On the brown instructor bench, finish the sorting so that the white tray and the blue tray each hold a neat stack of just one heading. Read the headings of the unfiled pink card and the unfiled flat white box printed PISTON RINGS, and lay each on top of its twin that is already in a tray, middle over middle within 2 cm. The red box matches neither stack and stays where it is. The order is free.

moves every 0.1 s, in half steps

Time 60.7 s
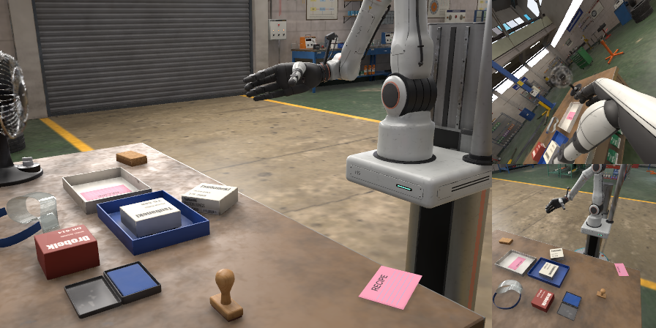C516 R516539618443517420419506559136t521485675i530648677m506649678r482650673l460647646e607455584

hold
hold
Ri501500500m501500500r500485502l500497502
Ri503500500m502500500r501441491l502469509
Rm503500500r502416458l509424494
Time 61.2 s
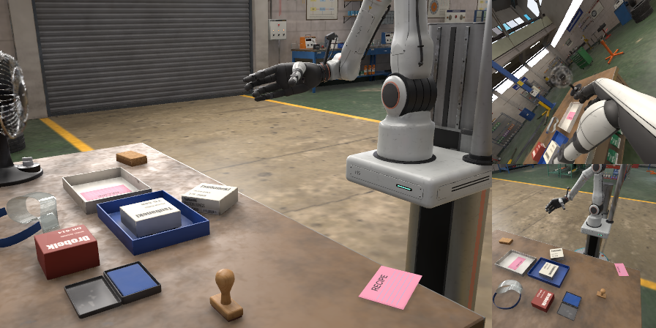C516 R516539618443517420419506559136t521485675i532648677m507649678r483609671l461627654e607455584

Ri503501500r503429424l511413454
Rr501467433l506445432
Rr501494465l502484451
Rl499503479
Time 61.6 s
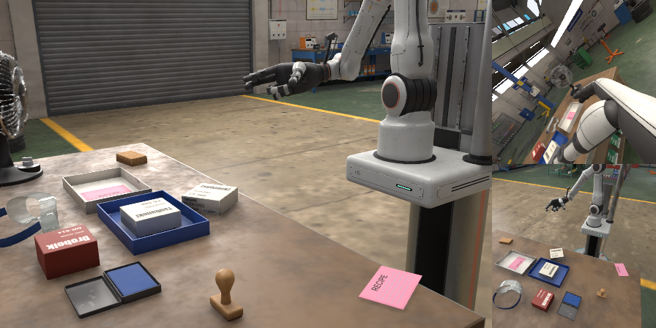C516 R516539618443517420419506559136t521484675i534648677m509649678r485557596l469554590e607455584

Rr501500497l501502495
R490500494500498496500r501500498l501501496
R477502487502496488500i500501500
R464506478506494481500
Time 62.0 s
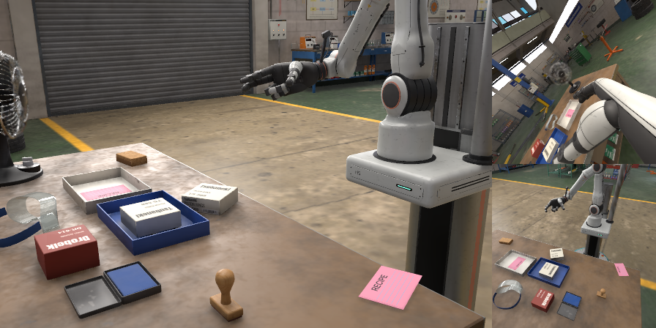C516 R513539616446521419419510557136t521484675i534648677m509649678r486557594l470556585e607455583

R457508474508492474500
R452510471510494469500
R451514468513496468500
R450516463516498468500l500500499
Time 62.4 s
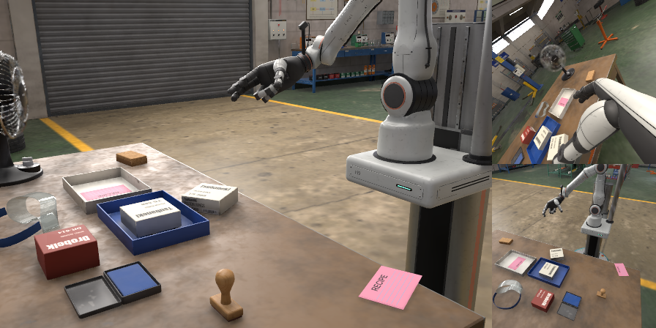C516 R504543609457538418419524554136t521484675i534649677m509649678r486557594l470556585e609455577

R453520462518502469500
R456524459521504471500
R457528458524504474500
R457530455527506476500
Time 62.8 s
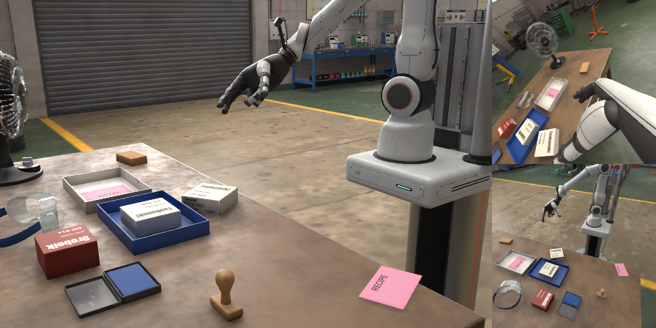C516 R494550601466558426426532559136t521484675i534649677m509649678r486557594l469556585e612455573

R459532454530508480500
R461532451533508486500
R461536448534506492500
R463536447533504498500
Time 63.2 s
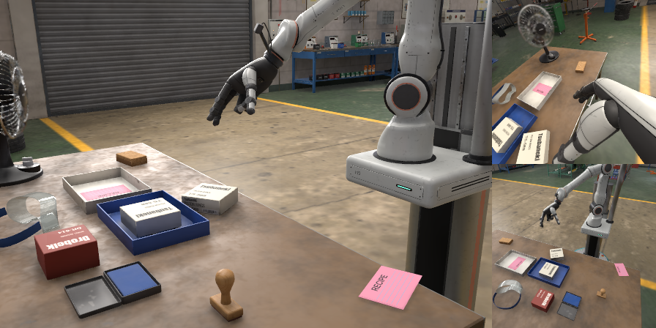C516 R486559591470576443432524569136t521484675i534649677m509649678r486557594l469556585e616455573

R465536448529502505500
R469536448526498510500
R471542442523494515500
R476538445518492517500
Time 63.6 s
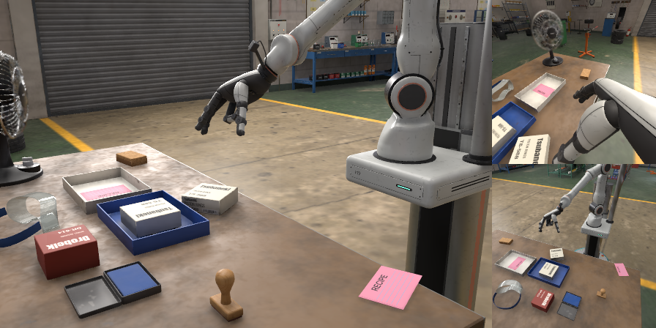C516 R479568580464583457429505570136t521484675i534649677m509649678r486557594l469556585e612455575

R485530462511494513500
R491518472504494509500
R495514476499492506500
R497514477498492508500
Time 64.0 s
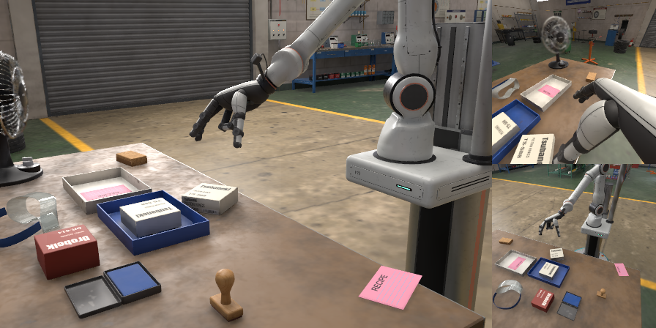C516 R476572575461582459425498567136t521484675i534649677m509649678r486557594l469556585e607455576

R495514476498492508500
R495516476501494507500
R491522472500490509500
R490536457493482512500
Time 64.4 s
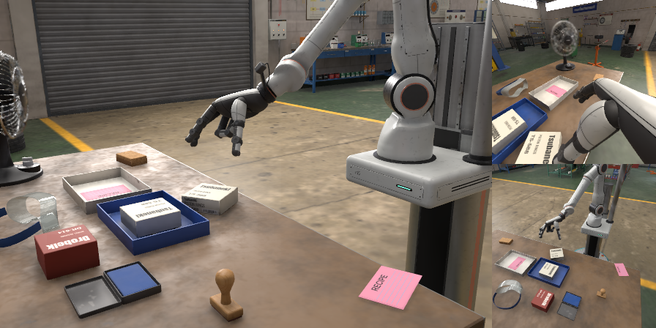C516 R474576568459580455421493561136t521484675i534649677m509649678r486557594l469556585e602455576

R488544447486478513500
R491544447481476510500
R496540454477478508500
R499532465477482503500
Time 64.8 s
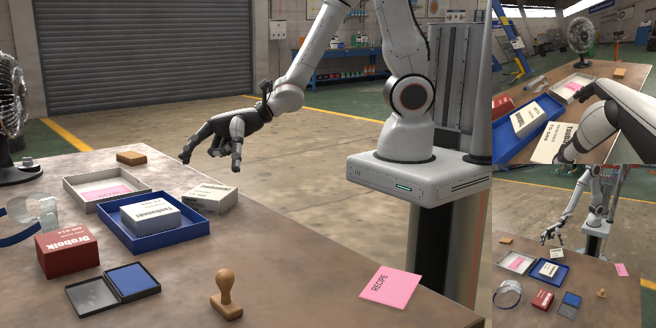C516 R473585557463570439412495548136t521484675i534649677m509649678r486557594l469556585e586458578

R501524473481484501500
R499518481484488500500
R501512487488492500500
hold
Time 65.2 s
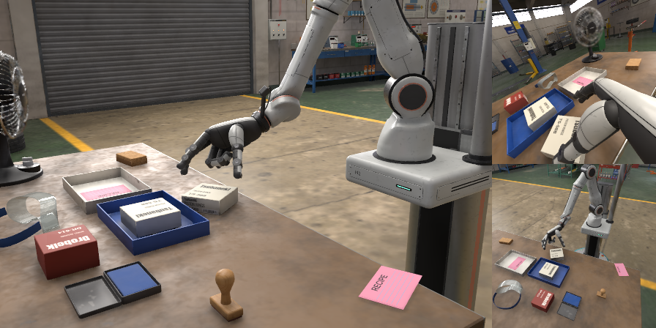C516 R473588552468564430409500541136t521484675i534649677m509649678r486557594l469556585e576462580

hold
R502498501500500500500
hold
hold
R496504486t500505501i500493501m500495500
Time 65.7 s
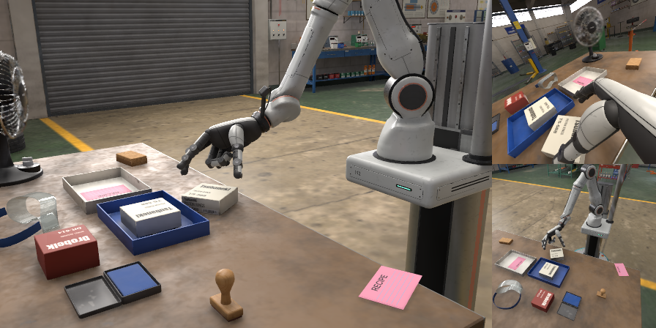C516 R473588552469563429409500540136t521484675i534649677m509649678r486557594l469556585e576462580

R491510472498498499500
R488512468m500495500
R491508474t500505501m500499500
R496502486t500501500m500498500
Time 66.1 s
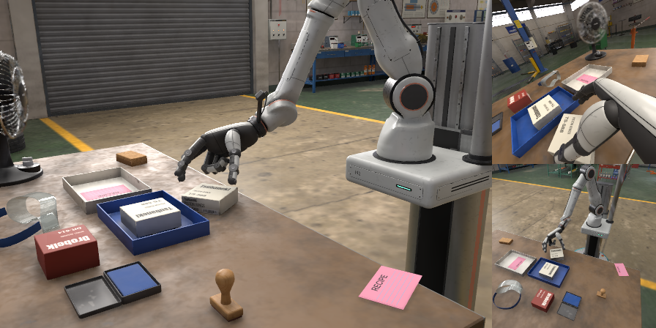C516 R471590546470563428408501539130t521491677i534642678m509644678r486557594l469556585e572463578

hold
Rt500499500
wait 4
R502498501
hold
hold
Rt500503500i500497500m500497500
R503502499t500504501i500498501m500498500
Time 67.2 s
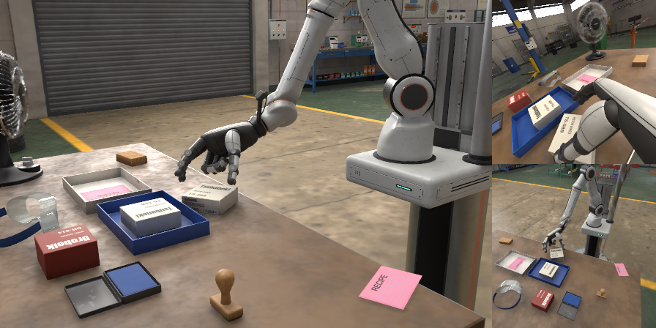C516 R471590546470563428408501540127t522492677i534640678m509641678r486557594l469556585e572463578

R503508499t500512502i499494501m500494500r500501497l501500497
R501510498t500501500i500499500m500499500r500501500l501500500
R500510500t500507501i500496500m500496500r500501498l501500498
R500510500502498501500t500495498i500503499m500501500r500500502l500500502
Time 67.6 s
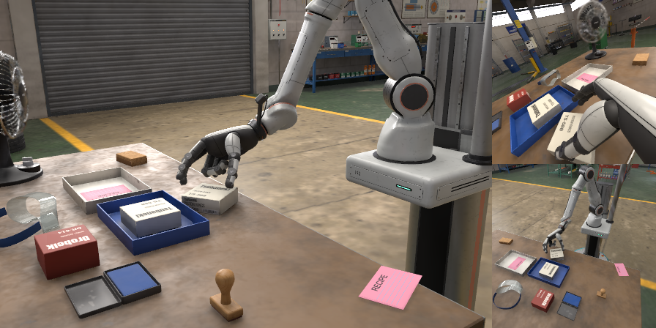C516 R471593545470563428408500539117t522499678i534636679m509637678r486558592l470556583e570464578

R502510501m500501500
R502510501
R503510499
R503510499t500499500
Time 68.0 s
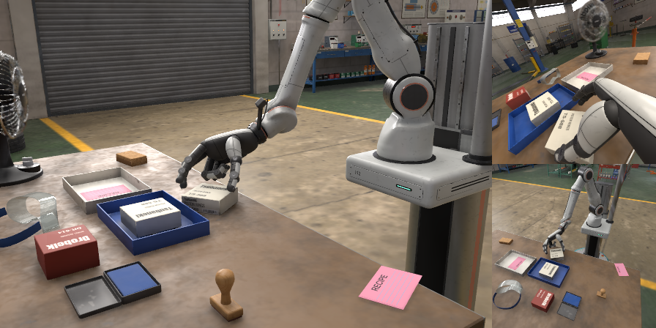C516 R471595545470563429408500539123t522494676i533639678m509639678r486557594l470556585e568466579

R502510501
R502510501
R500510500
R501510498
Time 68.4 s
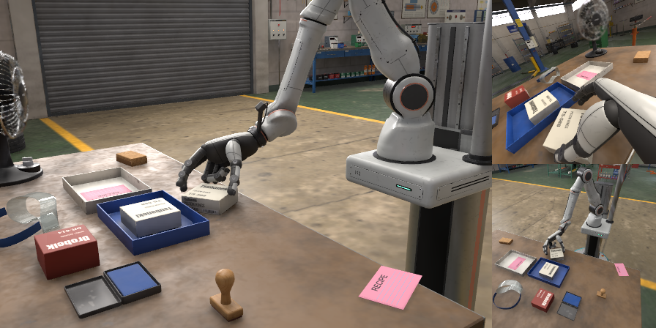C516 R471598545470563429408500539124t522493676i533639678m509639678r486557594l470556585e565467579

R503510499
R502510501
R502512501t498501501
R500512500t498502501
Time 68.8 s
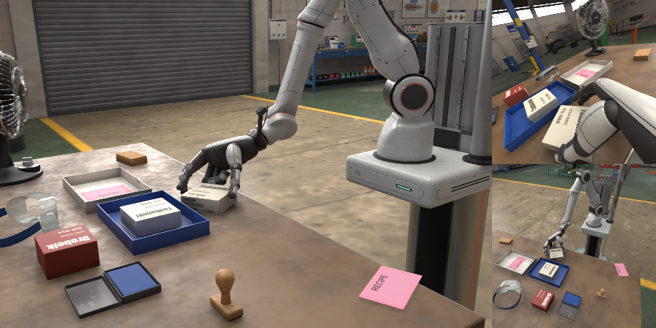C516 R471600545470563429408500539125t522492676i533639678m509639678r486557594l470556585e563468579

R500510500
R500508500t499502500
hold
hold
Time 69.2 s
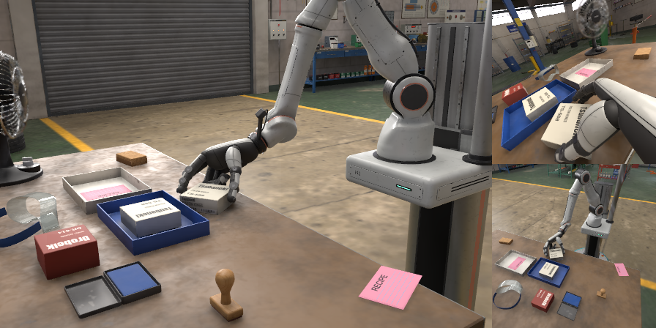C516 R471602545470563429408500539123t521494677i533639678m509639678r486557594l470556585e561469579

hold
Rt500503500i500495500m500496500
Rt501504500m500495500
Ri500495500m500495500
Rt500498500i500495500m500495500
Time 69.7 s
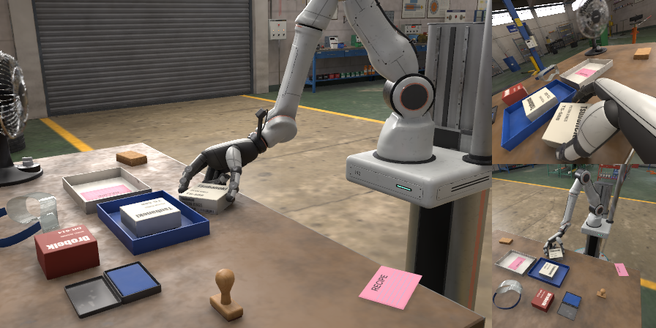C516 R471602545470563429408500539114t521498677i533634678m509634678r486557594l470556585e561469579

R502498501t500497500i500495500m500495500
Ri500495500m500495500
Ri500495500m500495500
Ri500495500m500495500
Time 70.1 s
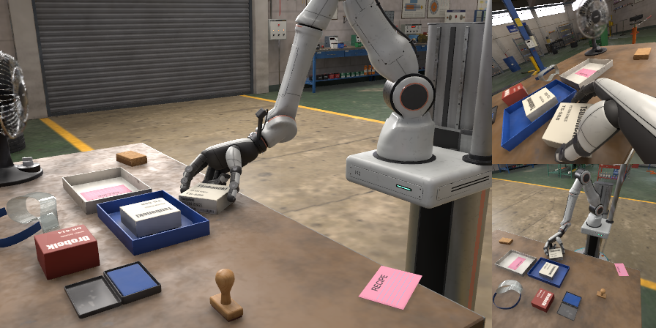C516 R471602545470563429408500539111t521495677i533627678m508628678r486557594l470556585e561469579

Ri500495500m500495500
Ri500495500m500495500
Ri501500500m500495500
Rt500503501i500499500m500499500
Rt501509501i500497500m500498499r500500497l500500497
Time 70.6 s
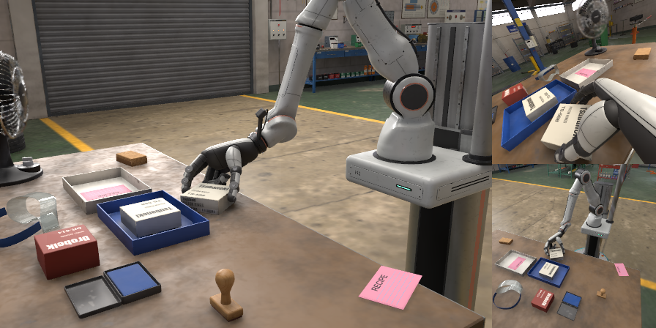C516 R471602545470563429408500539108t521494677i534624678m508624678r486557594l470556585e561469579

Rt501515502i500494500m500496499r500500496l501500496
Rr500500496l501501496
Ri500492500m500493499r500500496l501501496
Rr500500496l501501496
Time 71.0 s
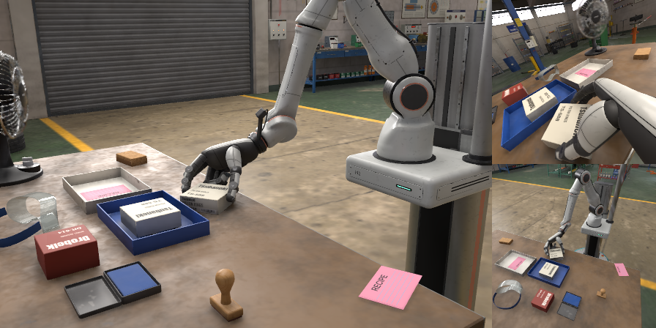C516 R471602545470563429408500539105t521497677i534623678m509624677r486557588l470557579e561469579

Rt500511501r499500496
Rm500494500r499501496l500501497
R503490499r500501496l500501497
R504474497
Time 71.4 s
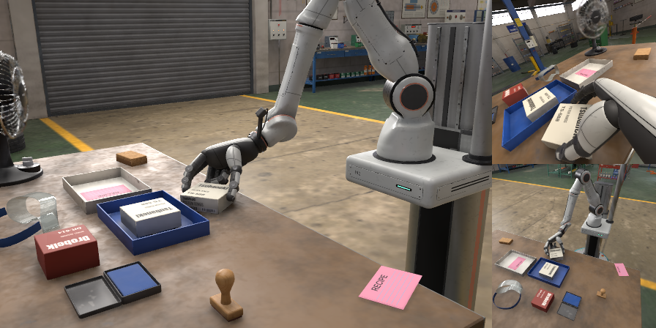C516 R471601545470563429408500539105t521497677i534623678m509623678r486558583l470558575e562469579

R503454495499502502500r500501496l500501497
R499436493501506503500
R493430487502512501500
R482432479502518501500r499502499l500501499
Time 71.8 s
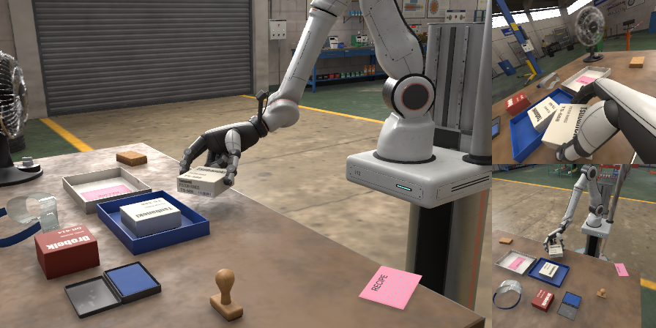C516 R470588543464563431411499545105t520497677i534623678m509623678r486559580l469559573e574463576

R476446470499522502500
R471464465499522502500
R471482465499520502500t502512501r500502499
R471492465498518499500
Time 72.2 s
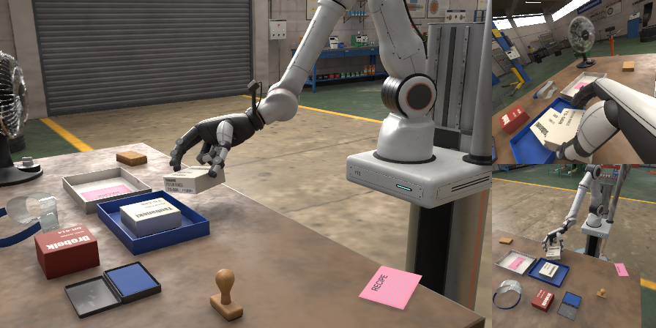C516 R464581537455562437418498557101t521499677i534619678m509623678r486560580l469560572e580460571

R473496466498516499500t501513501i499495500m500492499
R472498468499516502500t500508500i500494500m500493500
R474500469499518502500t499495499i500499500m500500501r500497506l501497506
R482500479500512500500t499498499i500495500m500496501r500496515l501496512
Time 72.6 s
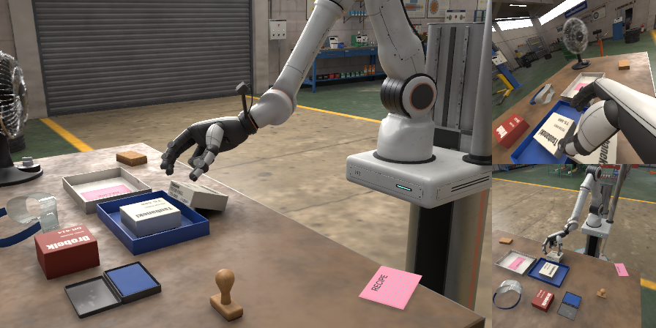C516 R456581530446562443427499568083t522509677i533613678m509615678r486559583l469558575e577462566

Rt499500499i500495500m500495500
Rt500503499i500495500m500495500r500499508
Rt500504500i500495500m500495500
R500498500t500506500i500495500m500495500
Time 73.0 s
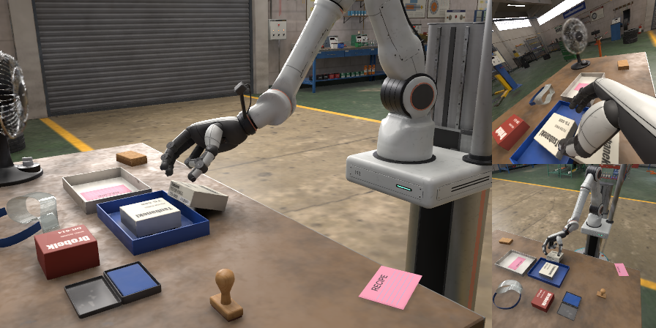C516 R456581529446562443427499568074t521512677i533607678m508609678r486557594l469556584e576462565

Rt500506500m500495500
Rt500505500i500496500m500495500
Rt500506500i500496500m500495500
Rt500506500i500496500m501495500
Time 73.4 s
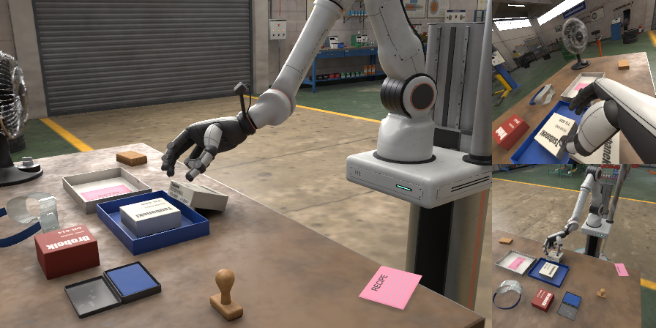C516 R456581529446562443427499568061t521519677i533601678m508602678r486557594l469556584e576462565

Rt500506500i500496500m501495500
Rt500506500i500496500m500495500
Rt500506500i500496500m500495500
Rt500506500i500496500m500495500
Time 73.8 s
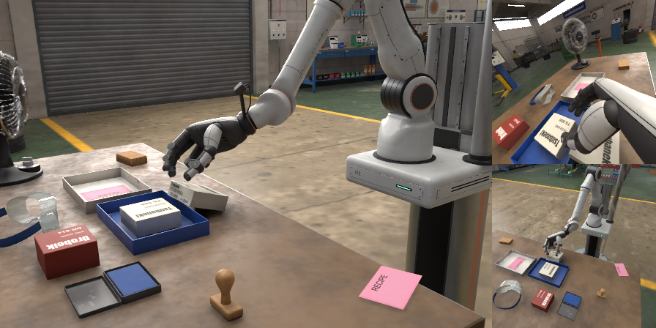C516 R456581529446562443427499568048t522526677i533596678m509596678r486557594l469556584e576462565

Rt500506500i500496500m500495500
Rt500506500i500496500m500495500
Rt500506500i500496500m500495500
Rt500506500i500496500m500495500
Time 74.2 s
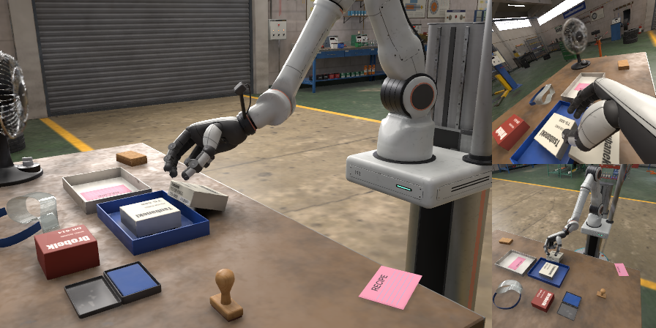C516 R456581529446562443427499568035t522534677i533591678m509589678r486557594l469556584e576462565

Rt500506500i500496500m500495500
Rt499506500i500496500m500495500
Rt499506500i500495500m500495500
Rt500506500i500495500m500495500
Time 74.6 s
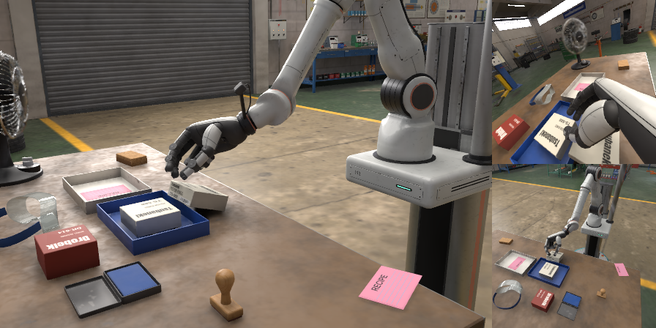C516 R456581529446562443427499568022t521541677i533586678m509583678r486557594l469556584e576462565

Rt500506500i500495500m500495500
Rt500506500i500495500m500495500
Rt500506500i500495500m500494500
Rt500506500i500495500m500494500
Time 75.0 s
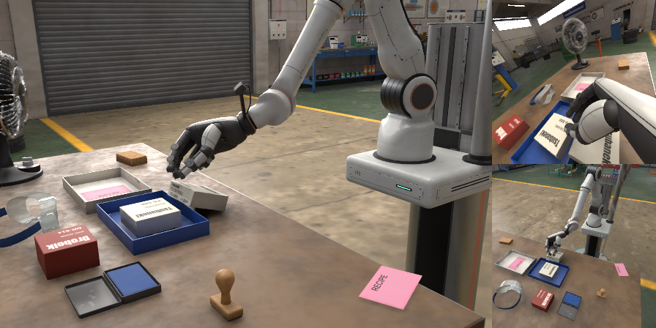C516 R456581529446562443427499568008t521548677i533580678m509576678r486557594l469556584e576462565

Rt500506500i500495500
Rt500506500i500495500
Rt500500499i500505500m500509500
Rt500492500i499507499m500515500
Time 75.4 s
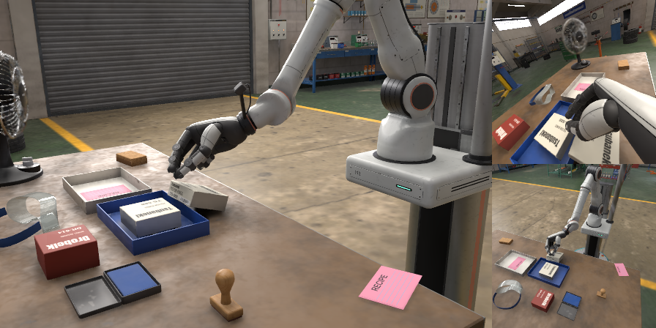C516 R456581529446562443427499568000t522554677i533576678m509575678r486557594l469556584e576462565

Rt500486500i500514501m500512499
Rt500482500i500516500m500516499
Rt500481500i501520500m500517500
Rt500481500i500514499m500515500
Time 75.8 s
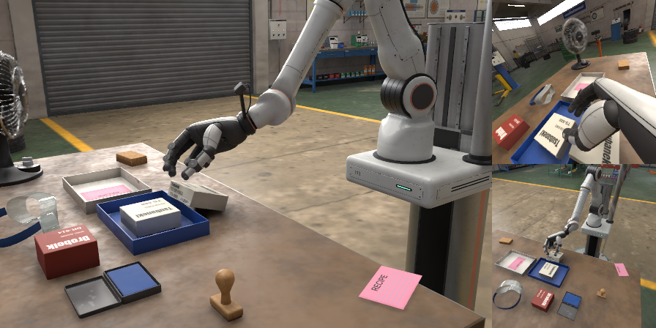C516 R456581529446562443427499568046t521531677i534599678m509599678r486557594l469556584e576462565

Rt500482500i500520500m500516501
Rt500483500i500519501m500517501
Rt500483500i500522500m500518501
Rt500485500i500519500m500519500
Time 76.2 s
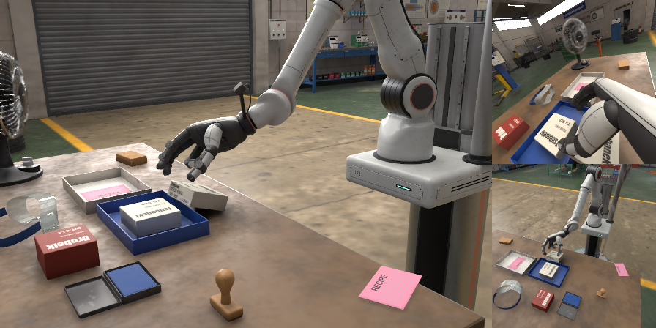C516 R456581529446562443427499568090t521510677i533623678m509620679r486557594l469556584e576462565

Rt500482500i500515500m500520500
Rt500484500i500517500m500521499
Rt500483498m500520499
Rt500489498i500507500
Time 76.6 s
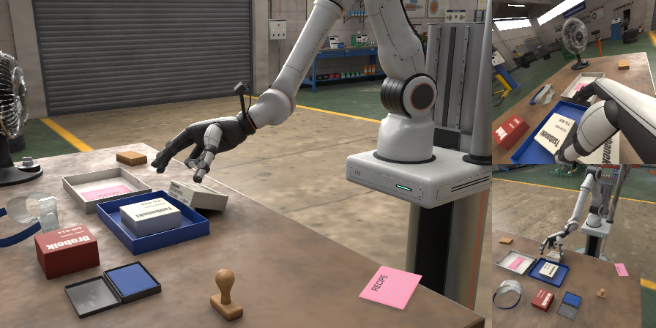C516 R456581529446562443427499568134t521489676i534643678m509646678r486557594l469556584e576462565

Ri500502500
Ri500504499
Rt500499500i500505498
Ri500504499
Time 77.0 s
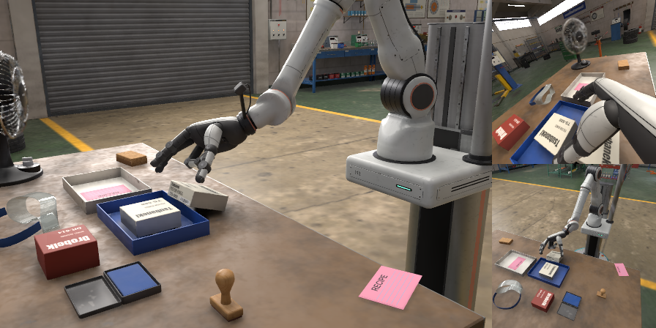C516 R456581529446562443427499568136t521484675i534648677m509649678r486557594l469556584e576462565

hold
hold
hold
R513504510499504502500t500505501i500498500m500498500
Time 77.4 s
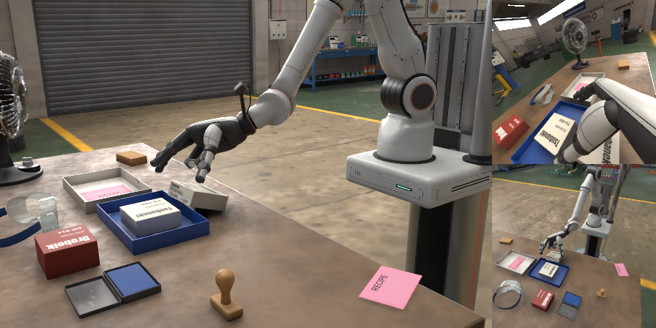C516 R456581530446562443427499569136t521484675i534649677m509649678r486557594l469556584e576462565

R525508521495506504500i500495501m500494500
R534512529493510508500t500505501i500499500m500498500
R537514532492512507500t500506502i500502500m500497501r500500498l501500499
R536518530492512507500t500500501i500503498m500498500r499500500l501500501
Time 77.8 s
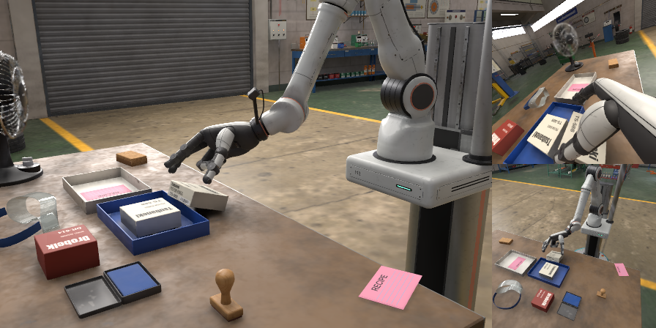C516 R463583536439557445433500574131t521491677i533643679m509645678r486557593l470556584e576462565

R533518528492512507500i500502499r500500501
R527518522495508504500r500500501l500500501
R521514516498504503500
R513508510
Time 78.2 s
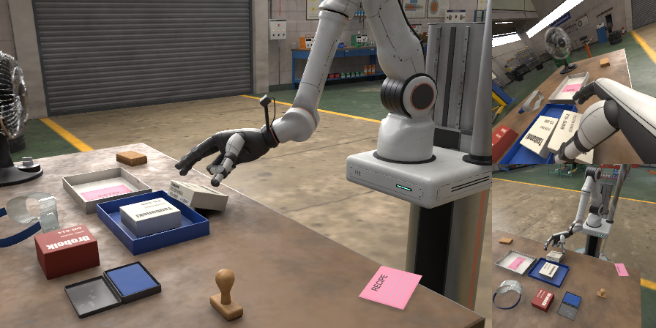C516 R468587540434553446437500577132t521490677i533643678m509643678r486557594l470555585e574463564

hold
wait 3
R502502501t500502500i500498500m500499500
R502506501t500505501i500499500m500497500r500500499l501500499
R502510501t500502500l501500500
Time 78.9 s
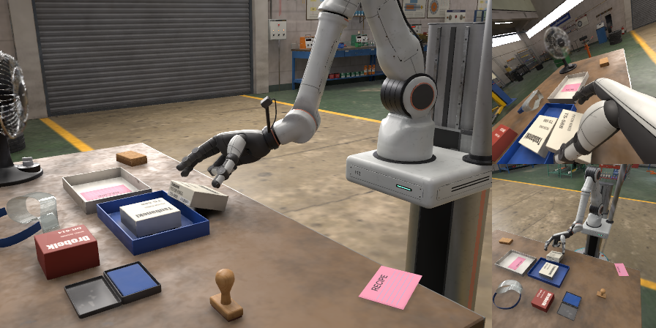C516 R468588540434553446437500577128t521492677i533642678m509642678r486557594l470555585e573464564

R502510501t500502500
R502510501t500506501i500497501m500497501r500500498l500500498
R503510502t500500499i500498500m500500501r500500501l500500501
R503512502499502497500t500502500i500499500m500498500r499500500l501500500
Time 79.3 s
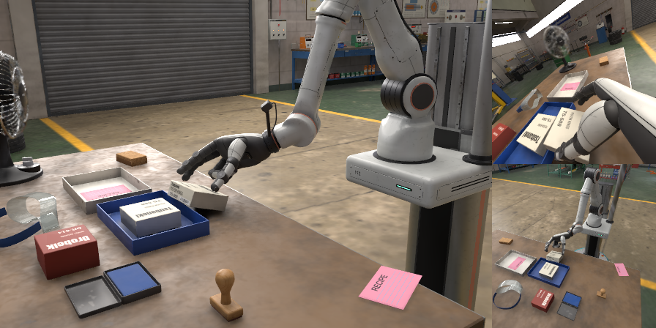C516 R468590540434553446436500577122t521496677i533640679m509639678r486557593l470555583e571465563

R502510501t500497499m500501499r500500501l500500501
R500510500500500500500t500498500i500500499
R502510501m500501500
R502510501
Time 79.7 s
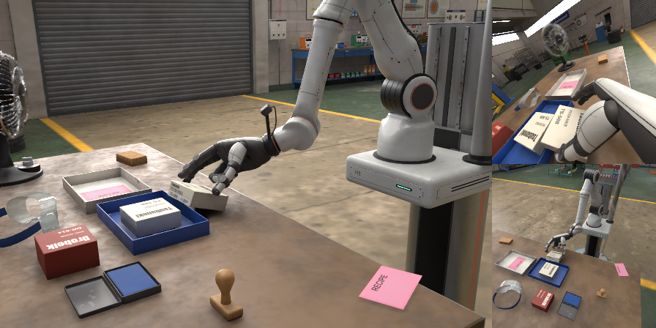C516 R468593540435554447437500578125t521493677i533640678m509640678r486557594l469555584e568466562

R503510499
R501510498
R500510500
R500510500
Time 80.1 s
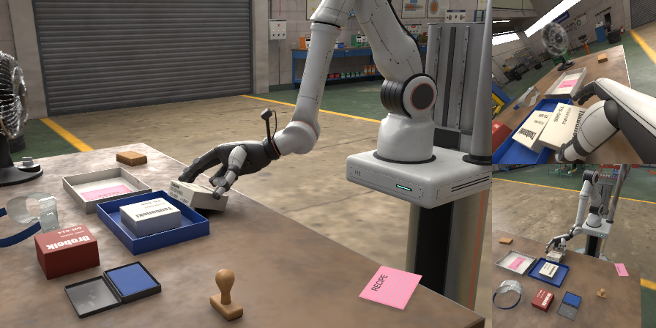C516 R468596540435554447437500578125t521493677i533640678m509640678r486557594l469555584e566468561

R500510500
R499510497
R501510498
R500510500
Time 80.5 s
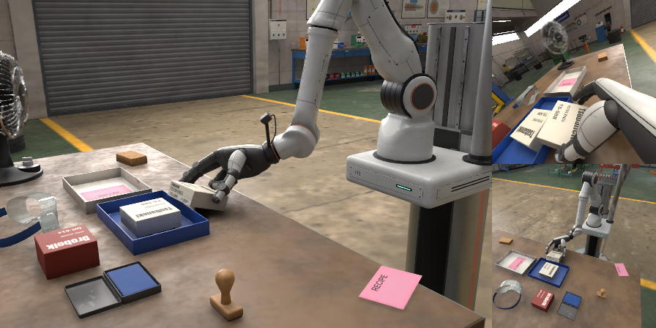C516 R468598540435554447437500578125t521493677i533640678m509640678r486557594l469555584e563470560

R498508499
R498510499
R499510497
R498506499
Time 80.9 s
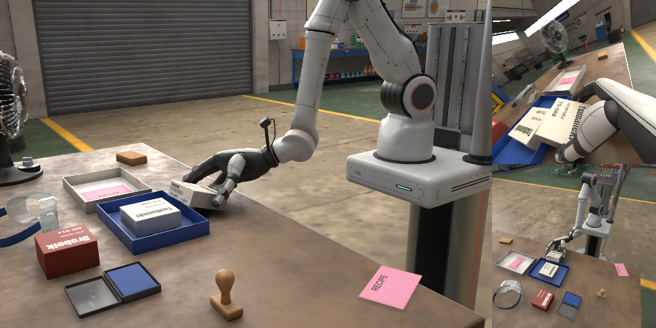C516 R468601539435554447437500578125t521493677i533640678m509640678r486557594l469555584e561471559

hold
hold
hold
hold
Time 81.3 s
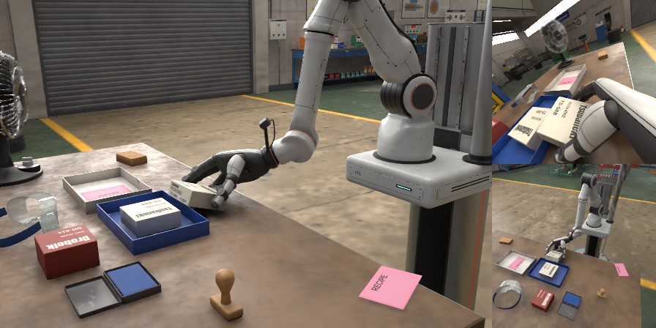C516 R467601539435554447437500578125t521493677i533640678m509640678r486557594l469555584e561472559

hold
hold
hold
R503500504501506498500t500501500i500497500m500498500
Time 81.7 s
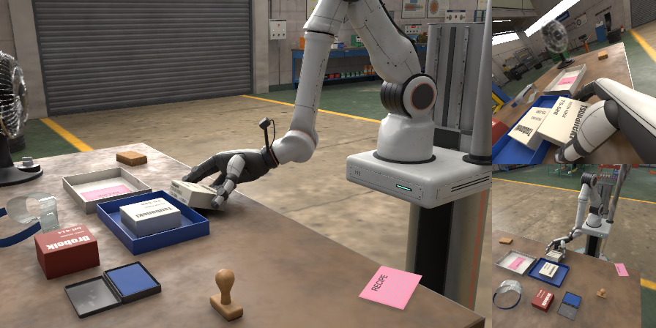C516 R467601539434554447437500578125t521493677i533640678m509640678r486557594l469555584e561472559

R504500505501510498500t500505500i500494500m500495500
R503500502501508498500i500494500m500495500
Rt500504500i501494500m500495500
Rt500504500i501494500m500495500
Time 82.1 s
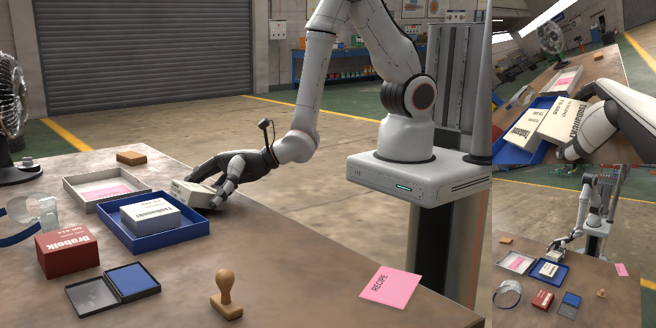C516 R468601540433555451441501581114t521498677i533633678m509634678r486557594l469555584e562471558

Rt500504500i500494500m500495500
Rt500504500i500494500m500495500
Rt500499500i500499500m500495500
Rm500495500
Rt500504501i500497501m500499500
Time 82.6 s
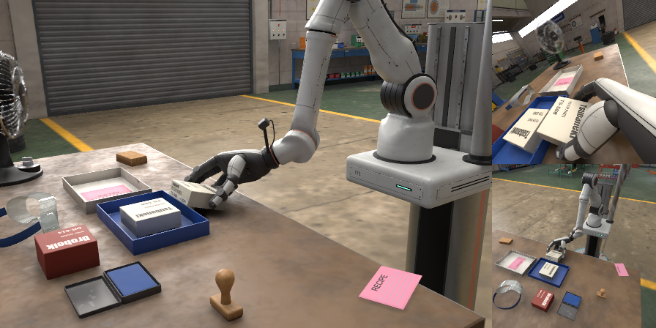C516 R468601540433555451441501581109t521498676i534629678m509628678r486557594l469555584e562471558

Rt500511501i499494501m500498500r500500498l501500498
Rt500516501i499492501m500497500r500500496l501501496
Rm500495500r500500496
Ri500491500m500494499r500500496l501501496
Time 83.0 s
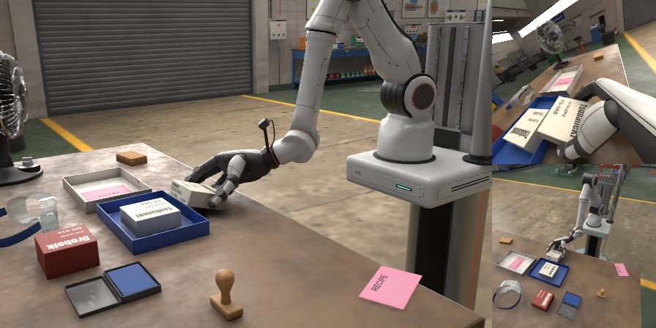C516 R468601540433555451441500581105t521502677i534628678m509628678r486557590l470556581e562471558

Rr500500496l501501497
Rr500500496l501501497
Rt501512501r500501496l500501497
R500494500
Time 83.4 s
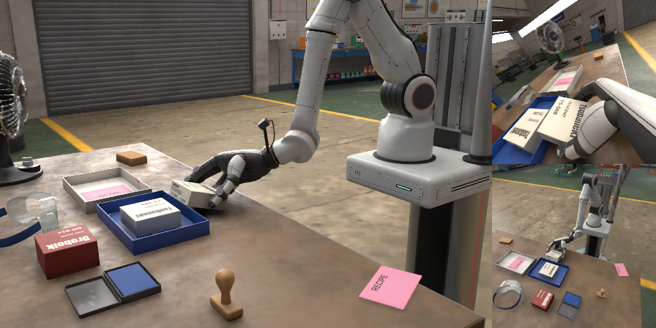C516 R468601540433555451441501581104t521502677i534628678m509628678r486557586l470557577e562471558

R499478502500498500500m500495500r500501496l500501497
R497460501
R497448498503500499500r499501497l500501497
R495444493506504494500
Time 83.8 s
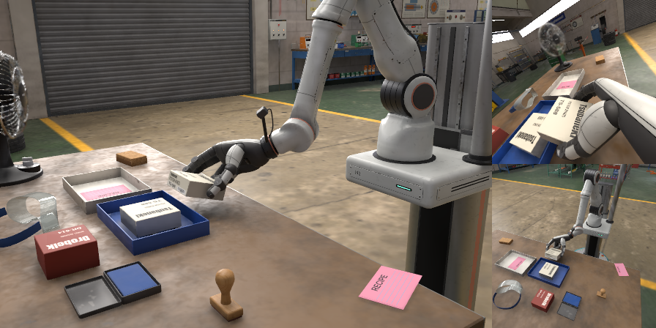C516 R467593540433556451441500581104t521502677i534628678m509628678r486558581l469559573e568467560

R490448485508504491500t502513501r499502498l500501498
R484452479509504492500
R477462476509502489500
R470470472509502489500r500502499
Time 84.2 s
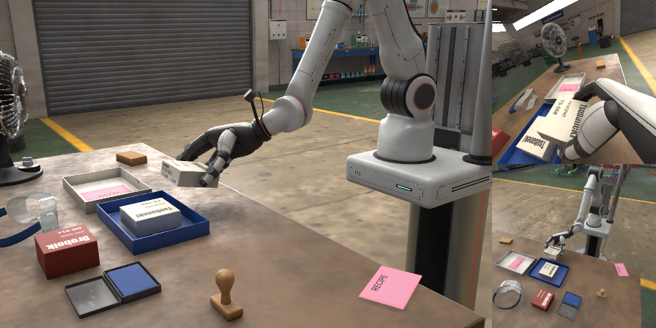C516 R463584535437564457443500582104t521502677i534628678m509628678r486560580l469560572e578462562

R465480469509500489500
R465488469509500489500
R463492468509500489500
R462496465509500489500
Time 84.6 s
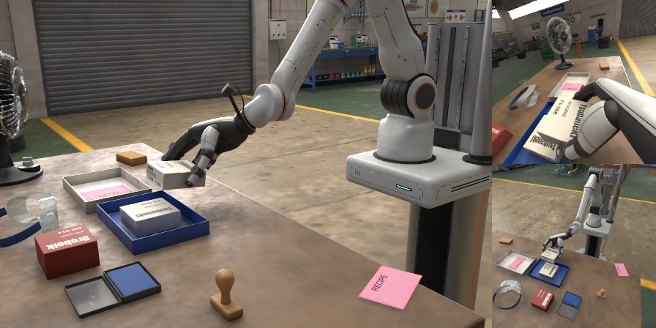C516 R455583528443573462444499583104t521502677i534628678m509628678r486561579l469560572e576463559

R460500461510500487500
R456504459507500488500
R455510458506500490500
R458514460507500492500
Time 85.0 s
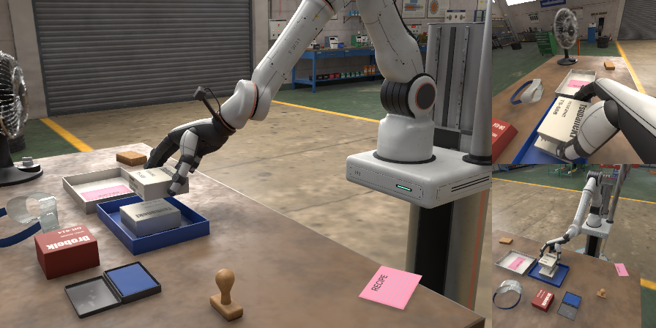C516 R447585520449579466444500583104t521502677i534628678m509628678r486561579l469560572e569468554

R464514466505500496500
R473512475501500498500
R486506488
hold
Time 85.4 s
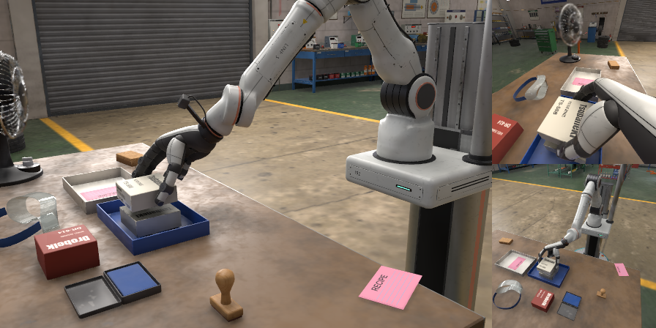C516 R441589514451581468444500583104t521502677i534628678m509628678r486561579l469560572e563473549

hold
hold
R505506503
R507516504498502499500
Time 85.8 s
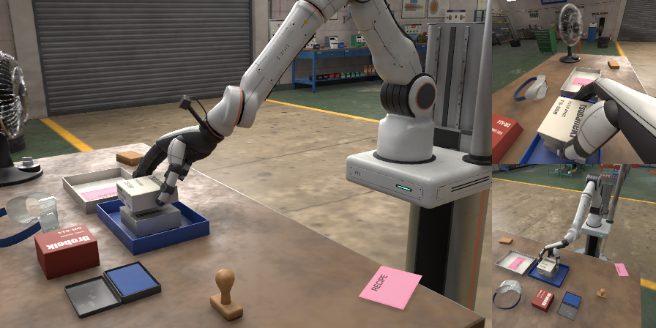C516 R441590515451581467444500583104t521502677i534628678m509628678r486561579l469560572e563473549

R507520504
R505516503
R505512503
R503510502
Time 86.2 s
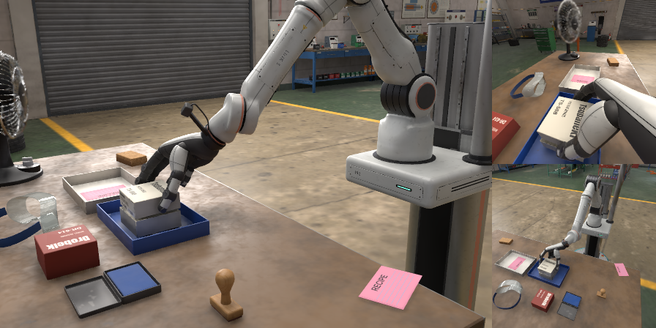C516 R442593515451581467445500583104t521502677i534628678m509628678r486561579l469560572e562474549

hold
hold
hold
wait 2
R502502501
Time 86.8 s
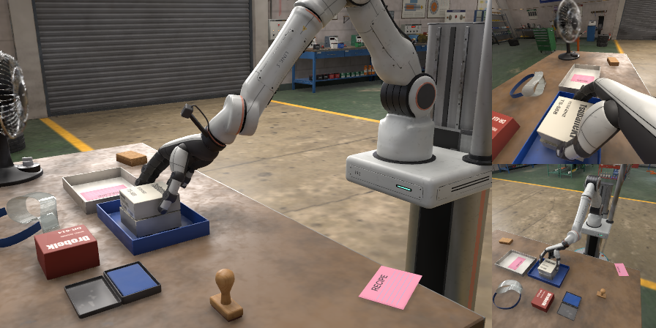C516 R442594515451581467445501583104t522502677i534628678m509628678r486561579l469560572e561474548

R502504501
R502498501
hold
hold
hold
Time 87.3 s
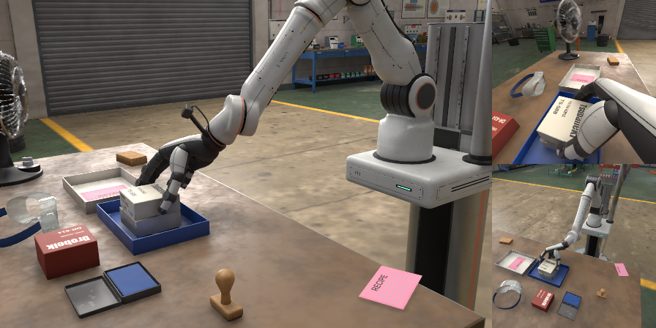C516 R442594515451581467445501583104t522502677i534628678m509628678r486561579l469560572e561475548

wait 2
Rt500512501i499492501
Rt500506500i500496500m500498500
Rt500499500i501500500m500501500
Ri500501500
Rt500499500i500502500m500502500
Rt500499500i500502500m500502500
Rt500497500i500503500m500503500
Rt500491500i500510500m500510500r500499502l500499502
Rt499493500i499509500m500509500r500497509l501497508
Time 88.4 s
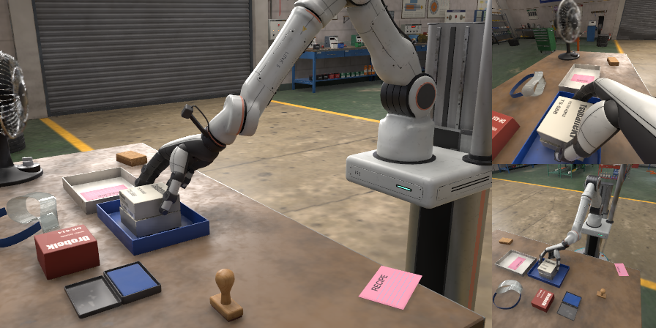C516 R442594515451581467445500583122t522493677i534637678m509636678r486560581l469559573e561475548

Rt499498500r500498506l501498506
Rr500496506l501498508
R503488504i500499500r500497505l501499506
R504470505l501498504
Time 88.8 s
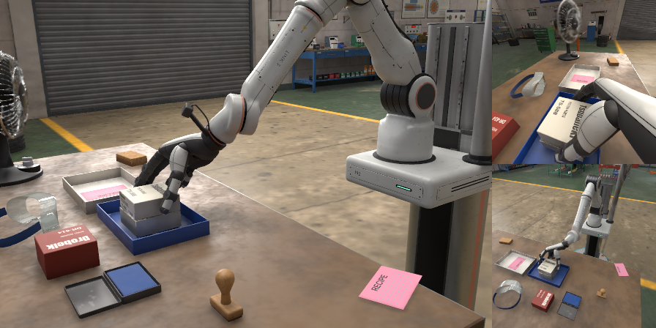C516 R442592515451581467445500583124t521494677i533640678m509640678r486556590l470556583e562474549

R506452506r500500503l500500502
R509442505r500501502l500500501
R509438505502500501500r500501502
R508438507r500501502
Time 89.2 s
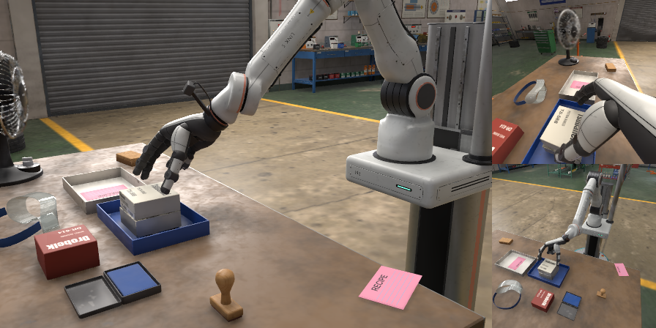C516 R444580516451581468445500583124t521494677i534639678m509640678r486556593l470556584e568469552

R506456506
R503480504
R502496501
hold
hold
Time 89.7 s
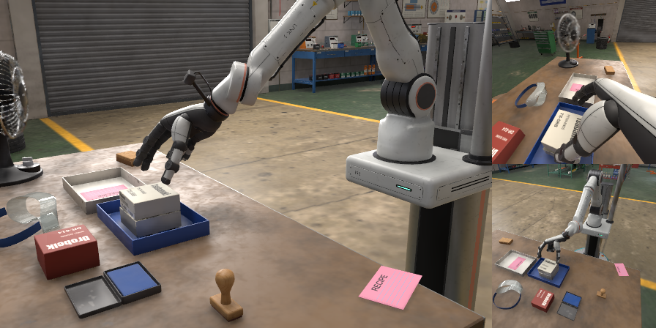C516 R444576517451581468445500583124t521494677i534639678m509640678r486557593l470556584e571467554

Rt500499500i499501500m499498500
Rt500497500i496504500m498476495
Rt500494499i492507499m498438472
Rt500493499i491506499m500431446
Rt500494499i492505499m501452442
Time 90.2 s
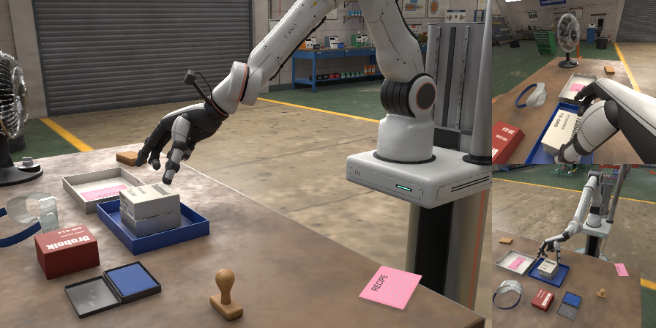C516 R444576517451581468445500583104t521488676i526646677m507580650r486557593l470556584e571467554

Rm502482462
hold
Rm500499491
Rm500500493
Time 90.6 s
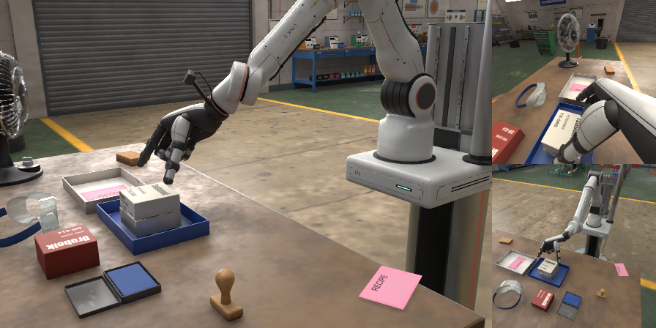C516 R444576517451581468445500583098t521485675i522647677m509562612r486557593l470556584e571467554

hold
hold
hold
R523498488t500507501i500496501
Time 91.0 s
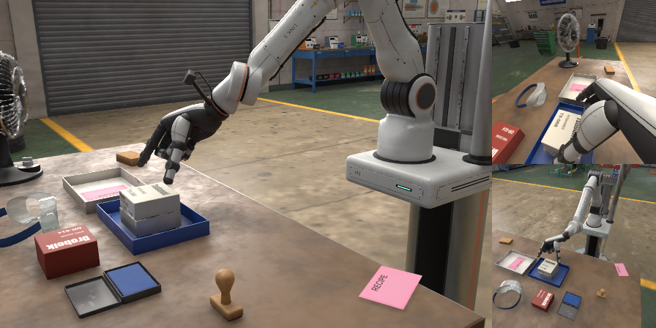C516 R444576516451581468445500583098t521485675i522647677m509562606r486557594l470556584e571467554

R546500471498498499500t500513501i500491501
R567498459498496499500t500515501i500487501
R577498454499494497500t500513500i500489500
R584498449499492497500t500512500i500490499
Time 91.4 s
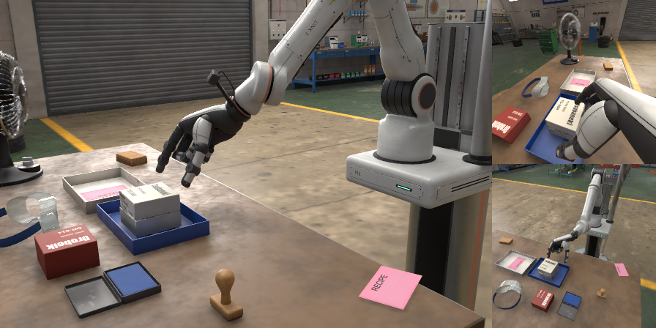C516 R459576507452581466442501582073t521503677i522632678m509562606r486557594l470556584e577464553

R588500446501490498500t500513500i500489500
R591500444500488500500t500513500i500489500
R591500444500488500500t500504500i500496500
R590500445498488499500t500502500i500496500m500500499r500500499
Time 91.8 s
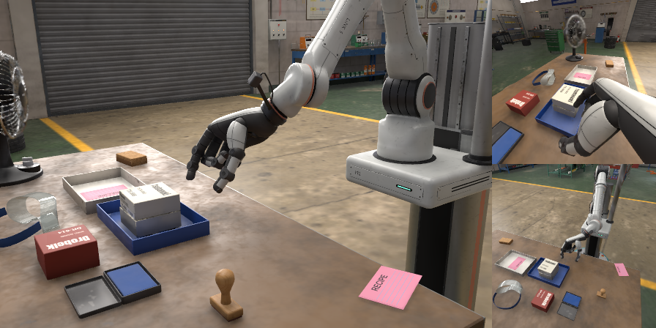C516 R478576495454581463436500577056t522514677i522621678m509562606r486557594l470556584e586461553

R589500444498488499500m500500499r500500501
R591500444498486499500t500504500i500495500m501500500
R588500446498486499500i500495500m500500501r500500501
R590500445498486499500t500504500m500500499r500500499
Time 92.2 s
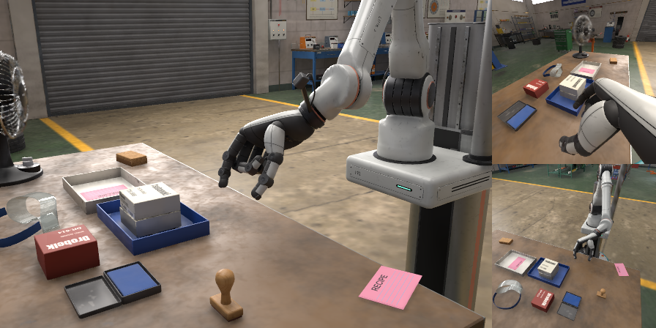C516 R498576483457580458430500571050t522517677i522616678m509562606r486557594l470556584e594459553

R590500445497486501500t500501500m499500500r499500500
R591502444497486501500t500503500i500496500r500500499
R588504446497488501500t499500500i499500500m500500501r500501500
R588506446495488502500
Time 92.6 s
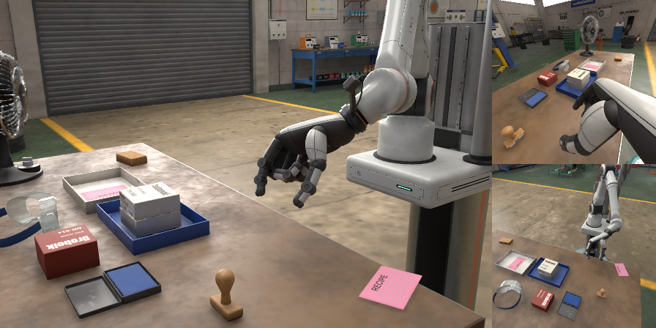C516 R517577470459579453424500565047t521519677i521613678m509562605r486557594l470556584e599459552

R588510446495488502500t500499500i500502500
R589514444495488502500
R589516444495488502500
R586522445495490502500
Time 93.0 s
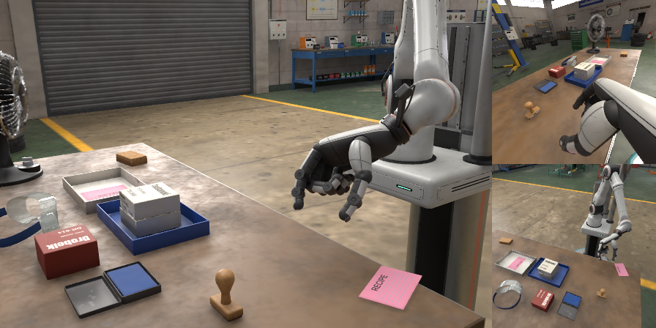C516 R537580458461576448419500559049t521518677i521615678m509562606r486557594l470556584e604460547

R586528445495490502500
R585536447496492500500
R580540451496494500500
R570548457496494500500
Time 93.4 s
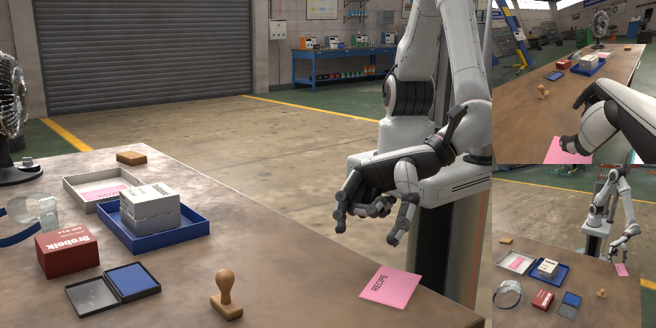C516 R555588447462574444417500556049t521518677i521615678m509562606r486557594l470556584e609464536

R557556463
R539558476
R523556488498498499500
R511546497
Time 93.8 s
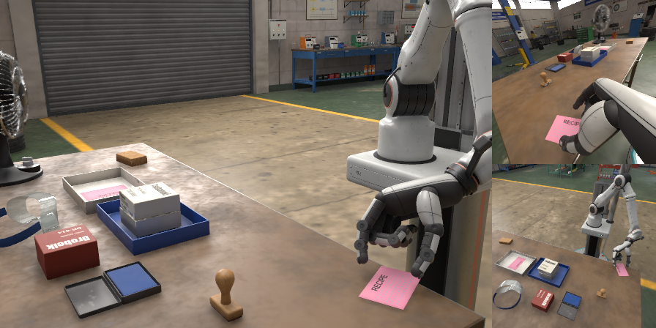C516 R562600442463573442416500555049t521518677i521615678m509562606r486557594l470556584e613471524

R504534500
R499516502501500498500
R499504502
hold
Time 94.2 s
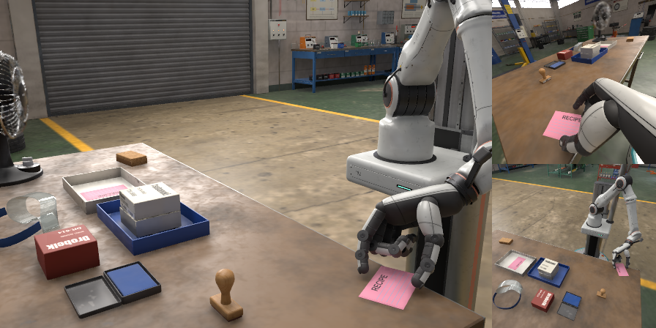C516 R563604442463573443416501555049t521518677i522615678m509562606r486557594l470556584e613474521

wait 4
R498498503
hold
hold
hold
R500500500
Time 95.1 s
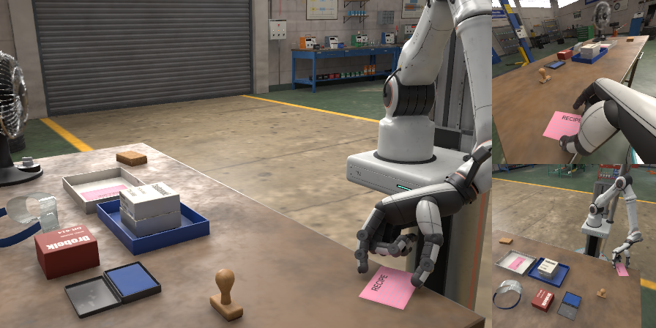C516 R562604442463573443416501555049t521518677i522615678m509562606r486557594l470556584e613474521

R499502497
R500506496
R500506496
R499506497
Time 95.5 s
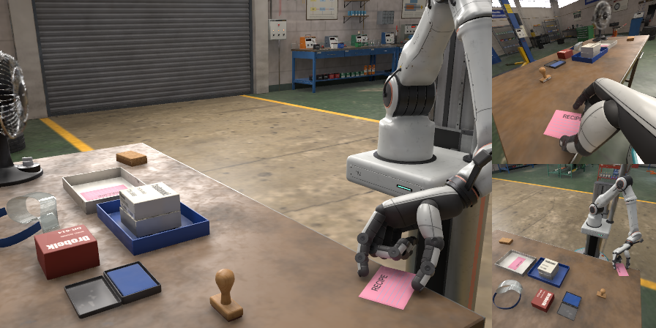C516 R563605441463573443416501555049t521518677i522615678m509562606r486557594l470556584e613475520

R500506500
R501508503
R499498502
hold
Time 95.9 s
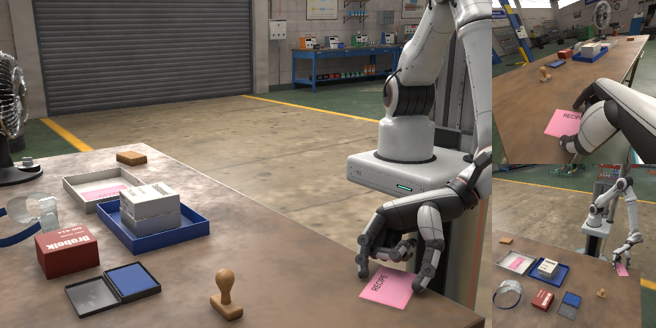C516 R563606440463573443416501555048t522519677i522615678m509562606r486557594l470556584e613475519

R499498502
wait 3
R501500503
R501502503
hold
Ri499499500
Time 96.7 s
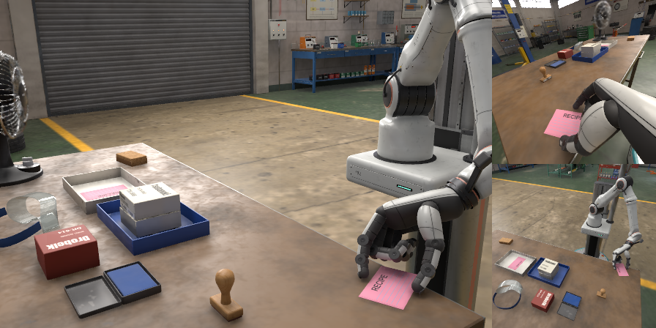C516 R563606440463573443416500555049t522518677i522615678m509562606r486557594l470556584e613475519

R499502502
hold
R499502502500500500500t499503500i499497500
Rt499509500i499492500
Rt500512500i500488500
Rt499512500i500488500
R501504503t499510500i500487500
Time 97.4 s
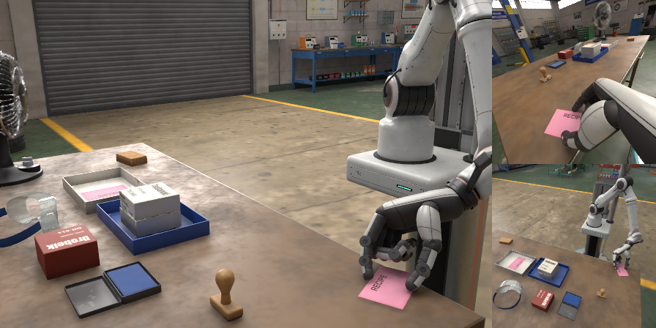C516 R563606440463573443416500555032t522530677i522604678m509562606r486557594l470556584e613476519

Rt499501499i500497499m500500499
Rt499505499i500493499m500500496r500500496l501500497
Rm500499495l501501496
Rm500500495r500500496
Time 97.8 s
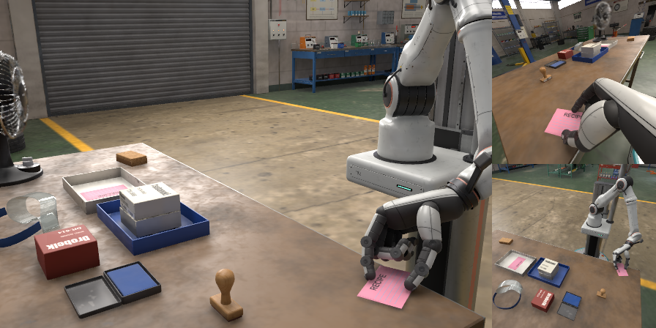C516 R563606440463573443416500555029t523531677i522602678m509561601r486557590l470556581e613476519

R499502502m500500495r500500496l501501496
hold
Rm500500496r500501496l500501497
Rm500500496r500501496l500501497
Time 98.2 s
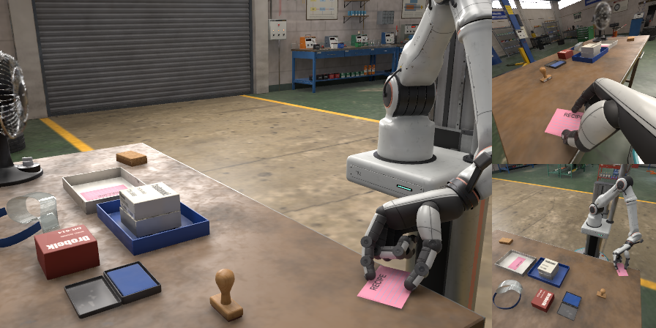C516 R563606440463573443416500555030t522531677i522602678m509562597r486558587l470557578e613476519

R499496502500500500500
R499476502m500501497r499501497
R498454503498498499500
R496436507
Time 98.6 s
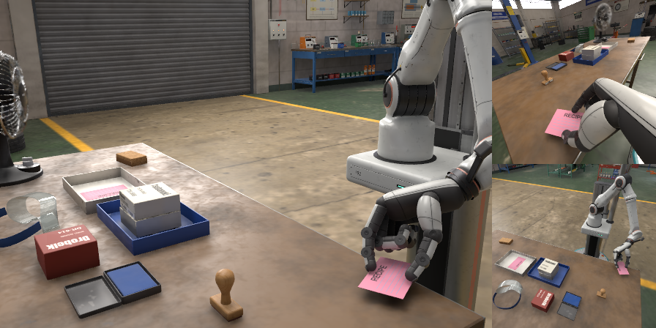C516 R563601440463573442416500554030t522531677i521602678m509563593r486559583l470558575e613473522

R491428511
R479418518496500503500
R464414528495502504500
R446426543494504503500
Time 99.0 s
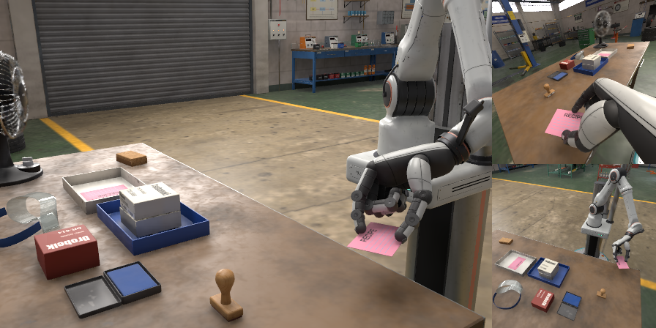C516 R557582445462571440416501554030t522531677i521602678m509563592r486559583l470558575e611464536

R432444556493506505500
R420466568494508506500
R418484568494508506500
R414496571494508506500
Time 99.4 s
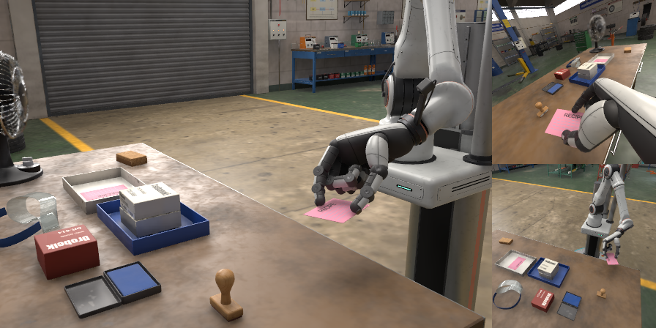C516 R539575459458567439418501558030t521531677i521602678m509563592r486559583l470558575e606459549

R414500571495508504500
R413502573495510504500
R413502573495510504500
R414500571495510504500
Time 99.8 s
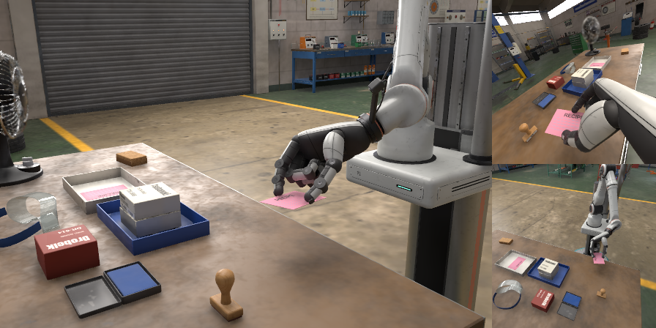C516 R520575473453564439421501562030t521531677i521602678m509563592r486559583l470558575e602458555

R413500573498510503500
R413502573501510503500
R414500571499510502500
R411500572499512502500
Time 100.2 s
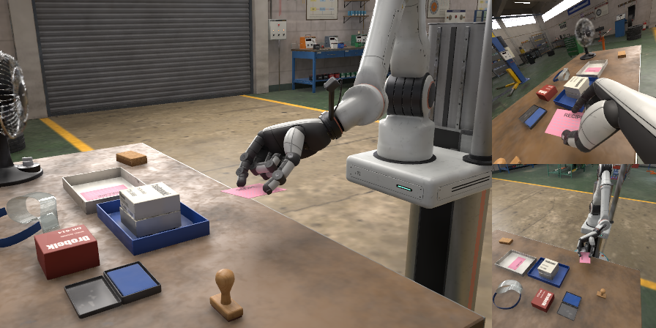C516 R501576488449563441425501566030t521531677i521602678m509563592r486559583l470558575e598457558

R414500571501512503500
R412500570502512501500
R413500568500512500500
R411500572501512498500
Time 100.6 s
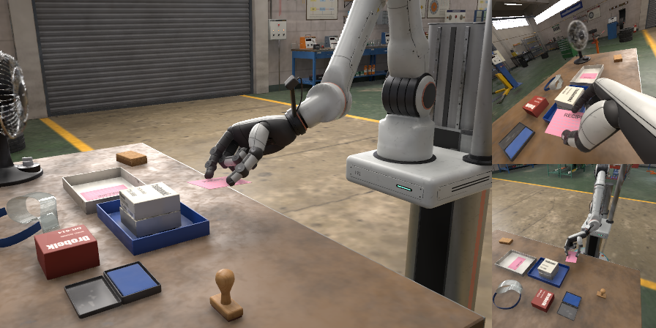C516 R482576503445563445430502571030t521531677i521602678m509563592r486559583l470558575e592458560

R411500572503512499500
R412500570504512497500
R413500568503512495500
R411498569504512493500
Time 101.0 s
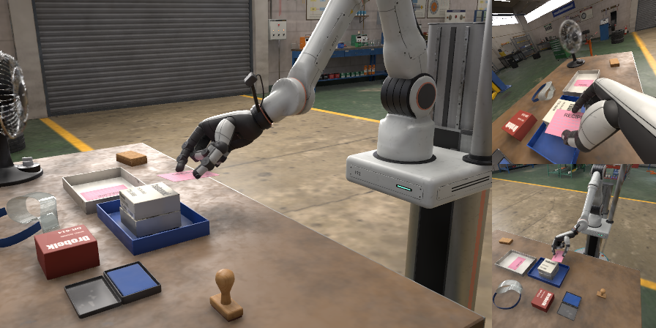C516 R463576518444566450435503576030t521531677i521602678m509563592r486559583l470558575e585460561

R411498569506512494500
R413498568507512492500
R412498567508510491500
R413496565510508490500
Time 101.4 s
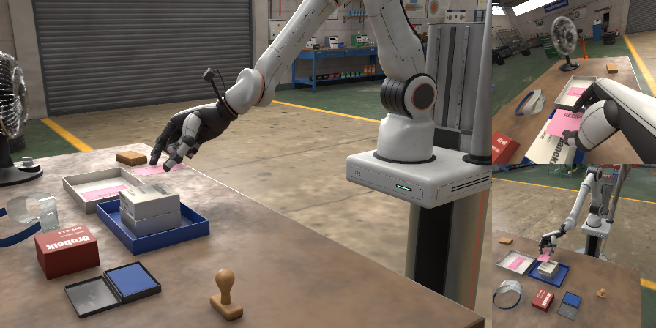C516 R443576533446572457440503580030t521531677i521602678m509563592r486559583l470558575e575463562

R414498566510508490500
R416498563510506490500
R420498560509506492500
R420496560511506492500
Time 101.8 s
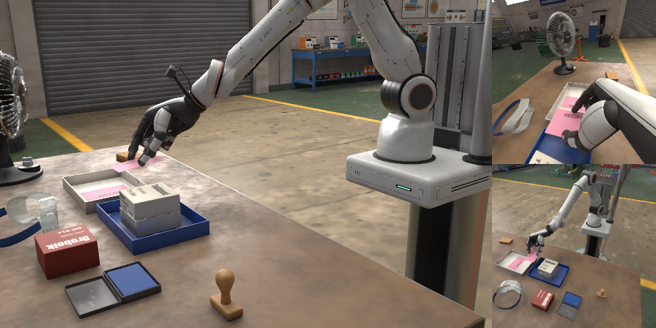C516 R426576546450579464444502583030t521531677i521602678m509563592r486559583l470558575e564468564

R419498562512504491500
R414500564512504491500
R412504567512504491500
R415518565510502490500
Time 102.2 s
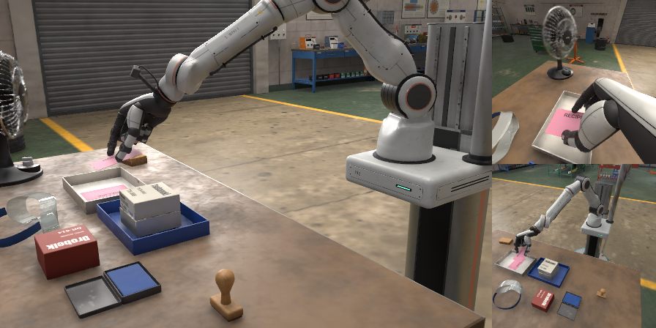C516 R410577559455585471445500584030t521531677i521602678m509563592r486559583l470558575e551477567

R424532561509502489500
R440550549507502492500
R456558533504500493500
R474556518
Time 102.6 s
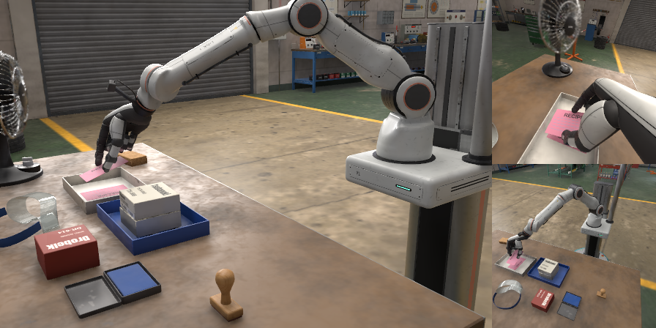C516 R396588570464590475445501583030t521531677i521602678m509563592r486559583l470558575e538491569

R483544509501500498500
R495526502
hold
hold
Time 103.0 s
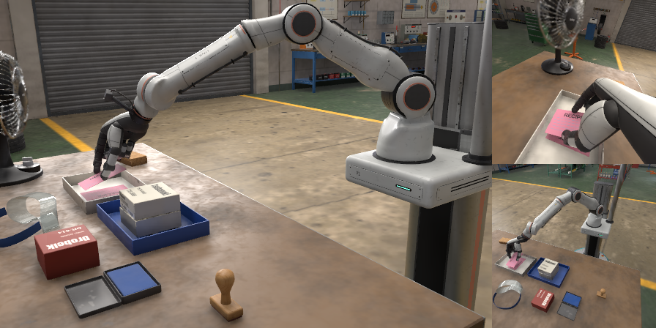C516 R395593571464590475445501583030t521531677i521602678m509563592r486559583l470558575e535496570

hold
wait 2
R503498499
R504498497
hold
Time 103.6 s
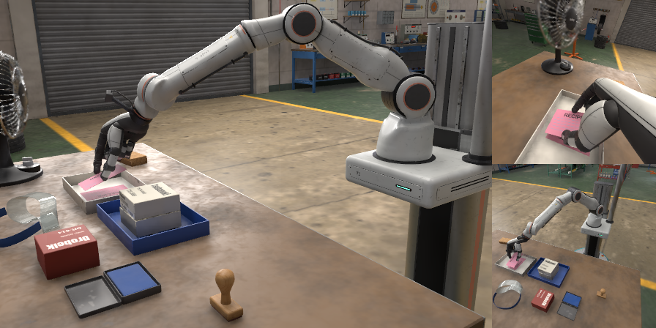C516 R395593570464590475445501583030t521531677i521602678m509563592r486559583l470558575e535496569

hold
hold
R506512501
R510524503500502500500
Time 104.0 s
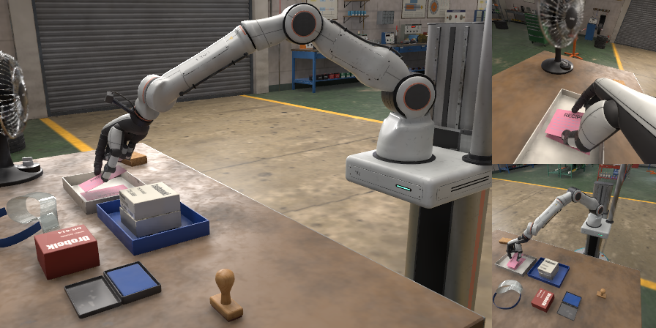C516 R395595570464590475445501583030t521531677i521602678m509563592r486559583l470558575e535496569

R511532504
R508530502
R506526501
R503520499
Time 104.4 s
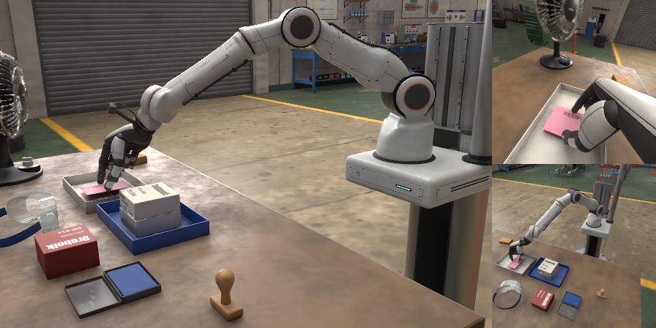C516 R396602571464590475446501584029t521531677i521601678m509563592r486559583l470558575e534498569

R503514499
R503512499
hold
hold
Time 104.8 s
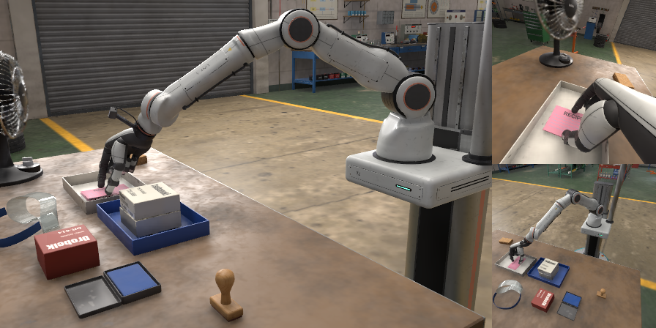C516 R396604571464590476446501584029t521531677i521601678m509563592r486559583l470558575e533500569

hold
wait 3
R502496501
hold
hold
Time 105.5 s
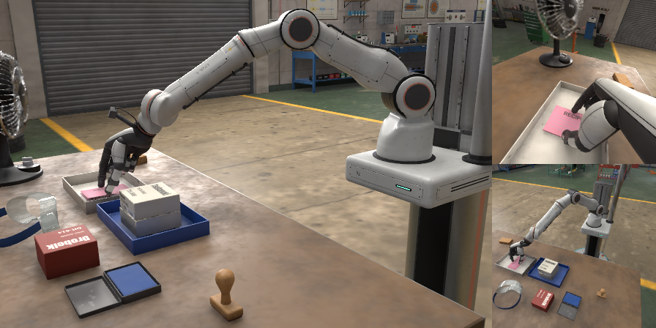C516 R396604571464590476446501584029t521531677i521601678m509563592r486559583l470558575e533499569

hold
Rt500504499i500496499m500500501r500501500
Rt500501499i500500499m500499506r500499503l501499502
Rt500498500i500503500m500499510r500499509l502496505
Rt500497500i500505500m500499511l501498508
Rt500496500m500500503r500500506l500499506
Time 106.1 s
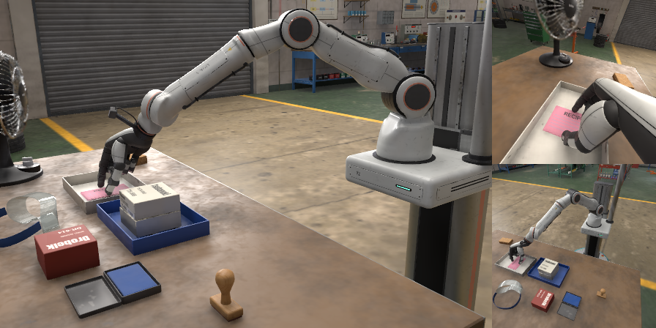C516 R396604571464590476446501584033t521529676i521605678m509561603r486557591l470555582e533499569

Rt500498500m500500503r500500503l500501504
Rr500500502l500500502
Rm500500503
Rr500500501
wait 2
R504482500500500504500t500494500i500505500
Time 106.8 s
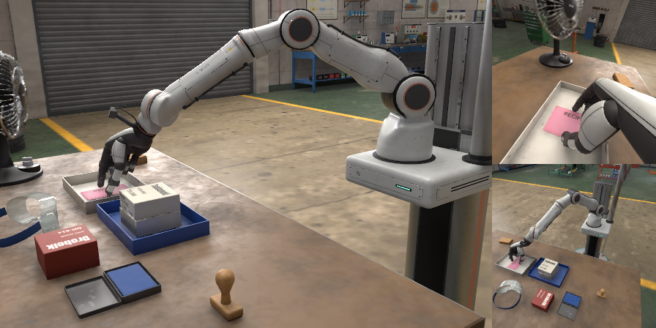C516 R396604571464590476446501584035t521527676i521606678m509561605r486557594l470555585e533499569

R505464498500500509500t500488500i500511500
R508448498499500513500t500484500i500516500
R509440500497500517500t500486500i500514500
R511432501491500520500
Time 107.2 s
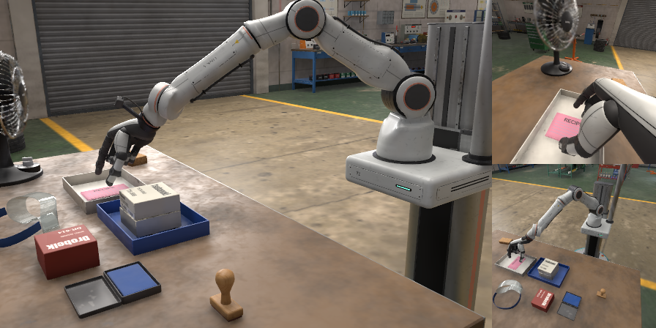C516 R397594571455586475446496584058t521512676i521622678m509561606r486557594l470555585e538492570

R515426502485500522500
R520428502482498520500
R522438501484498516500
R521448503486498513500
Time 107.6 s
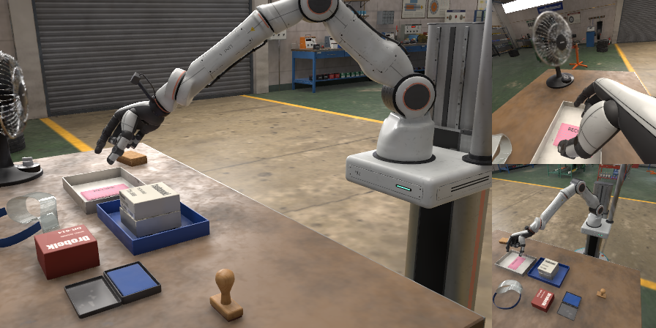C516 R399578571444575465446498584063t521508676i521625678m509561606r486557594l470555585e546482572

R520460502489498508500
R513476501494500503500
hold
R503498499
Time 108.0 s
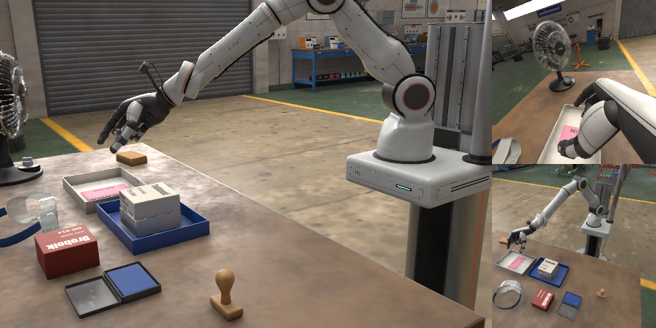C516 R402573571441571462446500584063t521508676i521625678m509561606r486557594l470555585e550478573

hold
hold
hold
hold
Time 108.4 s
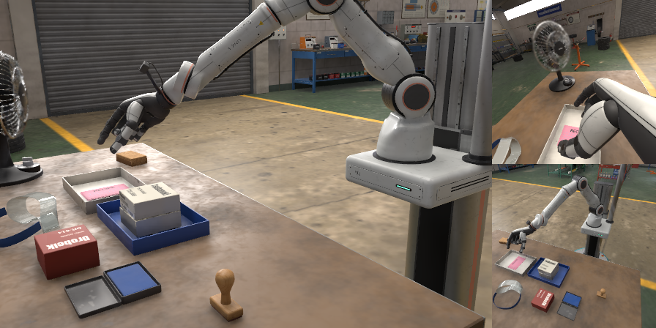C516 R402573571441571461446500584063t521508676i521625678m509561606r486557594l470555585e550478573

hold
hold
hold
hold
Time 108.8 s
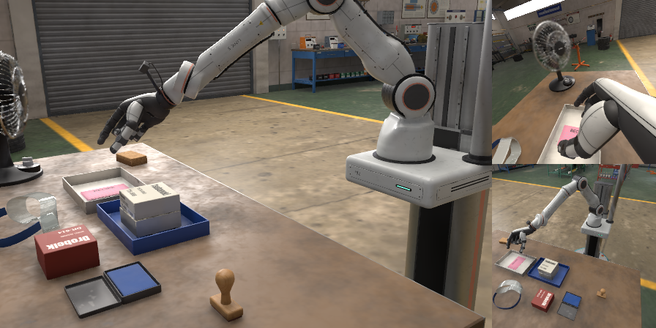C516 R402573571441571461446500584063t521508676i521625678m509561606r486557594l470555585e550478573

done
